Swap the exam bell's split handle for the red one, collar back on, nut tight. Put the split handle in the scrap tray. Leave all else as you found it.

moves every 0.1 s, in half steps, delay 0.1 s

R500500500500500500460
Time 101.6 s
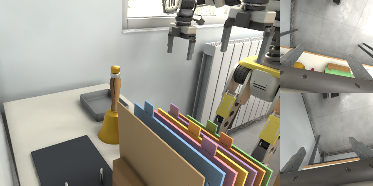C526 R544568486500600500557500418110e539522558 L576545413500600500557500418110e632498368

R494498495500502500460 L494506502498500501500
R482494489500504500460 L482514506496500505500
R461488474500510500480 L461530514492502513500
R439482458500516500500 L438546521487502520500
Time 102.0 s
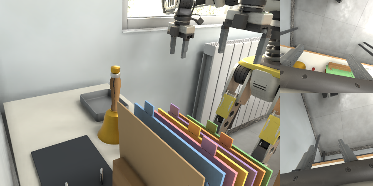C526 R538566482500600500552500415050e538522555 L570550415494600496556500417110e629499369

R421476447500522500500 L423556527483502525500
R412474441501524502500 L414562529481502529500
R410472439501524502500 L411564531480504530500
R412472438500524500500e478474427 L411564531481504531500
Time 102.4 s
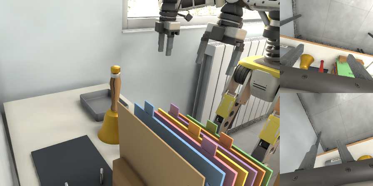C526 R520560470500600500537500407050e533522541 L552563421474595483554500416110e617504377

R409472438498524501500e481464427 L409564532481502531500
R409472438500524503500 L409564532481502531500
R411472434500526503500 L413562530481504531500
R418472429498528501500 L419556528483504530500
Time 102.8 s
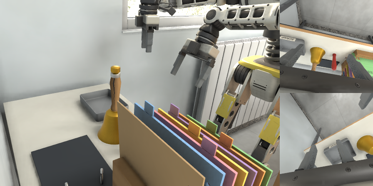C526 R503555458500600500521500402050e530515523 L535575427456586472553500415110e606512390

R442470421498532501500 L435544523485502524500
R474470415500536503500 L456530518490502517500
R513472413500538503500 L477516509
R549476414501538502500 L491506502498500504500
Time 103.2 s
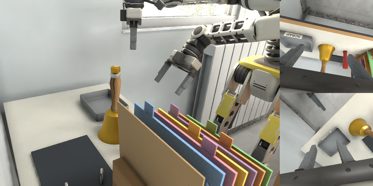C526 R498548439501600500492500400050e533508502 L525582431445577467552500414110e602517399

R568482424501534502500
R576486434500530503500
R565490450498524501500
R545494467500516500500
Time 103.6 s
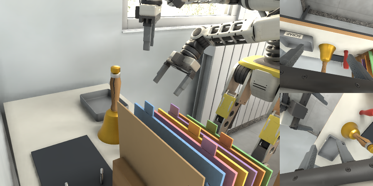C526 R511546427500600500474500404050e536507492 L525582431445577466552500415110e602517399

R524498482500508500500
hold
hold
hold
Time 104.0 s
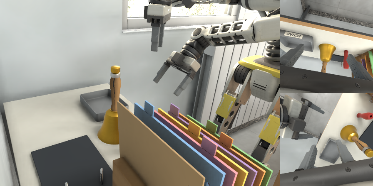C526 R514545424500600500470500405050e537507491 L525582431445577466552500415110e602517399

B505500500
B516500500
B532500501
B546500501
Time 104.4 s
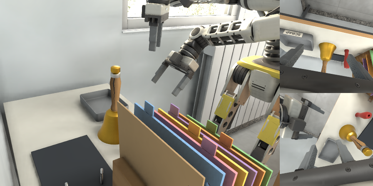C526 R510545421499600500470500404050e532507487 L520582427445576466552500415110e597517395

B554500501
B557500501
B554500501
B546500500
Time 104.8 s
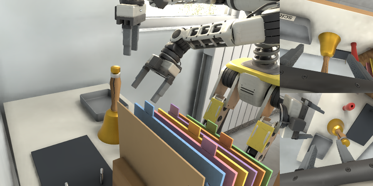C526 R490545407500600500471500404050e512507473 L501582413445577466552500415110e577517382

B532500500
B517500500
hold
R504496502
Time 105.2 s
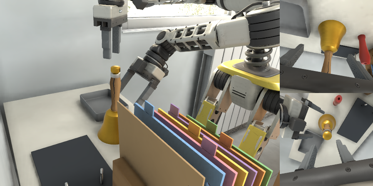C526 R482545401500600500471500404050e505507468 L493582408445577466552500415110e570517376

hold
hold
hold
hold
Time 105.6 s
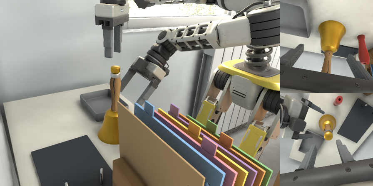C526 R483545402500600500471500404050e505507468 L493582408445577466552500415110e570517377

R502502499 L499502498
R505510494 L496508491
R509522488500500500494 L490518483
R509536486 L480532470
R509544488 L472542466
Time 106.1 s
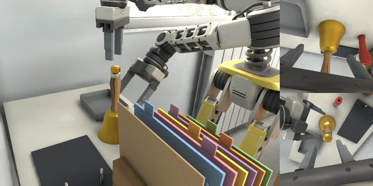C526 R484548400500600500471500404044e506509467 L492585406445577466552500415110e570519377

R505540494 L469544468
R503532498 L471542477
R500518500 L475534483
L482526489
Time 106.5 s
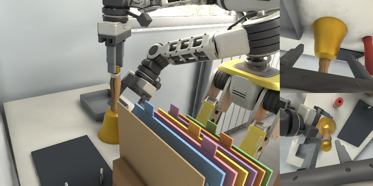C526 R485556399500600500471500404044e506513467 L485594400446577466552500415110e570524381

L491514494
hold
hold
L499500498500500500460
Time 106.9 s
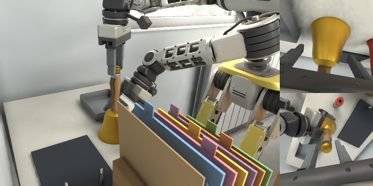C526 R485557399500600500471500404044e506513467 L484597398445577466552500415110e570525382

L499500498500500500460
L500500500500500500470
hold
hold
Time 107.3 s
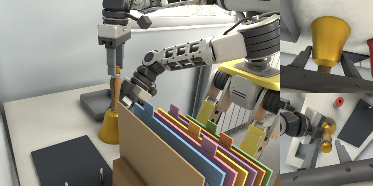C526 R485556399500600500471500404044e506513467 L483597398445577466552500415072e570525382

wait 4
R500500500500500500492
hold
hold
hold
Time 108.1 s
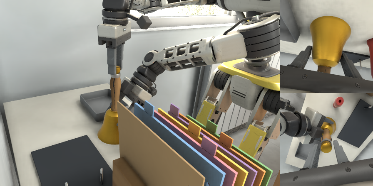C526 R485557399500600500471500404036e506513467 L483597398445577466552500415072e570525382

R500500500500504500500
R500500500500530500500
R500500500500560500500
R500500500500582500500
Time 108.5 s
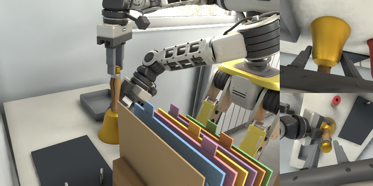C526 R485557399500600500444500417036e506513467 L483597398445577466552500415072e570525382

R500500500500594500500
R500500500500598500500
R500498500500596500500
R500498500500596500500e505514496
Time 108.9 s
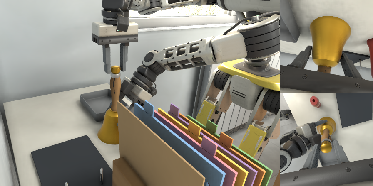C526 R485556399500600500406500465036e507514467 L483597398445577466552500415072e570525382

R500500500500598500500
R503502500501598502500
R500500500501598502500
R500500500500598500500
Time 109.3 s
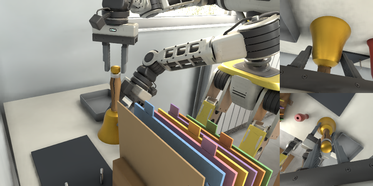C526 R485556399500600500407500536036e508516466 L483597398445577466552500415072e570525382

R500500500500598500500
R500500500500596500500
R500500500500596500500
R500500500501598502500
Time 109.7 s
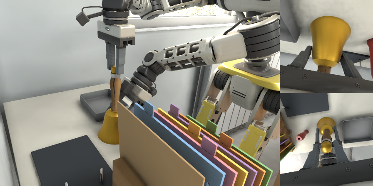C526 R485556399500600500453500588036e508518465 L483597398445577466552500415072e570525382

R502500499500592500500
R500500500500558500500
hold
hold
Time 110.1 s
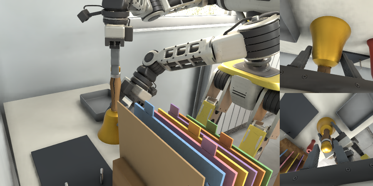C526 R485556399500600500495500600036e509519465 L483597398445577466552500415072e570525382

hold
R500500500500500500464
hold
hold
hold
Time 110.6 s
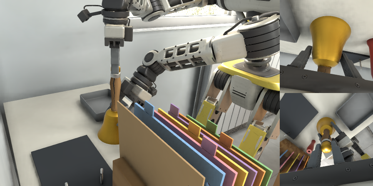C526 R485556399500600500495500600025e509518465 L483597398445577466552500415072e570525382

R502500499500492500500
R502500499500476500500
R500500500500450500500e501502502
R500500500500418500500
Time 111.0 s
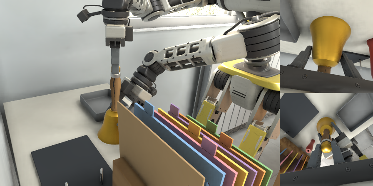C526 R485556399500600500477500597025e509518465 L483597398445577466552500415072e570525382

R500500500500398500500
R500500500500392500500
R501500502500392500500
R501500502500392500500
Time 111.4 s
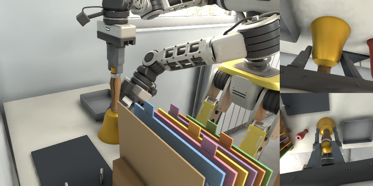C526 R485556399500600500416500554025e508516466 L483597398445577466552500415072e570525382

R500500500500390500500
R500500500502390499500
R498500501502392499500
R498500501499392498500e498498501
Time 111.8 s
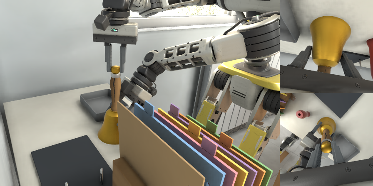C526 R485556399500600500401500486025e507514466 L483597398445577466552500415072e570525382

R498500501499392498500
R500500500500390500500
R500500500500390500500
R498500501502390499500
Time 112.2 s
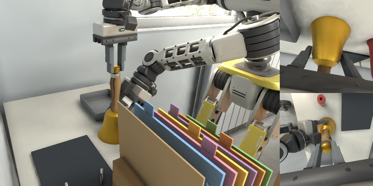C526 R485556399500600500441500419025e506513467 L483597398445577466552500415072e570525382

R498500501502392499500
R498500501500392500500
R498500501500390500500
R497500500500390500500
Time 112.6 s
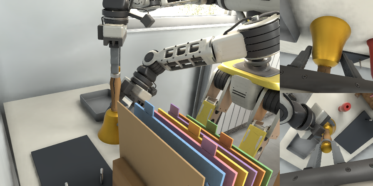C526 R485556399500600500527500404025e506511468 L483597398445577466552500415072e570525382

R499500498500392500500
R500500500500392500500e499498496
R500500500500414500500
R499500498500458500500
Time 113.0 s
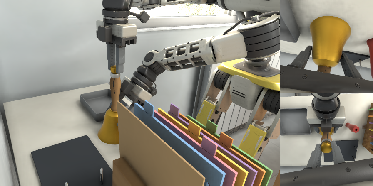C526 R485556399500600500582500442025e506510468 L483597398445577466552500415072e570525382

R499500498500488500500
hold
hold
R500500500500516500512
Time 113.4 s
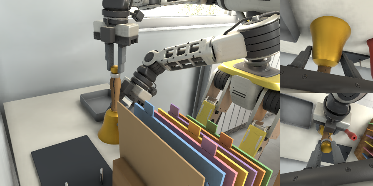C526 R485556399500600500587500452025e506510467 L483596398445577466552500415072e570525382

R500500500500538500500
R500500500500568500500
R500500500500594500500
R500500500500606500500
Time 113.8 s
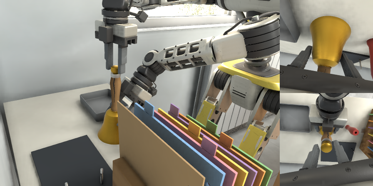C526 R485556399500600500564500423037e506510467 L483597398445577466552500415072e570525382

R500500500501608502500
R500500500501608502500e505514496
R500500500500610500500
R500500500500610500500
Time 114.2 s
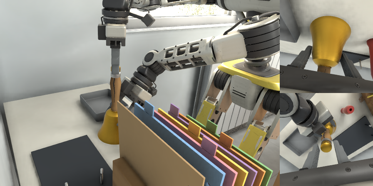C526 R485556399500600500490500400037e506513467 L483597398445577466552500415072e570525382

R500500500500610500500
R502500499500608500500
R500500500500608500500
R500500500501610502500
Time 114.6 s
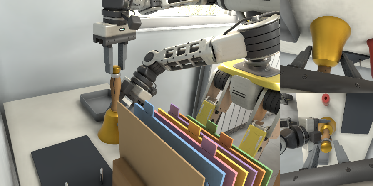C526 R485556399500600500416500446037e507514466 L483597398445577466552500415072e570525382

R500500500501610502500
R502500499500608500500
R500502500500608500500
R500502500500610500500e505516496
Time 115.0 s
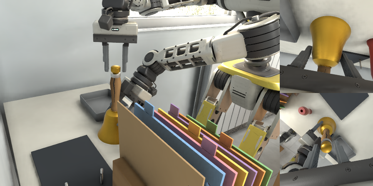C526 R485556399500600500403500523037e507515466 L483597398445577466552500415072e570525382

R500500500500610500500
R500500500501610502500
R500500500501610502500
R500500500500608500500
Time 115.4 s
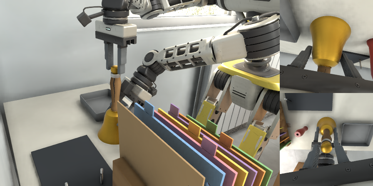C526 R485556399500600500450500587037e508517465 L483597398445577466552500415072e570525382

R500498500500608500500
R500500500501610502500
R500500500501610502500e510516493
R500500500500608500500
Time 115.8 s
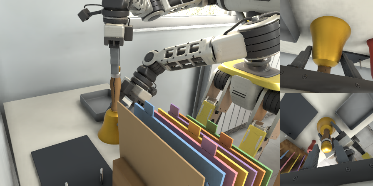C526 R485556399500600500518500598037e509520464 L483597398445577466552500415072e570525382

R500500500500608500500e502502499
R501502502500610500500
R500500500500610500500
R500500500500610500500
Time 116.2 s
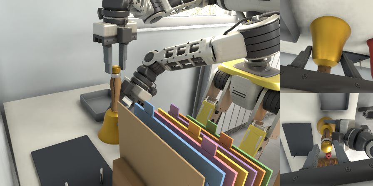C526 R485556399500600499588500547037e510521464 L483597398445577466552500415072e570525382

R500500500501602502500
R500500500500564500500
hold
R500500500500504500500
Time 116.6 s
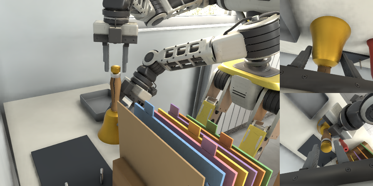C526 R485556399500600500600500500037e511522463 L483597398445577466552500415072e570525382

hold
hold
R500500500502484499483
R500500500500464500500
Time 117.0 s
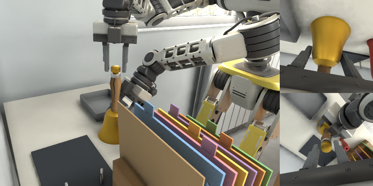C526 R485556399500600500600500501036e511522463 L483597398445577466552500415072e570525382

R500500500500432500500
R498500501500406500500
R498500501500394500500
R498500501500392500500
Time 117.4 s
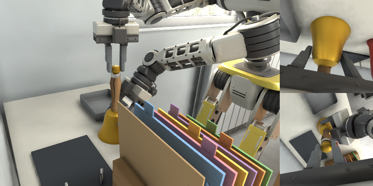C526 R485556399500600500585500552025e509520464 L483597398445577466552500415072e570525382

R500500500500392500500
R498500501500392500500
R497500500500392500500
R497500500500392500500
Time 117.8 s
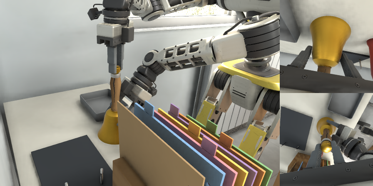C526 R485556399500600500512500599025e508517465 L483597398445577466552500415072e570525382

R499500498500392500500e498494501
R500500500500392500500
R500500500500390500500
R499500498499390498500
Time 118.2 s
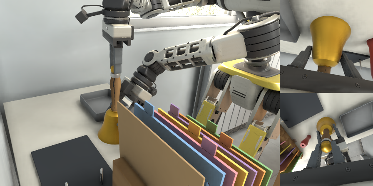C526 R485556399500600500437500578025e507516466 L483597398445577466552500415072e570525382

R499500498500392500500
R499500498500392500500
R500500500499390498500
R500500500499390498500
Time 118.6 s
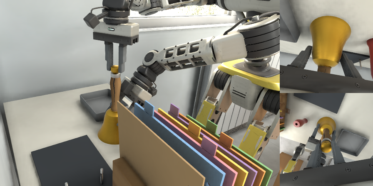C526 R485556399500600500400500509025e507513467 L483597398445577466552500415072e570525382

R499500498499392498500
R499500498500392500500e500498497
R500500500500392500500
R500500500500392500500
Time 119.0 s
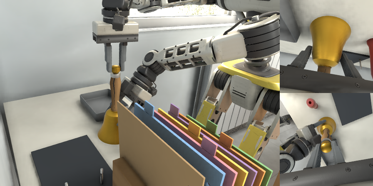C526 R485556399500600500418500443025e506512467 L483596398445577466552500415072e570525382

R500500500499390498500
R500498500499390498500
R500498500500392500500
R500498500500392500500 L500500500
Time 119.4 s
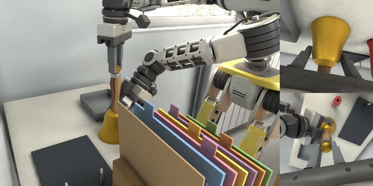C526 R485556399500600500494500400025e506511467 L483597398445577466552500415072e570525382

R500498500500392500500
R500498500500392500500
R500498500500390500500
R500498500500398500500
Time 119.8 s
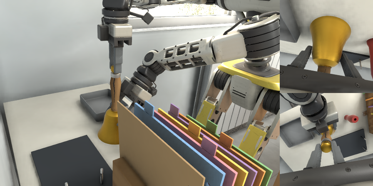C526 R485556399500600500559500419025e505509468 L483597398445577466552500415072e570525382

R500498500500436500500
R500498500500476500500
hold
hold
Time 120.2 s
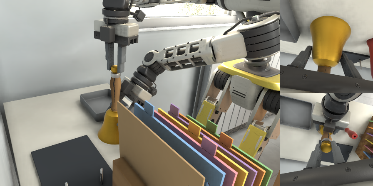C526 R485556399500600500585500448025e505508468 L483597398445577466552500415072e570525382

R500500500500516500512
R500500500500536500500
R500500500500566500500e502510496
R500500500500592500500
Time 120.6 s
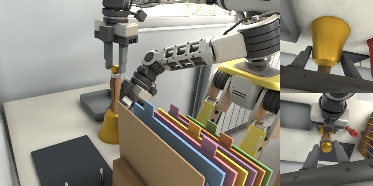C526 R485556399500600500575500433037e505509468 L483597398445577466552500415072e570525382

R500502500500606500500
R500500500500608500500
R501500502500608500500
R500500500500608500500
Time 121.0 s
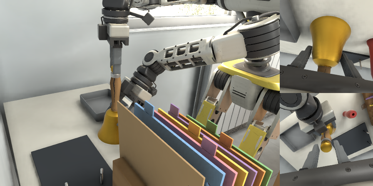C526 R485556399500600500497500400037e506510467 L483597398445577466552500415072e570525382

R500500500500608500500
R500500500500608500500
R500500500500610500500
R500500500500610500500e503512498
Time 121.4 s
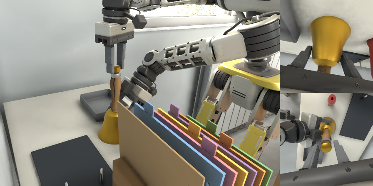C526 R485556399500600500426500432037e506511467 L483597398445577466552500415072e570525382

R500500500500608500500
R500502500500608500500
R500500500501608502500
R502500499501608502500
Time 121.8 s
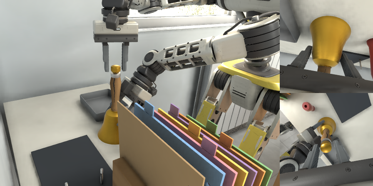C526 R485556399500600500400500506037e507513467 L483597398445577466552500415072e570525382

R500500500500608500500
R500500500500608500500
R500500500500608500500e505514496
R502500499500608500500
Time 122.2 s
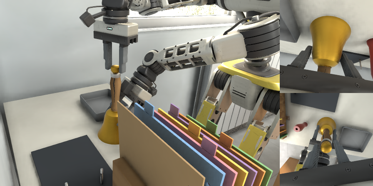C526 R485556399500600500434500575037e507515466 L483597398445577466552500415072e570525382

R500500500500608500500
R498500501501608502500
R500502500501608502500
R502500499500608500500
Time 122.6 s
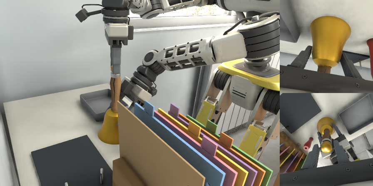C526 R485556399500600500508500600037e508517465 L483597398445577466552500415072e570525382

R500500500500608500500
R500500500500608500500
R500500500500608500500e510518493
R500500500500608500500
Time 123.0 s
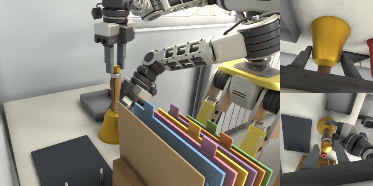C526 R485556399500600499577500564037e509520464 L483597398445577466552500415072e570525382

R500500500500610500500
R501500502502602499500
R500500500500564500500
R500500500500524500500
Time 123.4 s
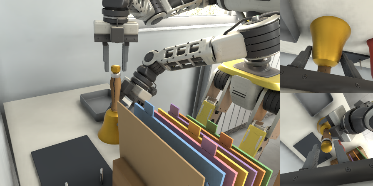C526 R485556399500600500600500505037e511522463 L483597398445577466552500415072e570525382

hold
hold
R500500500500484500483
R500500500500464500500
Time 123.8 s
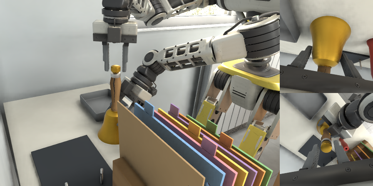C526 R485556399500600500600500502037e510522463 L483597398445577466552500415072e570525382

R498500501500434500500
R500500500500406500500
R500500500500394500500
R500500500500392500495
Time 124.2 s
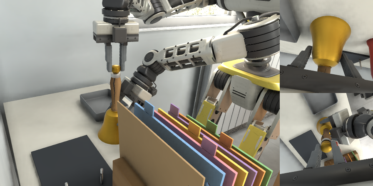C526 R485556399500600500579500561025e509519464 L484596398445577466552500415072e570525382

R497500500500392500500
R497500500500392500500
R500500500500392500500
R500500500500390500500
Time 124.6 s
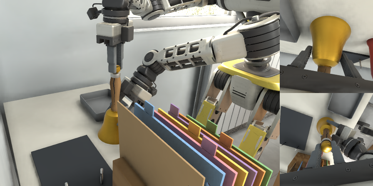C526 R485556399500600500522500598025e508517465 L483596398445577466552500415072e570525382

R499500498500390500500
R499500498499392498500e498494501
R499500498499392498500
R500500500500392500500
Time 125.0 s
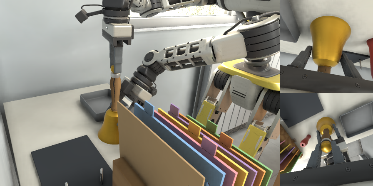C526 R485556399501600500445500583025e507515466 L483596398445577466552500415072e570525382

R499500498498392501500
R499500498497392500500
R499500498499390498500
R500500500500390500500
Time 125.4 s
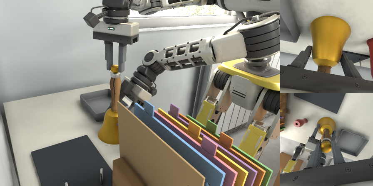C526 R485556399500600500400500509025e506513467 L483596398445577466552500415072e570525382

R500500500500392500500
R500500500500392500500e499498498
R499500498499392498500
R499498498499392498500
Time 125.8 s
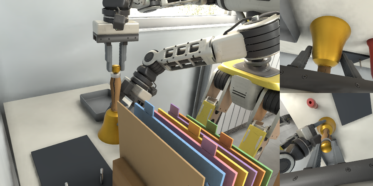C526 R485556399500600500424500435025e506512467 L483596398445577466552500415072e570525382

R500500500500392500500
R500500500500390500500
R500498500500390500500
R500498500500392500500
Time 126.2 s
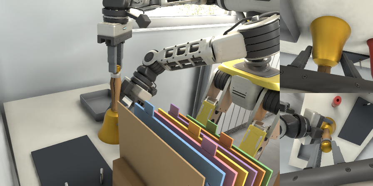C526 R485556399500600500484500401025e506510468 L483596398445577466552500415072e570525382

R500498500500392500500
R500498500500392500500
R500498500500392500500 L500500500
R500498500500398500500
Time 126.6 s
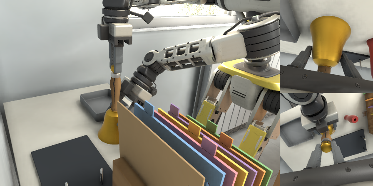C526 R485556399500600500559500420025e505509468 L483596398445577466552500415072e570525382

R500498500500436500500
R500498500500476500500
hold
hold
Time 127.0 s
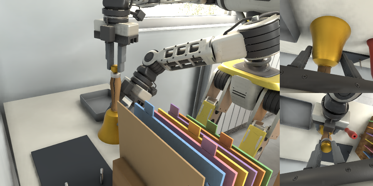C526 R485556399500600500586500448025e505508468 L483596398445577466552500415072e570525382

R500498500500516500512
R500498500500536500500
R500500500500566500500e502512493
R500502500500592500500
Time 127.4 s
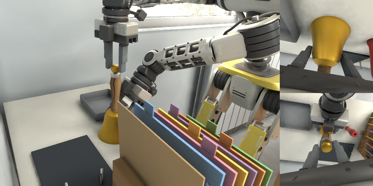C526 R485555399500600500569500428037e505509468 L483596398445577466552500415072e570525382

R500502500500606500500
R500500500500608500500
R500500500500608500500
R500502500500608500500
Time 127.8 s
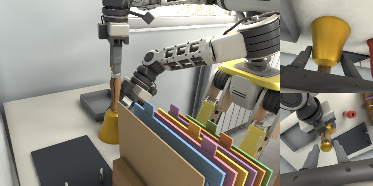C526 R485555399500600500508500400037e506510467 L483596398445577466552500415072e570525382

R500502500500608500500
R500500500500608500500
R500498500500608500500
R500500500500608500500
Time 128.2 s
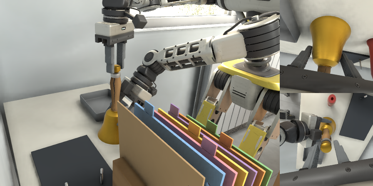C526 R485555399500600500434500425037e506511467 L483596398445577466552500415072e570525382

R500500500500610500500
R500500500500610500500
R500500500500608500500e503512498
R500500500500608500500
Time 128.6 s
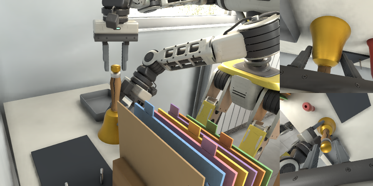C526 R485555399500600500400500495037e506513467 L483596398445577466552500415072e570525382

R502500499500608500500
R502500499501608502500
R501500502503608500500
R500500500500608500500
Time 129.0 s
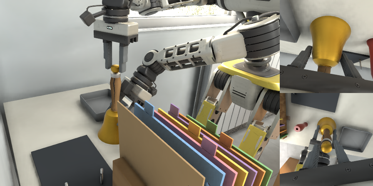C526 R485555399500600500434500575037e507514466 L483596398445577466552500415072e570525382

R500500500500608500500
R500502500500608500500e506516495
R500500500500608500500
R500500500501608502500
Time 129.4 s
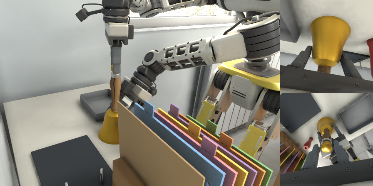C526 R485556399500600500508500600037e508517465 L483596398445577466552500415072e570525382

R500500500501608502500
R500500500500608500500
R500500500500608500500
R500500500500608500500
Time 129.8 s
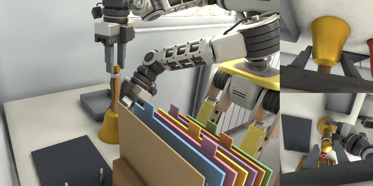C526 R485555399500600500577500564037e509519465 L483596398445577466552500415072e570525382

R500500500500608500500
R500500500500602500500
R500500500500564500500e507510492
R500500500500524500500
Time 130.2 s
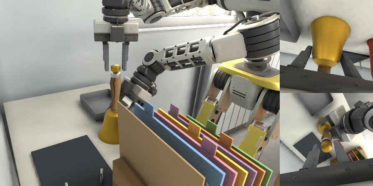C526 R485555399500600500600500505037e510521464 L483596398445577466552500415072e570525382

hold
hold
R500502500500484500483
R500502500500464500500
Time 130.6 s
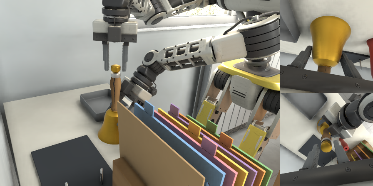C526 R485555399500600500600500502037e510521463 L483596398445577466552500415072e570525382

R500502500500434500500
R500500500500408500500
R498500501500394500500
R498500501500392500500
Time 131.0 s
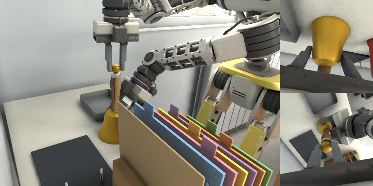C526 R485556399500600500579500561025e509519465 L483596398445577466552500415072e570525382

R498500501500392500500
R497500500500392500500
R499500498500392500500
R500500500500392500500
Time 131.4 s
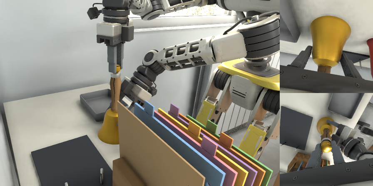C526 R485556399500600500512500599025e508516465 L483596398445577466552500415072e570525382

R500500500500390500500e498496504
R499500498500390500500
R499500498500392500500
R499500498499392498500
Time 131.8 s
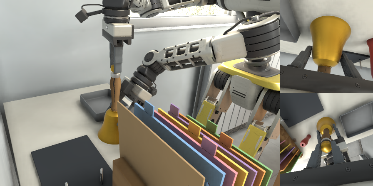C526 R485556399500600500445500583025e507515466 L483596398445577466552500415072e570525382

R500500500499392498500
R500500500500392500500
R500500500500390500500
R499500498499390498500
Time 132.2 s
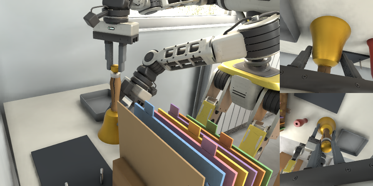C526 R485556399500600500400500508025e506513467 L483596398445577466552500415072e570525382

R499500498499392498500
R500500497500392500500
R502500499500392500500e500500500
R500500500499392498500
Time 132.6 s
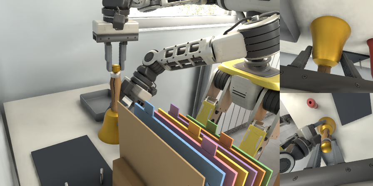C526 R485555399500600500418500443025e506511467 L483596398445577466552500415072e570525382

R500500500499392498500
R500500500500390500500
R500500497502390499500
R502500499502392499500
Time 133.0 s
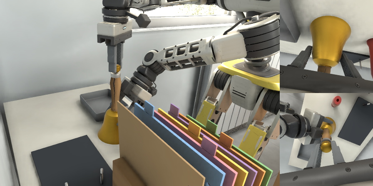C526 R485555399500600500484500401025e506510467 L483596398445577466552500415072e570525382

R500500500500392500500
R500500500500392500500
R500500500500392500500
R500500500500398500500
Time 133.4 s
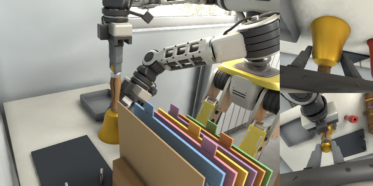C526 R485555399500600500559500420025e505509468 L483596398445577466552500415072e570525382

R500500500500436500500
R500500500500476500500
hold
hold
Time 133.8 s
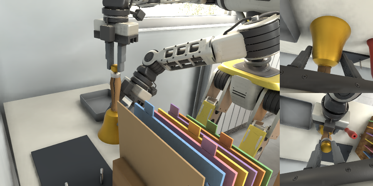C526 R485555399500600500586500448025e505508468 L483596398445577466552500415072e570525382

R500500500500516500512
R500500500500536500500
R500500500500566500500
R500500500500592500500e502510496
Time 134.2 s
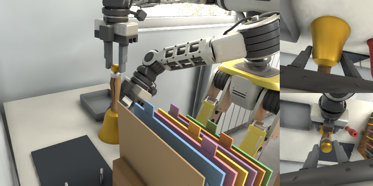C526 R485555399500600500569500428037e505508468 L483596398445577466552500415072e570525382

R500500500500606500500
R500500500500608500500
R500500500500608500500
R500500500500608500500
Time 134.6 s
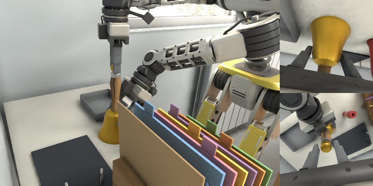C526 R485555399500600500498500400037e506510467 L483596398445577466552500415072e570525382

R500500500500608500500
R500500500500608500500
R500502500500610500500
R500500500500610500500e502510496
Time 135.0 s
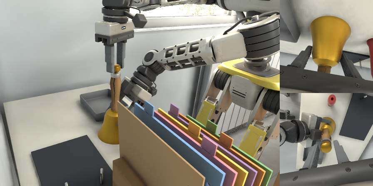C526 R485555399500600500434500425037e506511467 L483596398445577466552500415072e570525382

R500500500500608500500
R500500500500608500500
R500500500501608502500
R500500500501608502500
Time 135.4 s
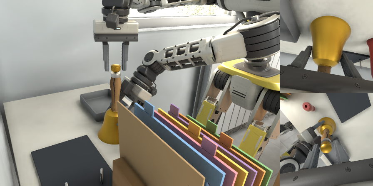C526 R485555399500600500400500505037e506513467 L483596398445577466552500415072e570525382

R502500499500608500500
R500500500500608500500e505514496
R500500500500608500500
R500500500500608500500
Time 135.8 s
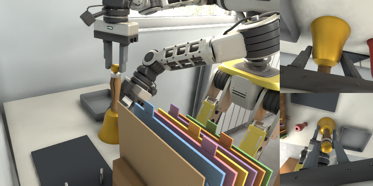C526 R485555399500600500427500568037e507515466 L483596398445577466552500415072e570525382

R500500500500608500500
R500500500500608500500
R500500500500608500500
R500500500501610502500
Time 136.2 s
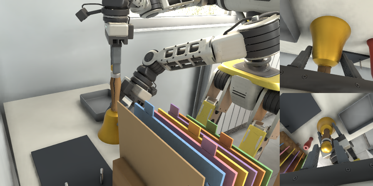C526 R485555399500600499498501600037e508517466 L483596398445577466552500415072e570525382

R500502500503610500500
R500500500500608500500
R500500500500608500500e508514494
R500500500500608500500
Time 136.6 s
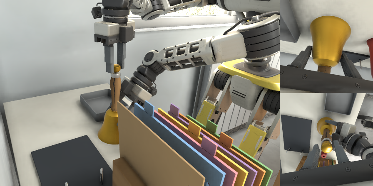C526 R485555399500600500570500571037e509519465 L483596398445577466552500415072e570525382

R502502499500608500500
R500500500500600500500
R500500500500564500500
R500500500500524500500
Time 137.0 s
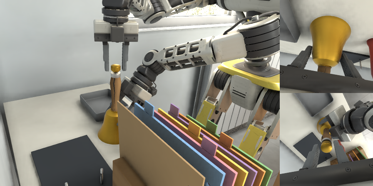C526 R485555399500600500600500502037e510521464 L483596398445577466552500415072e570525382

hold
hold
R500500500500484500483
R500500500500464500500
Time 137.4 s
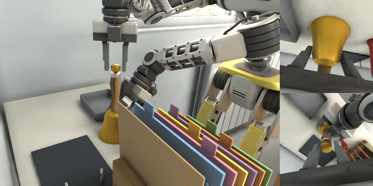C526 R485555399500600500600500502036e510521464 L483596398445577466552500415072e570525382

R500500500500434500500
R500500500500408500500
R499500498500394500500
R499500498500392500500
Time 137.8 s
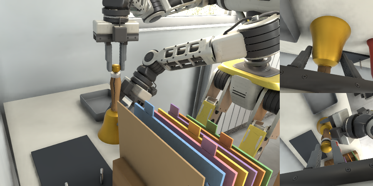C526 R485555399500600500585500553025e509518465 L483596398445577466552500415072e570525382

R500500500500392500500e497494502
R500500500500390500500
R499500498500390500500
R499500498500392500500
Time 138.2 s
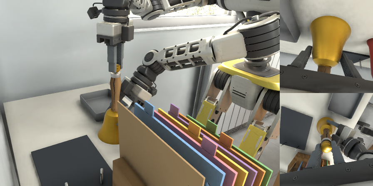C526 R485555399500600500521500598025e508517465 L483596398445577466552500415072e570525382

R499500498500392500500
R500500500499392498500
R500500500499392498500
R499500498500390500500
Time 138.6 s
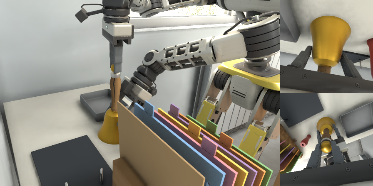C526 R485555399500600500437500578025e507514466 L483596398445577466552500415072e570525382

R499500498500390500500
R499500498499392498500e500498503
R500500500499392498500
R500500500499392498500
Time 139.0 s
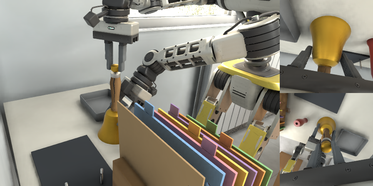C526 R485555399500600500400500509025e507513466 L483596398445577466552500415072e570525382

R499500498499390498500
R499500498500390500500
R500500500500392500500
R500500500499392498500
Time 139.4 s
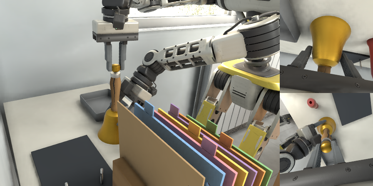C526 R485555399500600500425500434025e506511467 L483596398445577466552500415072e570525382

R500500500499392498500
R500498497500392500500
R500498500500392500500
R500498500500390500500
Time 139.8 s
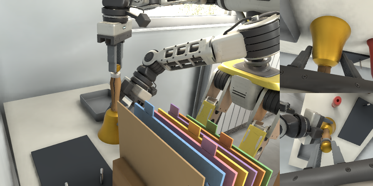C526 R485555399500600500484500401025e506509467 L483596398445577466552500415072e570525382

R500500500500390500500
R500500500500392500500e500500500
R500500500500392500500
R500500500500398500500
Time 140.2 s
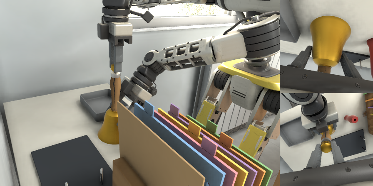C526 R485555399500600500568500426025e505509468 L483596398445577466552500415072e570525382

R499494498500436500500
R500492500500476500500
R500490500
R500492500
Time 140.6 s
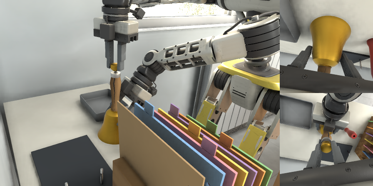C526 R485554399500600500586500449025e505508468 L483596398445577466552500415072e570525382

R500494500
hold
hold
hold
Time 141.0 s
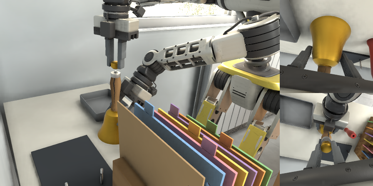C526 R485553399500600500586500449025e505507468 L483596398445577466552500415072e570525382

L500500500500498500519
hold
hold
hold
L504496502
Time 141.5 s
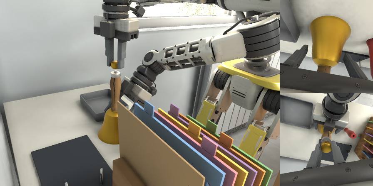C526 R485553399500600500586500449025e505507468 L483596398446577466553500415091e570525382

L509488506
R505498504500502500500 L520472513
R514496512500504500500 L533456521
R527502527500510500500 L551454529
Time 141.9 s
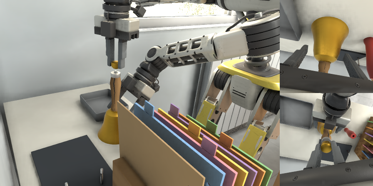C526 R486553400499600500585500448025e504508469 L488591401446577466553500415091e570522378

R542514546502518499500 L569464536500502500500
R549536553502526499500 L579480543
R547560550502532499500 L585498547500502500500
R540580540500534497500 L587506550500504503500e510516490
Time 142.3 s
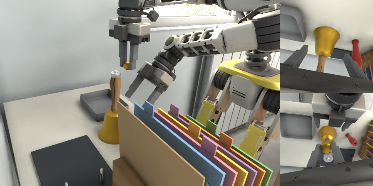C526 R497562411500600500572501431025e501514481 L506586411444576467551500414091e573519372

R527590530499536498500 L585510551498506504500
R519596519500536500500 L578508552498508504500
R513598510500536500500 L570508550497508502500
R508598507500534500500e516554505 L555506541497508502500
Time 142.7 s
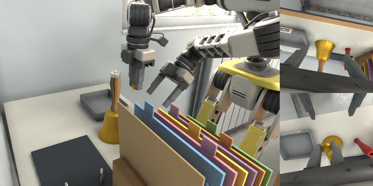C526 R500580414500600500554500416025e502525486 L521587420440574469547500412091e574522373

R505592504500530500500 L537504530
R504584502500520500500 L519502516498502501500
R501576502498512501500
R501566502 L501500502
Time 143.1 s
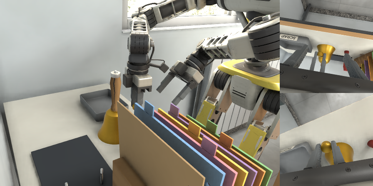C526 R501601415500600500539500408025e505534486 L526588424439573469545500410091e573524375

R500552500 L500500500
R500538500
R500528500
R500518500
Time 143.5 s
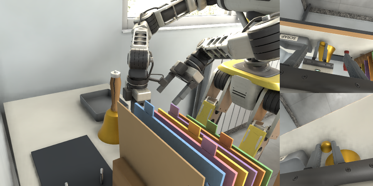C526 R501608415500600500539500408025e507538485 L526588424439573469545500410091e573524375

hold
R500500500501500502521
hold
hold
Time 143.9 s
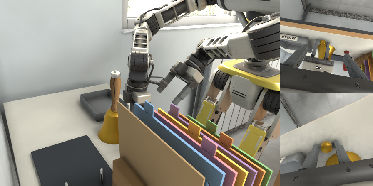C526 R501609415499600500539500408046e508538485 L526588424439573469545500411091e573524375

R500500500
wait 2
R500486500
R500470500500500500508
R498442494498502501500
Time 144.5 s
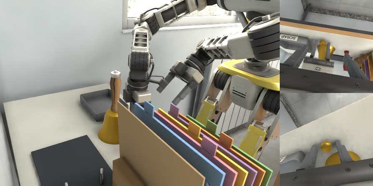C526 R501605415499600500539500408054e507537485 L526588424439573469545500411091e573524375

R497418490498504504500
R495402479496506508500
R491398472495508514500
R488396467495510516500
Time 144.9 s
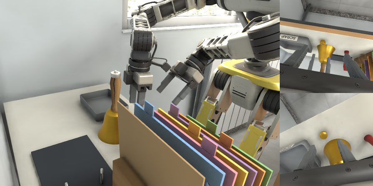C526 R500586411493600497535500407054e503529485 L526588424439573469545500411091e573524375

R482398466495510516500
R472400466496510515500e497458470
R465402466496510515500
R457410469495510514500
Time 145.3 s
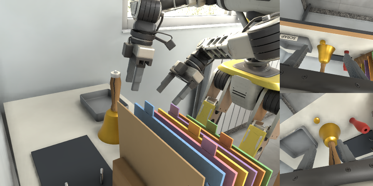C526 R493562403480598495527500404054e502519478 L526588424439573469545500411091e573524375

R454422472497508512500
R463446480499506508500
R474468489499504506500
R486486495
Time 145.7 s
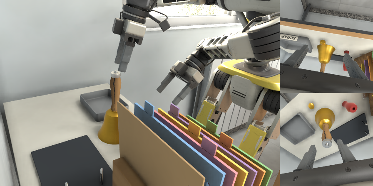C526 R487552400475597495523501403054e503511474 L526588424439573469545500411091e573524375

hold
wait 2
R500500500
R500502500
R497508500
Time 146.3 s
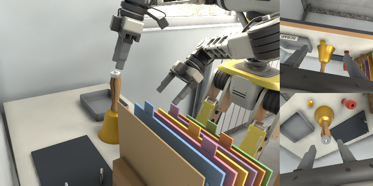C526 R486552399474596494523500403054e503511474 L526588424439573469545500410091e573524375

R496516498
R494526499
R494532499
R496528501
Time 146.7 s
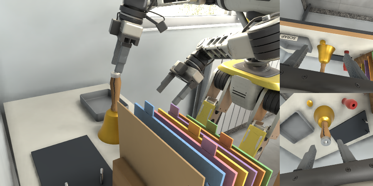C526 R485556399474596494524500403054e503513474 L526588424439573469545500411091e573524375

R500522500
hold
R500504500
hold
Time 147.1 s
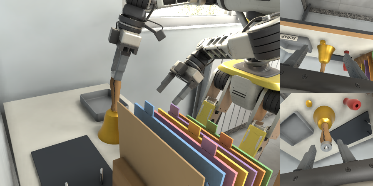C526 R485560399474596494523500403054e503514474 L526588424439573469545500411091e573524375

R500500500500500500468
hold
hold
hold
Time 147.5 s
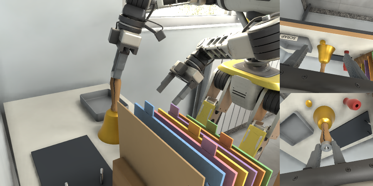C526 R485560399474596494523500403026e503514474 L526588424439573469545500411091e573524375

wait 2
R500494500
R500484500
R500472500
R500466500
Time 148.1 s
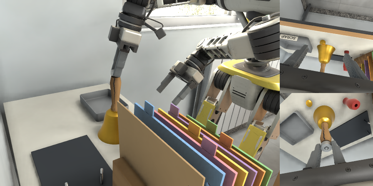C526 R485557399474596494523500403026e503513474 L526588424439573469545500411091e573524375

R500474500
R500488500
hold
hold
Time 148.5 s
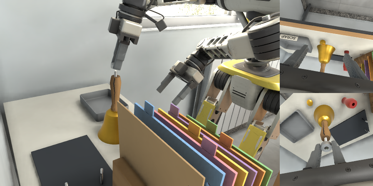C526 R485553399474596494523500403026e503511473 L526588424439573469545500411091e573524375

R510498497
R526498495
R547508490500502500500
R563526488500504500500
R562554486500504500500
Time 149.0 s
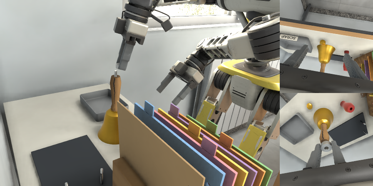C526 R494555397474596495522500402026e504513471 L526588424439573469545500411091e573524375

R553578488500504500500
R543592491500504500500e518556491
R537594493500504500500
R529598496500506500500
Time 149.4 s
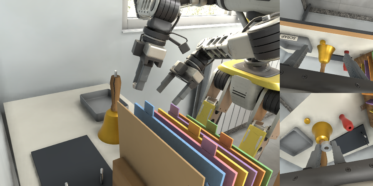C526 R503571395474596495519501402026e508523469 L526588424439573469545500411091e573524375

R525598497500506500500
R518594497500506500500
R513586498
R507578500497502500500
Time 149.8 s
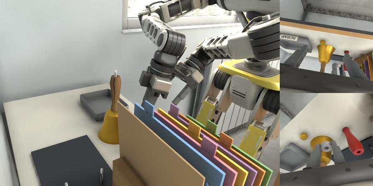C526 R507591394474596497515501401026e512532467 L526588424439573469545500411091e573524375

R504570499
R501556502
R500544500
R500530500
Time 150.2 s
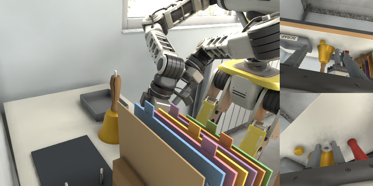C526 R508605394474596496514500401026e516537466 L526588424439573469545500411091e573524375

R500520500
R500510500
R500504500500500500520
hold
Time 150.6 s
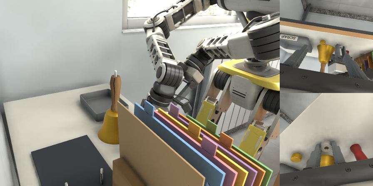C526 R508609394474596496515500401026e516538466 L526588424439573469545500410091e573524375

R500504497500500500500
hold
hold
hold
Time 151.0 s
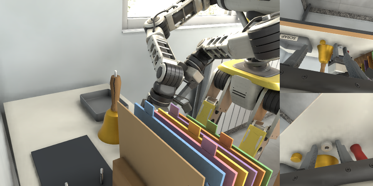C526 R508609394473596496515500401046e517538466 L526588424439573469545500411091e573524375

R500492500
R500478500500500500514
R496452501
R491430504e478476511
R478418511500498500500e471470519
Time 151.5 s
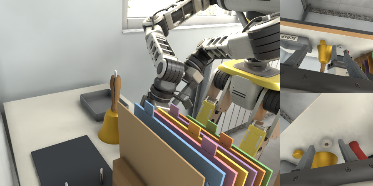C526 R507600395473596496515500401060e513535467 L526588424439573469545500410091e573524375

R469414518500494500500
R461412521500492500500
R463412520502492499500
R466418518502494499500
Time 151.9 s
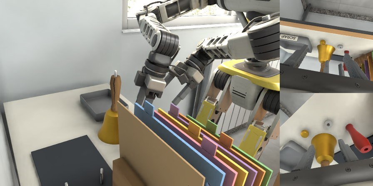C526 R501583398474596494519500402060e506526473 L526588424439573469545500410091e573524375

R471428514500494500500
R478450511500494500500
R486470508
R495486504
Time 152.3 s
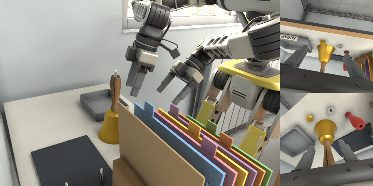C526 R496570401474596493523500403060e503520477 L526588424439573469545500410091e573524375

hold
R500500500
hold
R497500500
R488500497
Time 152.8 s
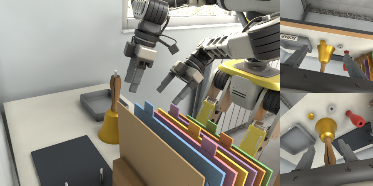C526 R495569401474596494523500403060e503520477 L526588424439573469545500411091e573524375

R477500492
R466498491
R458498491
R461498491
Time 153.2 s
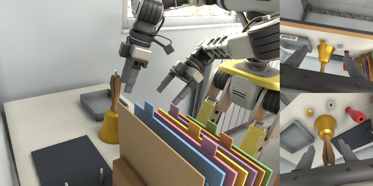C526 R488569400474596494523500403060e503518475 L526588424439573469545500411091e573524375

R471500491
R484500495
R494500499
hold
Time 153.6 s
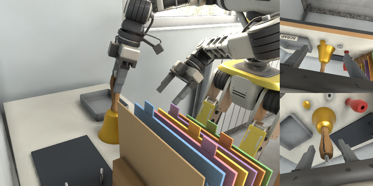C526 R484568399474596494523500403060e504518474 L526588424439573469545500411091e573524375

R500500500500500500467
hold
R500500500
hold
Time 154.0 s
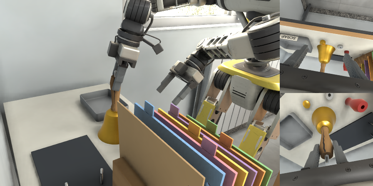C526 R484568399474596494523500403031e504518474 L526588424439573469545500410091e573524375

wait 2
R500488500
R500472500
R500448500
R500428500
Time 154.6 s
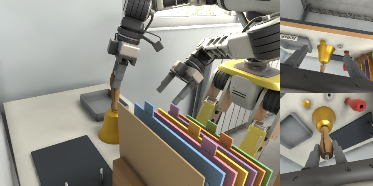C526 R484563399474596494523500403031e503515474 L526588424439573469545500411091e573524375

R500416500e498468494
R500414500
R500420500
R500424500
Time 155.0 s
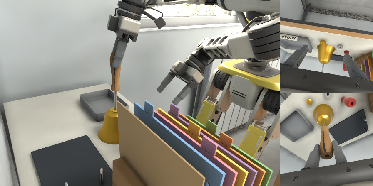C526 R484545399474596493523500403031e503507473 L526588424439573469545500411091e573524375

R500432500
R500438500
R496454511500504497500
R491474524502510493500e496476511
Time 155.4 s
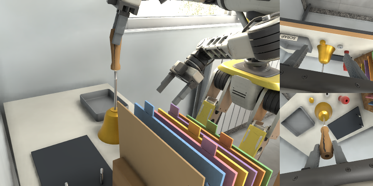C526 R484532400475597494523500403031e503500472 L526588424439573469545500411091e573524375

R481512544503520488500e488496534
R474546559502526483500e481518549
R473568567501530482500
R474570569501530482500
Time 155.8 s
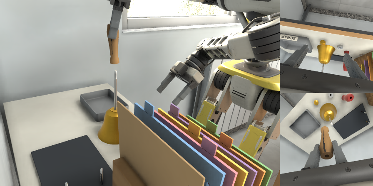C526 R479539411485599499505500400031e500502481 L526588424439573469545500410091e573524375

R479572565500530480500
R482572563500532480500
R487574560499532481500
R492574553496530481500
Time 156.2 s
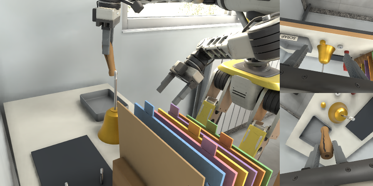C526 R476553423498600501485500401031e498511492 L526588424439573469545500410091e573524375

R498576551496530481500
R501576549496530481500
R502572543494528482500
R505564536492526486500
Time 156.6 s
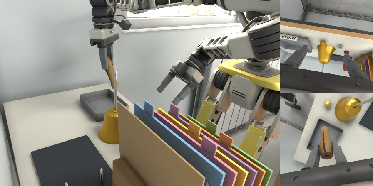C526 R475571435513599495461501408031e499520503 L526588424439573469545500410091e573524375

R505548526494520489500
R503530518497512492500
R500512507
hold
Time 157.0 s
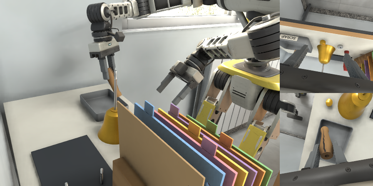C526 R476578439518598491452500412031e500524508 L526588424439573469545500411091e573524375

hold
R500500500
R500502500
R499512498
R499526498
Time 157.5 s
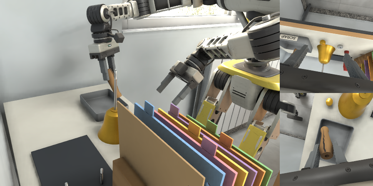C526 R476580439518598491452500412031e500524508 L526588424439573469545500411091e573524375

R498542497
R498552497
R491552502
R484546505500500503500
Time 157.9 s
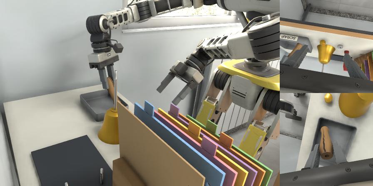C526 R475589439518598491452501412031e501528506 L526588424439573469545500411091e573524375

R470538513
R463534520501500504500
R461538521503500508500
R464542519506500508500
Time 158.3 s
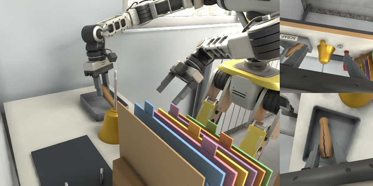C526 R468597442515598492452500412031e502530504 L526588424439573469545500410091e573524375

R472544516506500511500
R478544514507500512500
R483538510506500511500
R488528504504500509500
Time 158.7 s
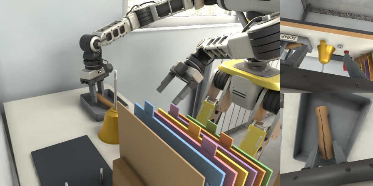C526 R463606445508600496452500412031e503532501 L526588424439573469545500411091e573524375

R494516502
R498506501501500502513
hold
hold
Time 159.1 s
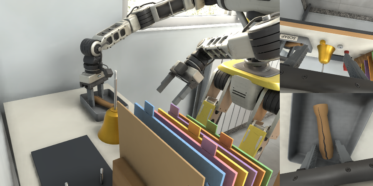C526 R462608445506600497452500412044e503533500 L526588424439573469545500411091e573524375

hold
hold
hold
R500484500
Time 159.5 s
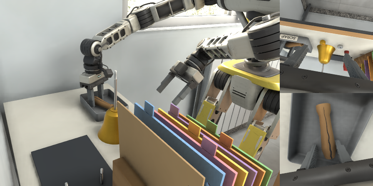C526 R462608445506600497452500412044e503533500 L526588424439573469545500411091e573524375

R502466499
R504438495
R512418489501496502516
R535420469502486506500
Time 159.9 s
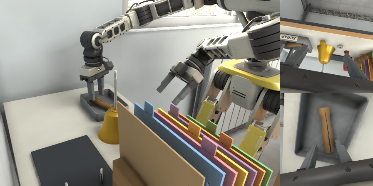C526 R463596444505600497453500412060e501528504 L526588424439573469545500410091e573524375

R562436449504476509500
R575450437506472511500
R577454433506472511500
R577456433503472510500
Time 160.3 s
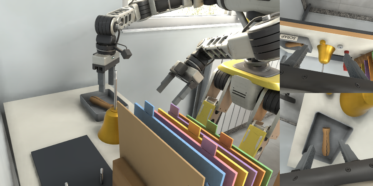C526 R480583430496600501473500404060e500524500 L526588424439573469545500411091e573524375

R576458428503470510500
R568466420503468510500
R561474410501468512500
R549486401500468513500
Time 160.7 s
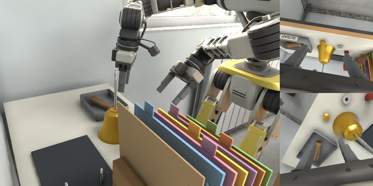C526 R494576412487599500496500400060e501522487 L526588424439573469545500411091e573524375

R540494396500470513500
R531502390500470513500
R527506388498470511500
R523508393498472511500
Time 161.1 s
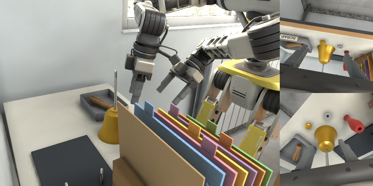C526 R500577389479598497518501402060e509520465 L526588424439573469545500411091e573524375

R519506401496474511500
R512504426496480508500
R508504454496488505500
R503502478
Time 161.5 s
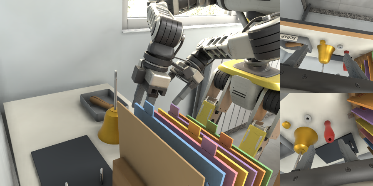C526 R503578376475597493530500405060e519518452 L526588424439573469545500411091e573524375

R501502494498498501500
hold
R498500501
R499502498
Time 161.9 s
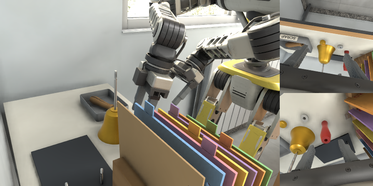C526 R503578375474596492531500405060e519519451 L526588424439573469545500410091e573524375

R499508498
R500518500
R498530501
R497538500
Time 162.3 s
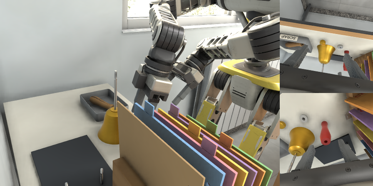C526 R502581375474596492531500405060e520520451 L526588424439573469545500411091e573524375

R499540498
R500538500
R500532500
R501524502
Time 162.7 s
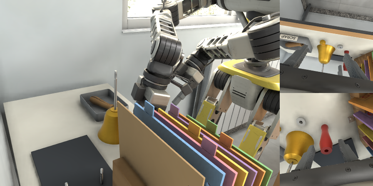C526 R502590375474596492530500405060e522524450 L526588424439573469545500411091e573524375

hold
R500502500
hold
R500500500500500500466
R500500500
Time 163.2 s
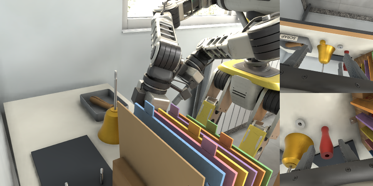C526 R502591375474596492531500405060e523524450 L526588424439573469545500411091e573524375

hold
hold
hold
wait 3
R500486500
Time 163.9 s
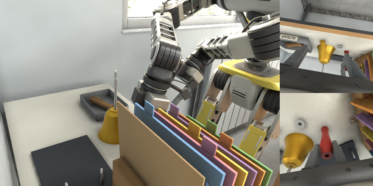C526 R502591375474596492531500405031e523524450 L526588424439573469545500411091e573524375

R500468500
R497438502e482478506
R493416508e475470513
R484402519500502500500
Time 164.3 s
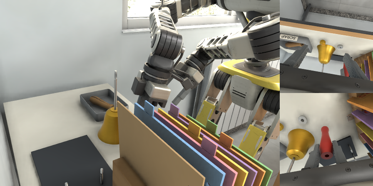C526 R502579376474596492531500405031e519520452 L526588424439573469545500410091e573524375

R475400531
R472398536502504499500
R472398536
R473398535500504500500
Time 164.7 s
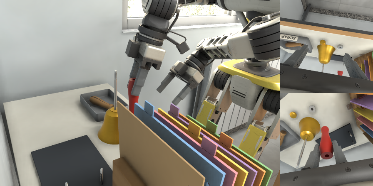C526 R496557383474596492528500404031e511510459 L526588424439573469545500410091e573524375

R475396533500504500500
R477394532502504499500
R475398531502504499500
R469416538500504500500
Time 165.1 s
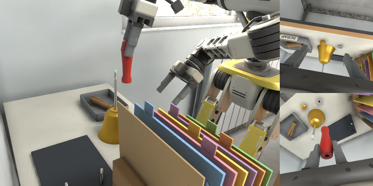C526 R490533390474596493525500403031e508498464 L526588424439573469545500411091e573524375

R465438546500504500500
R468468544
R475490531501502502500
R486502515
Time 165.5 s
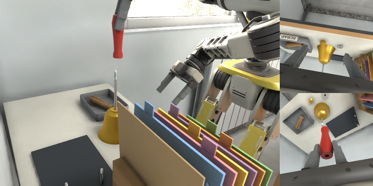C526 R485526398474596494524500403031e504494471 L526588424439573469545500410091e573524375

R496502505
hold
hold
R500514500
R499528498
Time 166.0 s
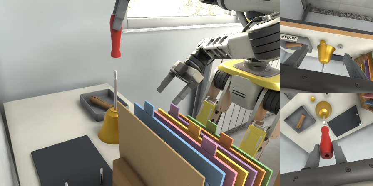C526 R484528399474596494524500403031e504495471 L526588424439573469545500411091e573524375

R499538498e497528500
R500540500
R502536499
R500526500
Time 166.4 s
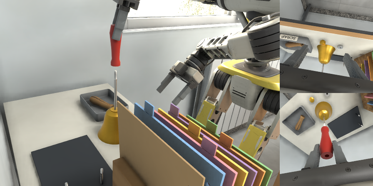C526 R484535399474596494524500403031e503500472 L526588424439573469545500410091e573524375

R500520500
R500516500
R500510500
hold
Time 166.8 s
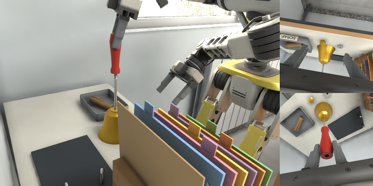C526 R484539399474596494524500403031e503502472 L526588424439573469545500410091e573524375

hold
hold
R500510500
R500524500
R500544500
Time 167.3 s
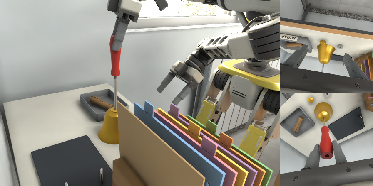C526 R484542399474596494524500403031e503503473 L526588424439573469545500411091e573524375

R500558500
R500566500
R500566500
R500566500
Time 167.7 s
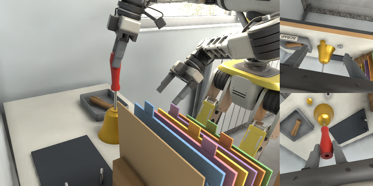C526 R484557399474596494523500403031e503510473 L526588424439573469545500411091e573524375

R500564500
R500552500
R500538500
R500528500
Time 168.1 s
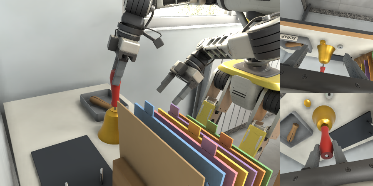C526 R484566399474596494524500403031e503515474 L526588424439573469545500411091e573524375

R500520500
hold
R500504500500500500523
hold
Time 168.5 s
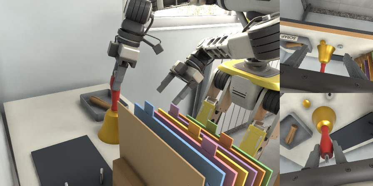C526 R484569399473596494524500403042e503516474 L526588424439573469545500411091e573524375

R500502500
hold
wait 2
R511500502
R528500507
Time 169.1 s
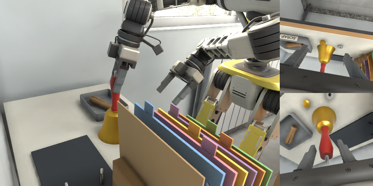C526 R485569399474596494524500403054e503516474 L526588424439573469545500411091e573524375

R551504512
R568512514
R564542502500504500500
R546576488502506499500
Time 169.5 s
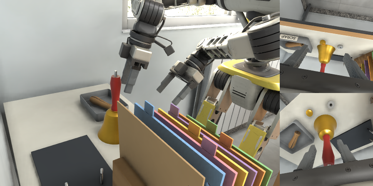C526 R496571401473596494523500403054e503519476 L526588424439573469545500410091e573524375

R536594478500506497500e527550473
R533594478500508500500e533554471
R533588481498508501500
R531578482498506501500
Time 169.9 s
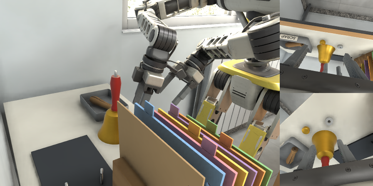C526 R504590397474596496518501402054e510530469 L526588424439573469545500411091e573524375

R522556486500504500500
R514534492500504500500
R506516495
hold
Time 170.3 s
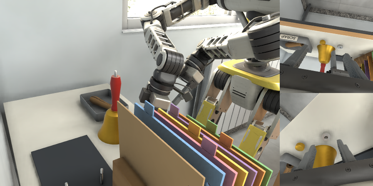C526 R508601394473596497514500401054e514534466 L526588424439573469545500411091e573524375

R500500500
hold
hold
hold
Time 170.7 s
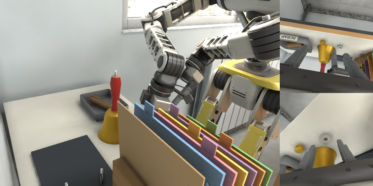C526 R508601394473596496514500401054e514534466 L526588424439573469545500410091e573524375

R500508500
R500516500
R500526500
R500532500
R502530499
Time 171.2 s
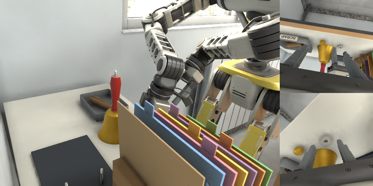C526 R508605394473596497514500401054e515536466 L526588424439573469545500411091e573524375

R500522500
R500512500
hold
hold
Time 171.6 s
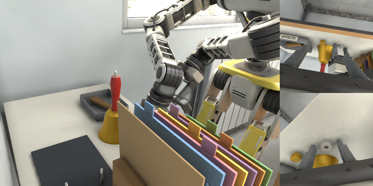C526 R508609394473596496514500401054e516537465 L526588424439573469545500411091e573524375

R500502500500500500468
hold
hold
hold
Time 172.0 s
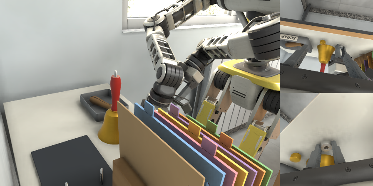C526 R508609394473596496514500401026e516537465 L526588424439573469545500411091e573524375

hold
hold
R500488503
R498472501
R497444500
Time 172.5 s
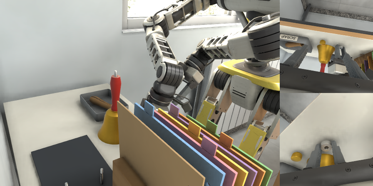C526 R508606394473596496514500401026e515536466 L526588424439573469545500410091e573524375

R494424499
R484408502500498500500
R475402506500496500500
R470398507500496500500
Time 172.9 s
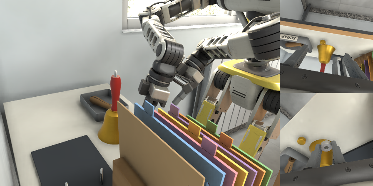C526 R505588395473596496516500401026e509527468 L526588424439573469545500410091e573524375

R472398506502496499500e480458510
R472400506502496499500e483458510
R472400506500496500500
R469400505500494500500
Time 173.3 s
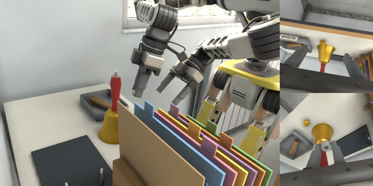C526 R499566396474596495519500402026e505517471 L526588424439573469545500410091e573524375

R468404504500494500500
R456424508500496500500
R446448510500496500500
R450474510
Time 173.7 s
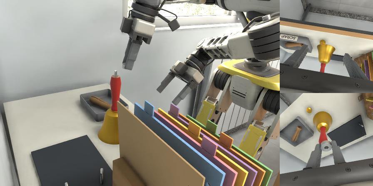C526 R490550398474596494523500403026e503508473 L526588424439573469545500411091e573524375

R465494506500498500500
R481502504
hold
hold
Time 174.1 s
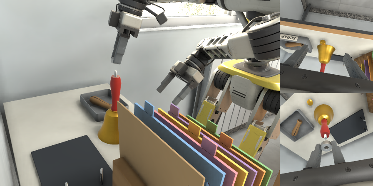C526 R485549399474596494523500403026e502507474 L526588424439573469545500411091e573524375

hold
hold
hold
R502500499
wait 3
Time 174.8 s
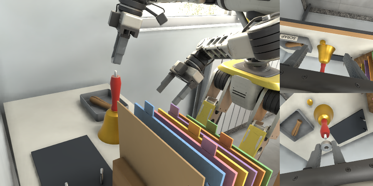C526 R485549399474596494523500403026e502507474 L526588424439573469545500411091e573524375

R500510500
R500520500
R498524501
R500524503
R501522502
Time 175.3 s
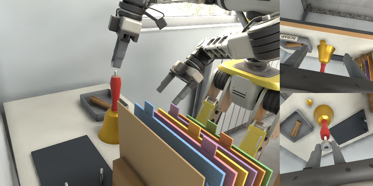C526 R485554399474596494523500403026e502510474 L526588424439573469545500411091e573524375

R502518499
R502516499
R500518500
R500516500
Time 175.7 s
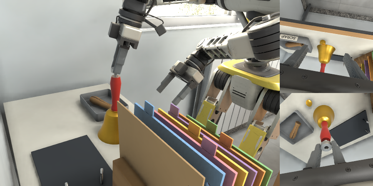C526 R485557399474596494523500403026e503511474 L526588424439573469545500411091e573524375

R500514500
hold
hold
hold
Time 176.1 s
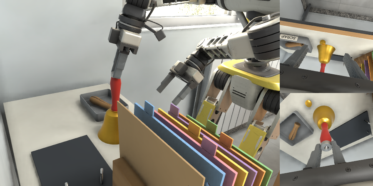C526 R485559399474596494523500403026e503512474 L526588424439573469545500411091e573524375

R500500500500500500528
hold
hold
hold
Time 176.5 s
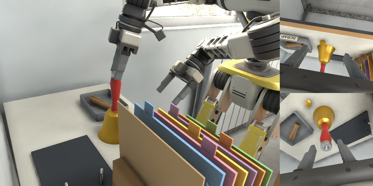C526 R485559399474596494523500403054e503512474 L526588424439573469545500411091e573524375

R506496501
R515492504
R529490509
R545494517502498499500
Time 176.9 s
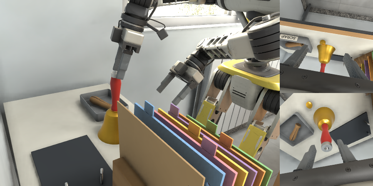C526 R488558400474596493524500403054e502512475 L526588424439573469545500411091e573524375

R544520522502496496500
R529562526502496493500
R516592525503494488500
R512600526505492486500e505554524
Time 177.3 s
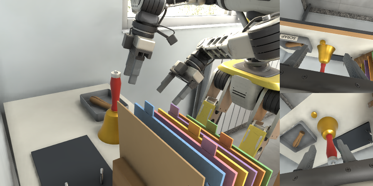C526 R495572405481598495528500404054e502518480 L526588424439573469545500410091e573524375

R516598528504490485500
R518596531505490484500
R518592531507488482500
R519584529506488481500
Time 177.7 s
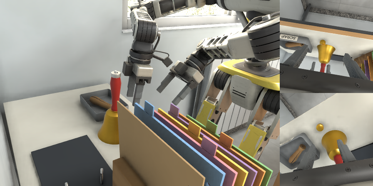C526 R499592412493600498536500407054e503528484 L526588424439573469545500411091e573524375

R515566524505490484500
R510544517504494489500
R506522508
hold
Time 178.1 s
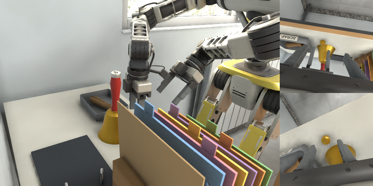C526 R501600415500600500539500408054e505532486 L526588424439573469545500411091e573524375

R500502500
hold
R500500500
R500504500
R500512500
R500522500
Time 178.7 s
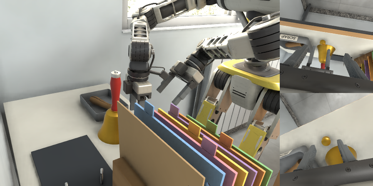C526 R501601415500600500539500408054e505533486 L526588424439573469545500411091e573524375

R500532500
R500534500
R500528500
R500516500
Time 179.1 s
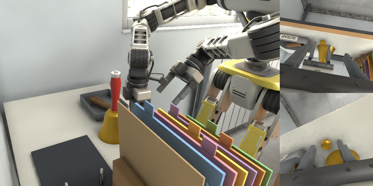C526 R501607415500600500539500408054e507536485 L526588424439573469545500411091e573524375

R500506500
hold
R500500500500500500465
hold
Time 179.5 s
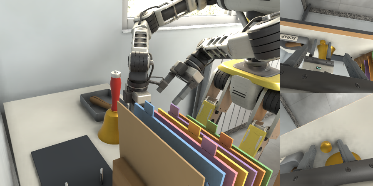C526 R501609415500600500539500408054e507536485 L526588424439573469545500410091e573524375

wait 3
R500500500500500500494
hold
hold
R500486500
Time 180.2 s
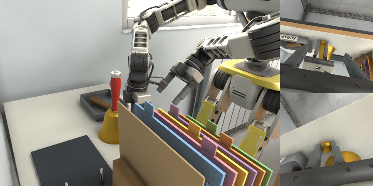C526 R501609415500600500539500408025e507536485 L526588424439573469545500411091e573524375

R500468500500498500500
R496440498500496500500
R495416496500494500500
R492400496500492500500
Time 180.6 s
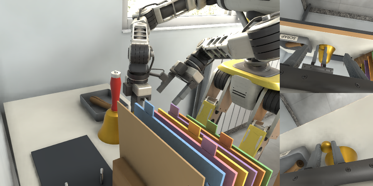C526 R500597414499600500541500409025e504531486 L526588424439573469545500411091e573524375

R491394494502488499500
R487392490502484499500
R485392486500482500500
R482392483500478500500
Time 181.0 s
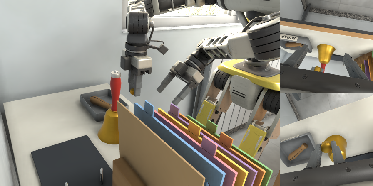C526 R498574413499600500551500414025e501520485 L526588424439573469545500411091e573524375

R479394478502472499500
R478394474502468499500
R475400469500466500500
R466418461500468500500
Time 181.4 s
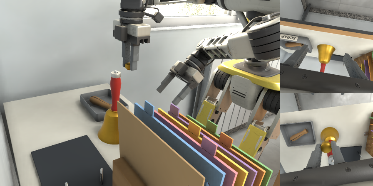C526 R492549406500600500571500430025e501508478 L526588424439573469545500411091e573524375

R457442455500474500500
R463472460500482500500
R473494473498490501500
R485502486
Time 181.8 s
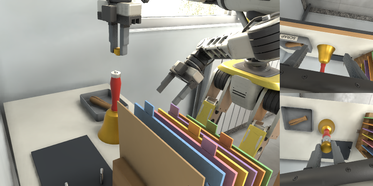C526 R485544399500600500579500439025e505501468 L526588424439573469545500411091e573524375

hold
hold
hold
R500512500
R500524500
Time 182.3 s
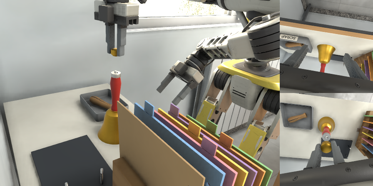C526 R485544399500600500579500439025e505502467 L526588424439573469545500410091e573524375

R501534502
R500538500
R500536500
R500528500
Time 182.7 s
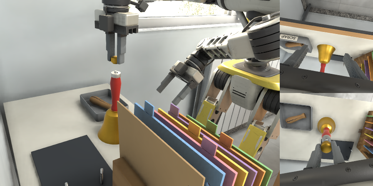C526 R485553399500600500579500438025e505506468 L526588424439573469545500411091e573524375

R500520500
R500516500
R500510500
hold
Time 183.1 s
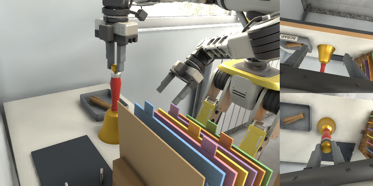C526 R485555399500600500579500438025e505507468 L526588424439573469545500411091e573524375

hold
R500506500500514500500 L490498493502500499510
R500506500500536500500 L476494485502498499500
R500506500500566500500e500510497 L454488472502496499500
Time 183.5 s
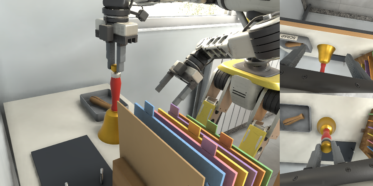C526 R485555399500600500567500426025e505507468 L523587422440573469545500411101e573523374

R500506500500592500500 L436482460502494496500
R500506500502604499500 L420478450502494496500
R500506500502606499500 L417476445502492496500
R500506500500608500500 L421476447502492496500
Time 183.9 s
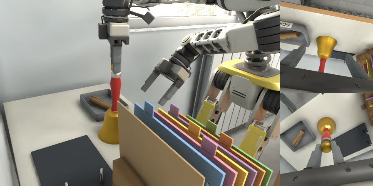C526 R485555399500600500508500400025e505508468 L508583413443575467549500413101e573518372

R500506500500608500500 L428478456503494498500
R500506500500608500500 L446484468502496499500
R502506499500608500500 L467492479
R502506499500608500500e502514496 L486496491
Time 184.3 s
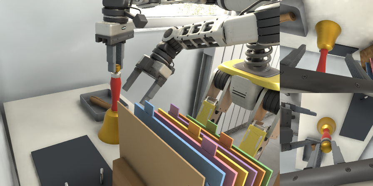C526 R485555399500600500428500430025e505509468 L496580406445577466553500415101e572515373

R502506499500608500500 L495498496
R502506499500608500500
R500506500500606500500
R500506500500606500500
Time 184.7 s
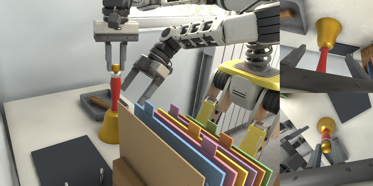C526 R485555399500600500400500501025e506511468 L496579405445577466552500415101e572515373

R500506500500608500500
R502506499500608500500
R502506499502608499500
R500506500502608499500
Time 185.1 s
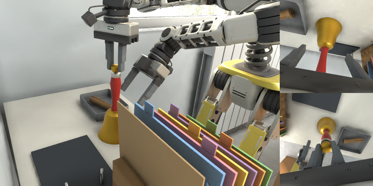C526 R485556399500600500430500571025e506512467 L496579406445577466552500415101e572515373

R500506500500608500500e503516498
R500506500500608500500
R500506500500608500500
R500506500500608500500
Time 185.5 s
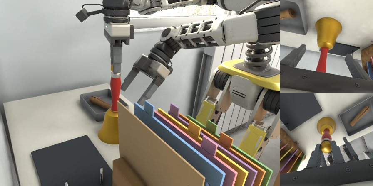C526 R485556399500600499491501600025e507514467 L496579405445577466552500415101e572515373

R500506500502608499500
R500506500502608499500
R500506500500608500500
R500506500500606500500
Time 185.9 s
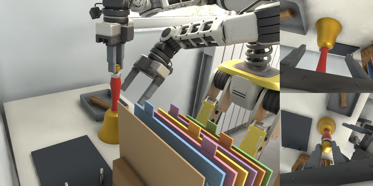C526 R485556399500600499563501577025e507516466 L496579405445577466552500415101e572515373

R500506500502606499500
R500506500502608499500
R500506500500602500500e508520494
R500506500500564500500 Le503506498
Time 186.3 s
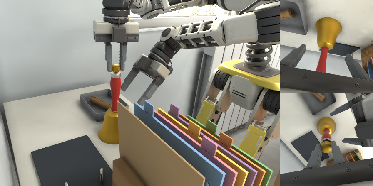C526 R485556399500600500599500512025e508518465 L496579405445577466552500415101e572515373

R500506500500526500500
hold
hold
R500500500
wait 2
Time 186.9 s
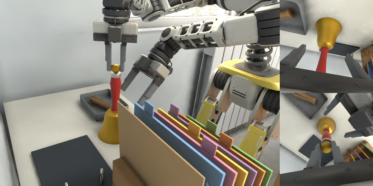C526 R485556399500600500600500501025e509519465 L496579405445577466552500415101e572516373

hold
R500502500500484500512 L492512496
R501506502502464499500 L484526492
R501506502502434499500 L472542486
R500502500500406500500 L465552479
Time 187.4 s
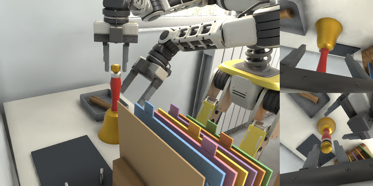C526 R485556399500600500598500519037e508518465 L493583404445577466552500415101e571518375

R500498500500392500500 L463554477
R500498500499390498500 L466548481
R500500500499390498500 L472538483
R500502500500390500500 L480528487
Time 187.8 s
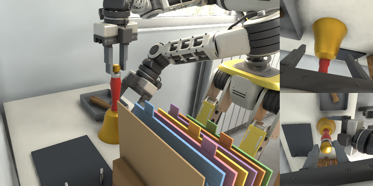C526 R485556399500600500547500588037e507516466 L485595400445577466553500415101e570524381

R500500500500390500500 L490516493
R500498500500390500500 L498506497500500500460
R500500500500390500500 L499500498500500500460
R500500500499390498500 L500498500500500500460
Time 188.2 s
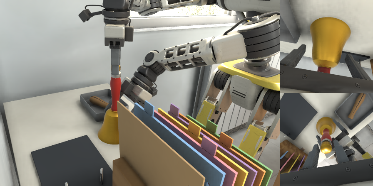C526 R485556399500600500469500595037e506514467 L484597399446577466552500415072e570525382

R500500500499390498500
R500500500500390500500
R500500500500390500500
R500500500500390500500e500500500
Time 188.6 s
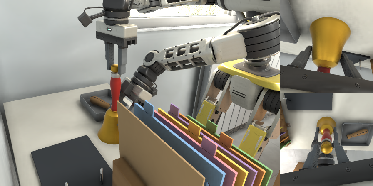C526 R485556399500600500414500552037e506512467 L484597399445577466552500415072e570525382

R500500500499390498500
R500500500499390498500
R498498501500390500500
R500498500500390500500
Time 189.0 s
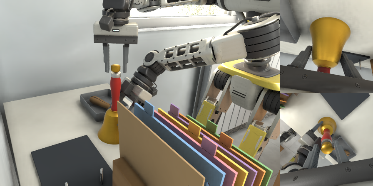C526 R485557399500600500404500474037e506511468 L484597399446577466552500415072e570526382

R502500499500390500500
R500500500499390498500
R500500500499390498500
R500500500500390500500
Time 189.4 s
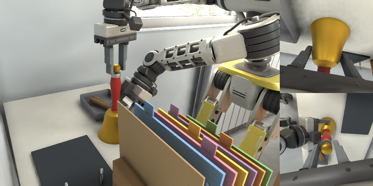C526 R485556399500600500462500408037e505509468 L484597399446577466552500415072e570526382

R500500500500390500500
R500500500500390500500
R501500502500390500500
R503500500500398500500
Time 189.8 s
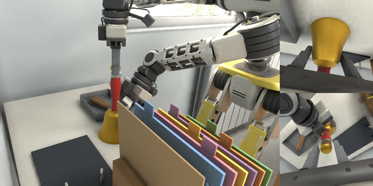C526 R485556399500600500531500405037e505508468 L484597399446577466552500415072e570526382

R500500500500436500500
R500500500500476500500
R500500500
R500500500500500500500
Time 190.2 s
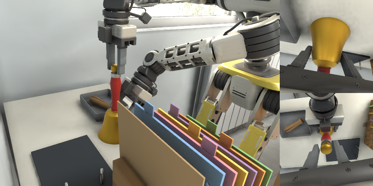C526 R485557399500600500565500424037e505508468 L484597399446577466552500415072e570526382

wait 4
L498498501
hold
hold
hold
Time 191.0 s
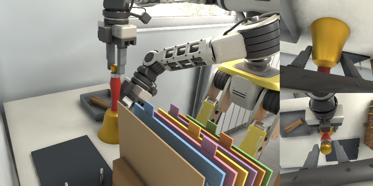C526 R485557399500600500565500424037e505508468 L484597399446577466552500415072e570526382

R500494500500516500483
R500492500500536500500
R500494500500566500500
R502496499500594500500 L500498500
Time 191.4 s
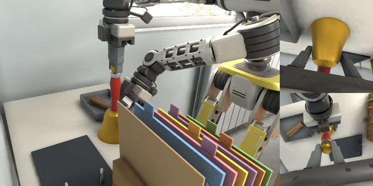C526 R485556399500600500534500406025e505508468 L484597399446577466552500415072e570526382

R502496499500606500500e503508500
R502496499500610500500
R501496502500610500500
R501496502500610500500
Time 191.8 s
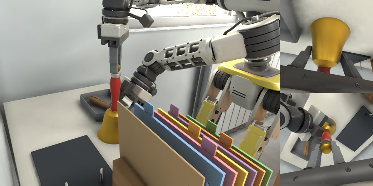C526 R485556399500600500465500406025e505509468 L484597399445577467552500415072e570525382

R501496502501610502500
R500496500501610502500
R500496500500610500500
R501496502500610500500e502512496
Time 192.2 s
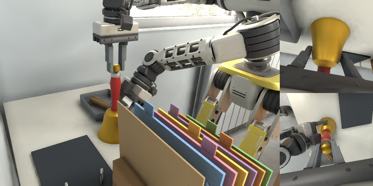C526 R485556399500600500408500460025e506510468 L484597399445577466552500415072e570525382

R501496502500610500500
R503496500501610502500
R500496500500610500500
R500498500500610500500
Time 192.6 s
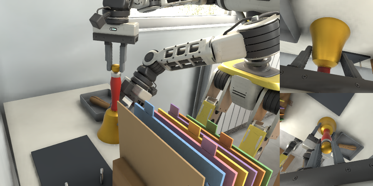C526 R485556399500600500408500539025e506512467 L484597399445577466552500415072e570525382

R501498502500612500500
R503498500500610500500
R503498500500610500500
R500498500502610499500
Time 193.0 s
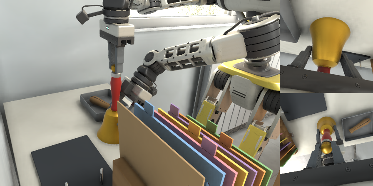C526 R485556399500600499465501594025e506514467 L484597399445577466552500415072e570525382

R500498500502610499500
R502498499501610502500
R503498500501610502500
R503498500500610500500e505514494
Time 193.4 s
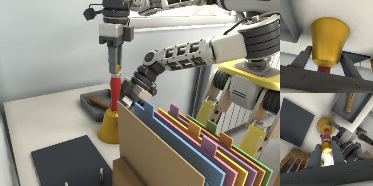C526 R485556399500600500544501590025e507515467 L484597399445577467552500415072e570525382

R503498500500610500500
R502498499502610499500
R502498499502610499500
R500498500500602500500
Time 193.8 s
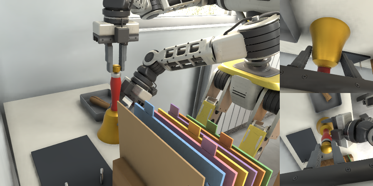C526 R485556399500600500598500521025e508517465 L484597399445577467552500415072e570525382

R501498502500566500500
hold
R502498499500504500500
hold
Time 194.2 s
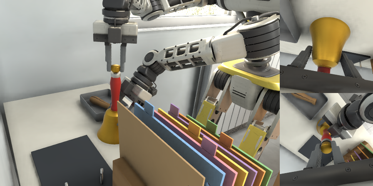C526 R485556399500600500600500502025e508518465 L484597399445577466552500415072e570525382

R502498499500498500512
R502498499500484500500
R501498502500466500500
R500500503499434498500
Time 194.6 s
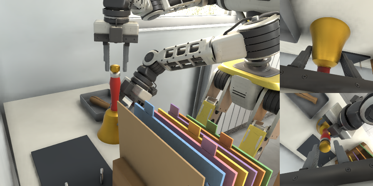C526 R485556399500600500598500520037e508517465 L484597399445577466552500415071e570525382

R498500501499406498500
R498500501500392500500
R500500500500390500500
R500500500500390500500
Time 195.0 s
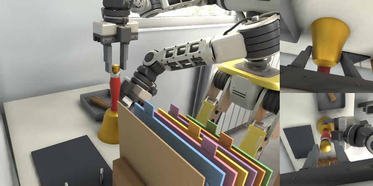C526 R485556399500600500555500583037e507515466 L484597399445577466552500415072e570525382

R500500500500390500500
R500500500499390498500
R500500500499390498500
R500500500500390500500e500498500
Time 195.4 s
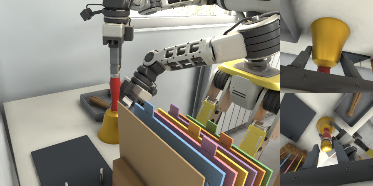C526 R485556399500600500478500598037e506513467 L484597399445577466552500415072e570525382

R500500500500390500500
R500500500500390500500
R500498500500390500500
R500498500499390498500
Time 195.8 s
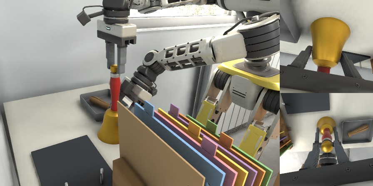C526 R485556399500600500420500560037e506512467 L484597399445577466552500415072e570525382

R501500502499390498500
R500500503500390500500
R500500500500390500500
R499500498499390498500
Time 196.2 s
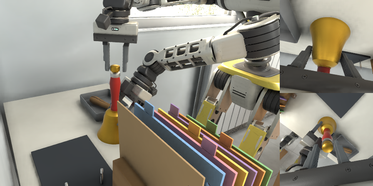C526 R485556399500600500401500483037e506510467 L484597399445577466552500415072e570525382

R500500500499390498500
R501500502500390500500
R500500500500390500500
R500498500500390500500
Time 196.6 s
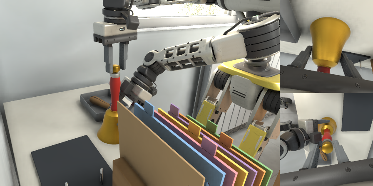C526 R485556399500600500444500417037e505509468 L484597399445577466552500415072e570525382

R500498500500390500500
R500500500500390500500
R500500500499390498500
R500500500499390498500e500506500
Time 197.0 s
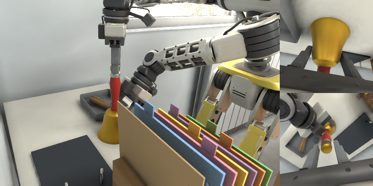C526 R485556399500600500532500405037e505508468 L484597399445577466552500415072e570525382

R500500500500398500500
R502502499500436500500
R500500500500476500500
hold
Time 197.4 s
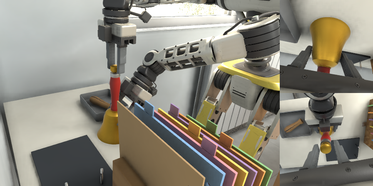C526 R485556399500600500566500424037e505508468 L484597399445577466552500415072e570525382

hold
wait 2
R500498500
hold
hold
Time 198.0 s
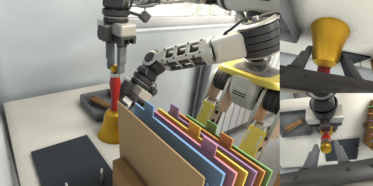C526 R485556399500600500565500424037e505508468 L484597399445577466552500415072e570525382

R500500500
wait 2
R502500499500514500483
R502500499500534500500
R502500499500566500500
R502500499500594500500
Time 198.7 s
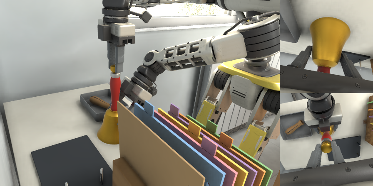C526 R485556399500600500544500410025e505508468 L484597399445577466552500415071e570525382

R502500499500608500500
R502500499500610500500
R502500499500610500500
R502500499500610500500
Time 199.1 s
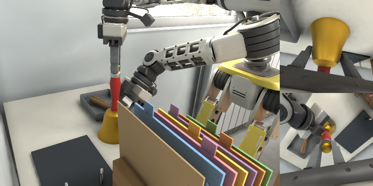C526 R485556399500600500476500403025e505509468 L484597399445577466552500415071e570525382

R503500500500610500500
R503500500502610499500
R500500500502610499500
R500502500500612500500
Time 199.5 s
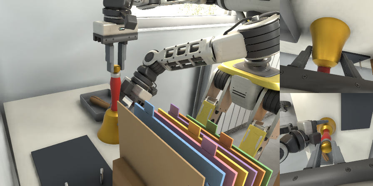C526 R485556399500600500413500451025e506510467 L484597399445577466552500415071e570525382

R503500500500612500500
R503500500500610500500
R503502500500610500500e503516498
R503502500500610500500
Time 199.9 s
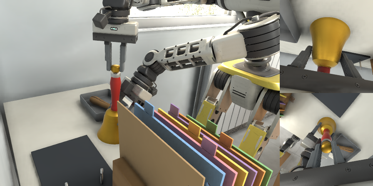C526 R485556399500600500408500539025e506512467 L484597399445577466552500415071e570525382

R502502499500610500500
R502502499502610499500
R501502502500610500500
R503502500500610500500
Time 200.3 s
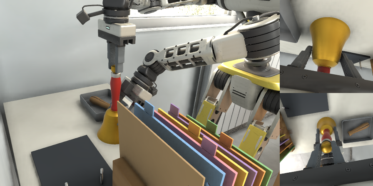C526 R485556399500600500465500594025e506513467 L484596399445577467552500415071e570525382

R502502499500610500500
R502502499500610500500
R503502500500610500500
R503502500500610500500
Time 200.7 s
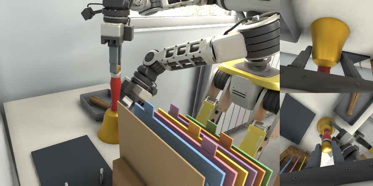C526 R485556399499600500535501594025e507515467 L484596399445577466552500415071e570525382

R502502499500610497500
R502502499500610497500
R503502498500610500500e508516494
R504502499500602500500
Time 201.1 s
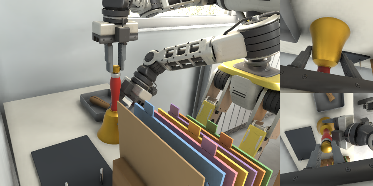C526 R485556399499600500595501530025e508517466 L484597399445577466552500415071e570525382

R502502499500566500500
R502502499
hold
R502502499499500498500
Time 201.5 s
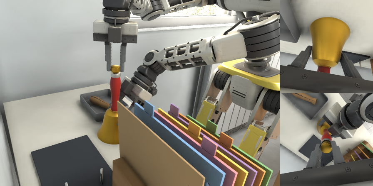C526 R485556399499600500600501501025e508518465 L484597399445577466552500415071e570525382

hold
R502502499499496498512
R502502499500482500500
R502502499502464499500
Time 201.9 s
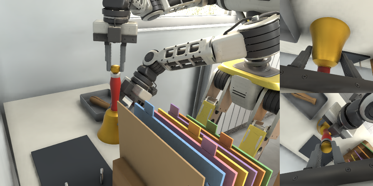C526 R485556399500600500600500503037e508518465 L484597399445577466552500415071e570525382

R500498500500434500500
R500498500500406500500
R498500501500394500500
R498500501499392498500
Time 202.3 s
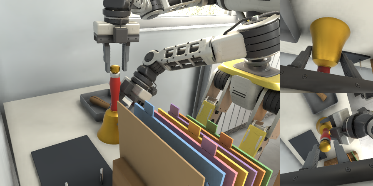C526 R485556399500600500578500562037e508516466 L484597399445577466552500415071e570525382

R498500501499390498500
R500500500500390500500
R500500500500390500500
R500500500500390500500
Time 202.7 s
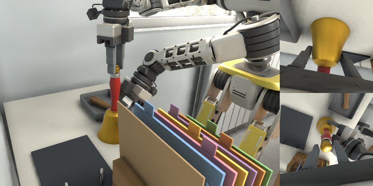C526 R485556399500600500519500598037e507514467 L484597399445577466552500415071e570525382

R500500500500390500500
R500500500500390500500
R500498500499390498500
R500500500499390498500
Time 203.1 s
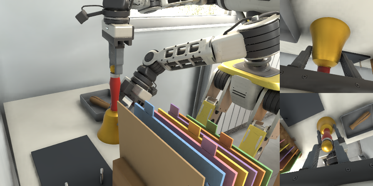C526 R485556399500600500442500582037e506512467 L484597399445577466552500415071e570525382

R500500500500390500500e500498500
R500500500500390500500
R500500500500390500500
R500500500500390500500
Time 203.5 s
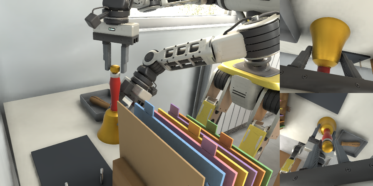C526 R485556399500600500400500504037e506511467 L484597399445577466552500415071e570525382

R500498500499390498500
R500500500499390498500
R500500500500390500500
R500500500500390500500
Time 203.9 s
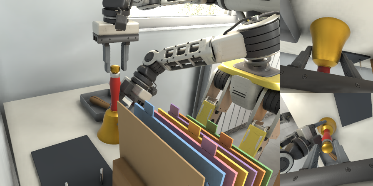C526 R485556399500600500422500438037e506509467 L484597399445577466552500415071e570525382

R500500500500390500500
R500500500500390500500
R500500500500390500500
R500500500499390498500
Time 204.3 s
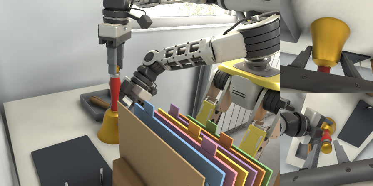C526 R485556399499600500491500400037e505508468 L484597399445577466552500415071e570525382

R501500502500390497500
R500500500500398500500
R500500500500436500500
R500500500500476500500
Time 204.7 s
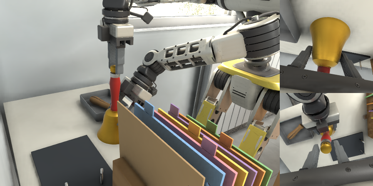C526 R485556399500600500561500421037e505507468 L484597399445577466552500415071e570525382

hold
hold
R500498500500516500483
R500500500500536500500e502510499
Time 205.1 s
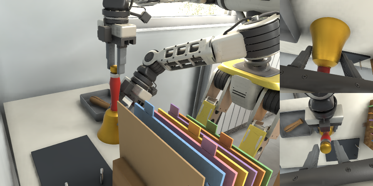C526 R485556399500600500564500423037e505507468 L484597399445577466552500415071e570525382

R500500500500568500500
R502500499500594500500
R502500499500608500500
R502500499500610500495
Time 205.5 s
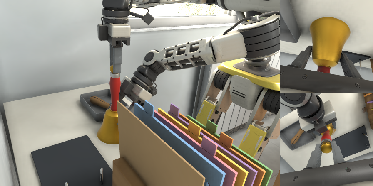C526 R485556399500600500504500400025e505509468 L484596399445577466552500415071e570525382

R502500499500610500500
R502500499500610500500
R502500499500610500500
R503500500500610500500
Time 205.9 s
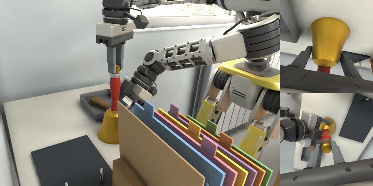C526 R485556399500600500438500421025e505510468 L484596399445577466552500415071e570525382

R503500500502610499500
R501500502502610499500
R501500502502610499500
R503500500500610500500e502512496
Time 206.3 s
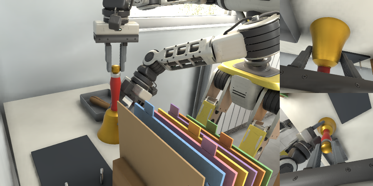C526 R485556399500600500400500491025e506510467 L484596399445577466552500415071e570525382

R503502500500610500500
R502502499500610500500
R500502500500610500500
R503502500500610500500
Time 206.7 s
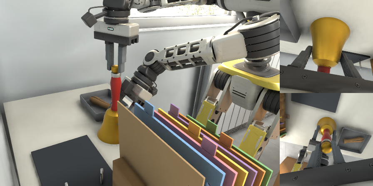C526 R485556399500600500431500573025e506512467 L484596399445577467552500415071e570525382

R503502500500610500500
R503502500502610499500
R502502499500610497500
R502502499500610500500
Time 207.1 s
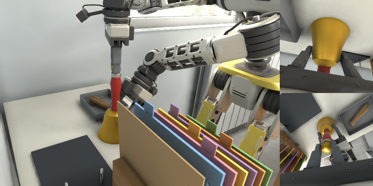C526 R485556399500600500495500600025e506514467 L484596399445577467552500415071e570525382

R502502499500610500500e505514494
R504502499500610500500
R504502499499610498500
R502502499499610498500
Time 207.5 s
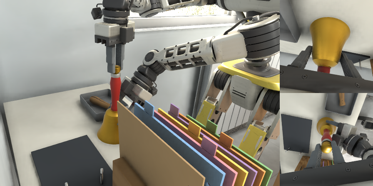C526 R485556399499600500576501565025e507516466 L484596399445577466553500415071e570525382

R502502499500610497500
R503502498502602499500
R503502498500566500500 L500500500500500500500
hold
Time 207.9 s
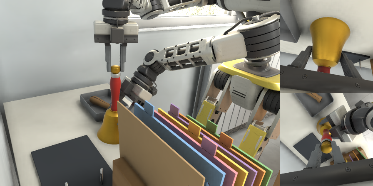C526 R485556399499600500600500505025e508517465 L484596399445577466553500415071e570525382

R502502499
hold
R502502499499496498512
R502502499499484498500
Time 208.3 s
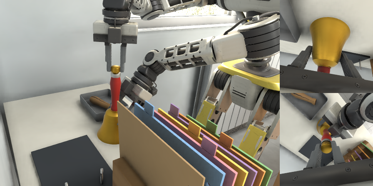C526 R485556399500600500600500501034e508518465 L484596399445577466552500415071e570525382

R500500500500466500500
R498500501500434500500 L500500500
R498500501500408500500
R498500501500396500500
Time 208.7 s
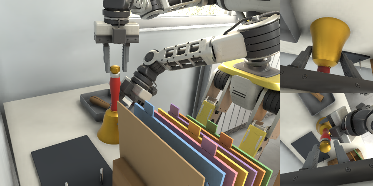C526 R485556399500600500590500544037e508516466 L484596399445577466552500415071e570525382

R500500500500392500500
R500500500499392498500
R500500500500392500500
R500500500500392500500
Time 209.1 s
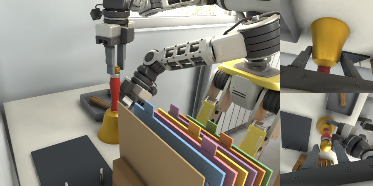C526 R485556399500600500531500595037e507514467 L484596399445577466552500415071e570525382

R502500499500392500500e500498500
R498500501500394500500
R500500500500392500500
R500500500500392500500
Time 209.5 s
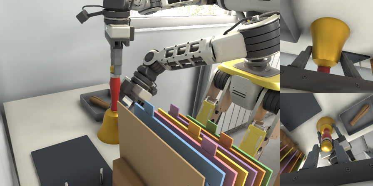C526 R485556399500600500446500584037e506513467 L484596399445577466552500415071e570525382

R500498500499392498500
R500500500499392498500
R500500500500394500500
R500500500500394500500
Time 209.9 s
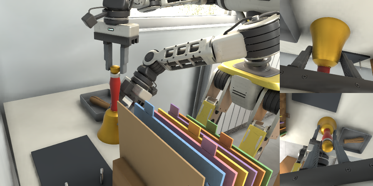C526 R485556399500600500405500530037e506511467 L484596399445577466552500415071e570525382

R500500500500392500500
R498500501500392500500
R500500500500392500500
R500500500499392498500
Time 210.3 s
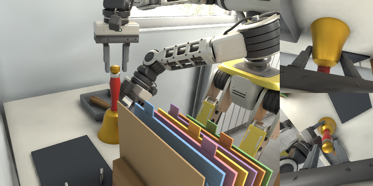C526 R485556399500600500412500453037e505510468 L484596399445577466552500415071e570525382

R500500500499392498500
R500500500500394500500
R500500500500392500500
R500500500500392500500
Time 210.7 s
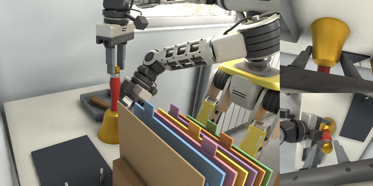C526 R485556399500600500481500402037e505509468 L484596399445577466552500415071e570525382

R500500500500392500500e500502497
R500500500500392500500
R500500500500400500500
R500500500500438500500
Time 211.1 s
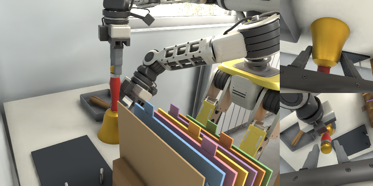C526 R485556399500600500552500414037e505508468 L484596399445577466552500415071e570525382

R500500500500476500500
hold
hold
R500500500500502500463
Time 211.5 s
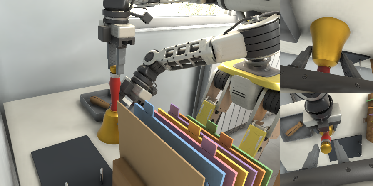C526 R485556399500600500556500417037e505508468 L484596399445577466552500415071e570525382

hold
hold
hold
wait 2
R502500499500514500500
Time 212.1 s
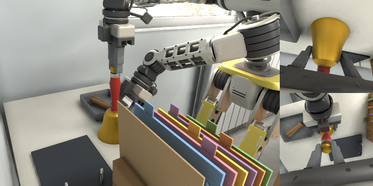C526 R485556399500600500555500417025e505508468 L484596399445577466553500415071e570525382

R502500499500534500500
R502500499500566500500
R502500499500594500500
R502500499500606500500
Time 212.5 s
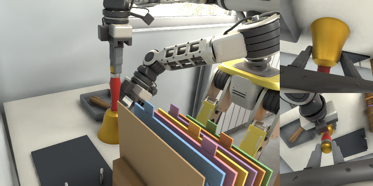C526 R485556399499600500523500403025e505508468 L484596399445577466553500415071e570525382

R500500500500608500500
R500500500500608500500
R500500500500608500500
R501500502500608500500
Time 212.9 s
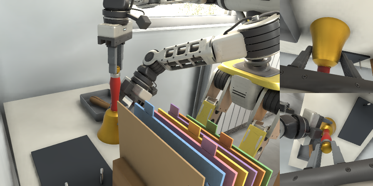C526 R485556399500600500439500421025e505509468 L484596399445577466552500415071e570525382

R501500502502608499500
R501500502502608499500e504510495
R501502502502608499500
R501502502500608500500
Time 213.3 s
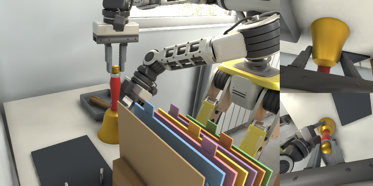C526 R485556399499600500401499488025e506511467 L484596399445577466552500415071e570525382

R501502502502608499500
R501502502502608499500
R503502500500608500500
R503502500500608500500
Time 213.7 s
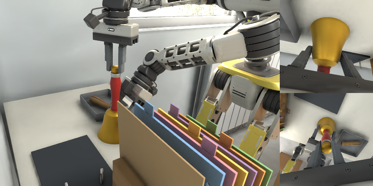C526 R485556399499600500422500563025e506512467 L484596399445577466552500415071e570525382

R503502500500608500500
R503502500500608500500
R503502500502608499500e506514498
R503502500500608497500
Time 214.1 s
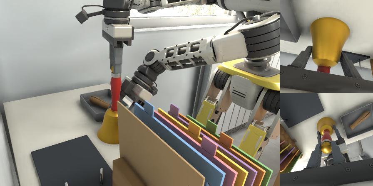C526 R485556399499600500490500600025e506514467 L484596399445577467553501415071e570525381

R503502500502610499500
R503502500500610500500
R502502499500608500500
R500502500500592500500
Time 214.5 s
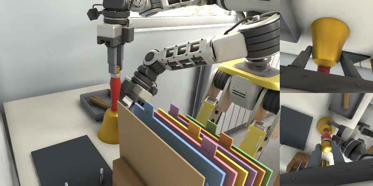C526 R485556399500600500563501577025e507516466 L484596399445577467552500414071e570525382

R500502500502578499500
R500502503502564499500
R500502503500550500500
R500502503500530500500
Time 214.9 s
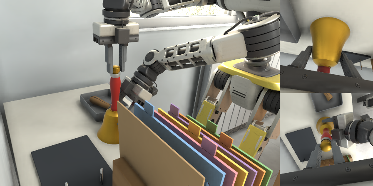C526 R485556399500600500590500544025e508516466 L484596399445577467552500414071e570525382

R500502503
hold
hold
R500502503502502499525 L499502498501496502529
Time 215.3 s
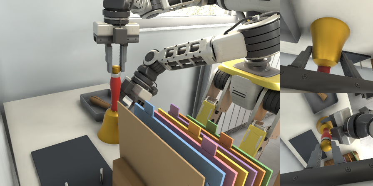C526 R485556399500600499593501536025e508517466 L484596399445577467551500414071e570525382

hold
hold
hold
R500494500 L504494502
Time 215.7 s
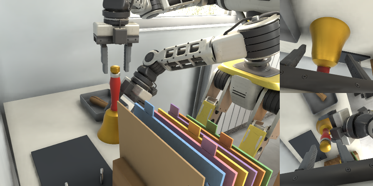C526 R485557399500600500593500535050e508517466 L484597399445577466553500415100e570525382

R500484500 L512484506
R503466498 L526466515
R507446492 L543450528
R525442477 L561452539500502500500
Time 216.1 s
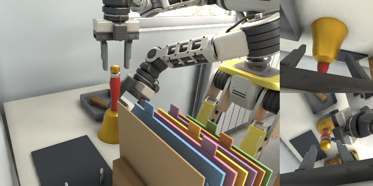C526 R485552399500600500594500535050e508513465 L488592401445576466553500415100e571521377

R549458456 L579472549498506501500
R566476441 L590492555497506502500
R571484438 L594504557497506502500
R568488440 L593510555497508502500e509522496
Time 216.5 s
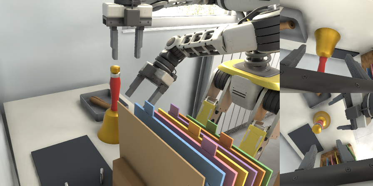C526 R498543387500600500593500536050e514508455 L507586413442575468549500413100e573519373

R561490445 L588512552498508504500e507524500
R549494456 L571512542e502520506
R533496471 L547506530498502501500
R516498485 L526504518
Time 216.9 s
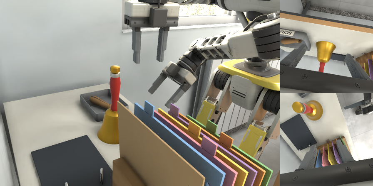C526 R508542378500600500593500536050e522505446 L521588421439573469546500411100e574524373

L510502507500502500500
hold
R500500500
hold
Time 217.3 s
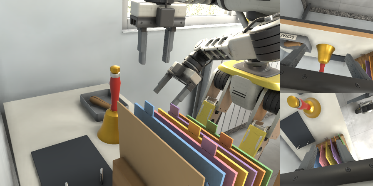C526 R510541377500600500593500536050e523504446 L524588423439573470545500411100e574524373

hold
hold
L500502500
hold
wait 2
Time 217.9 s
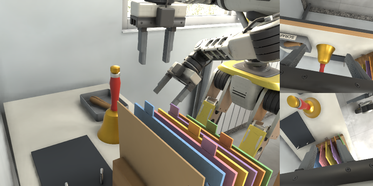C526 R510541377500600500593500536050e523504446 L524589423439573470545500411100e574524373

hold
hold
hold
hold
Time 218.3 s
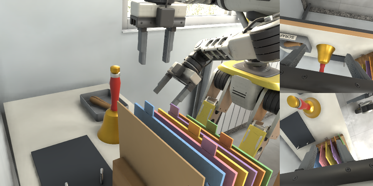C526 R510541377500600500593500536050e523504446 L524589423439573470545500411100e574524373

hold
hold
hold
hold
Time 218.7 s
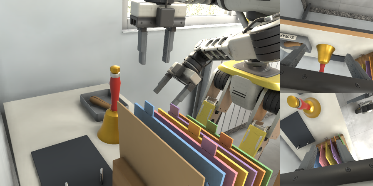C526 R510541377500600500593500536050e523504446 L524589423439573470545500411100e574524373

done
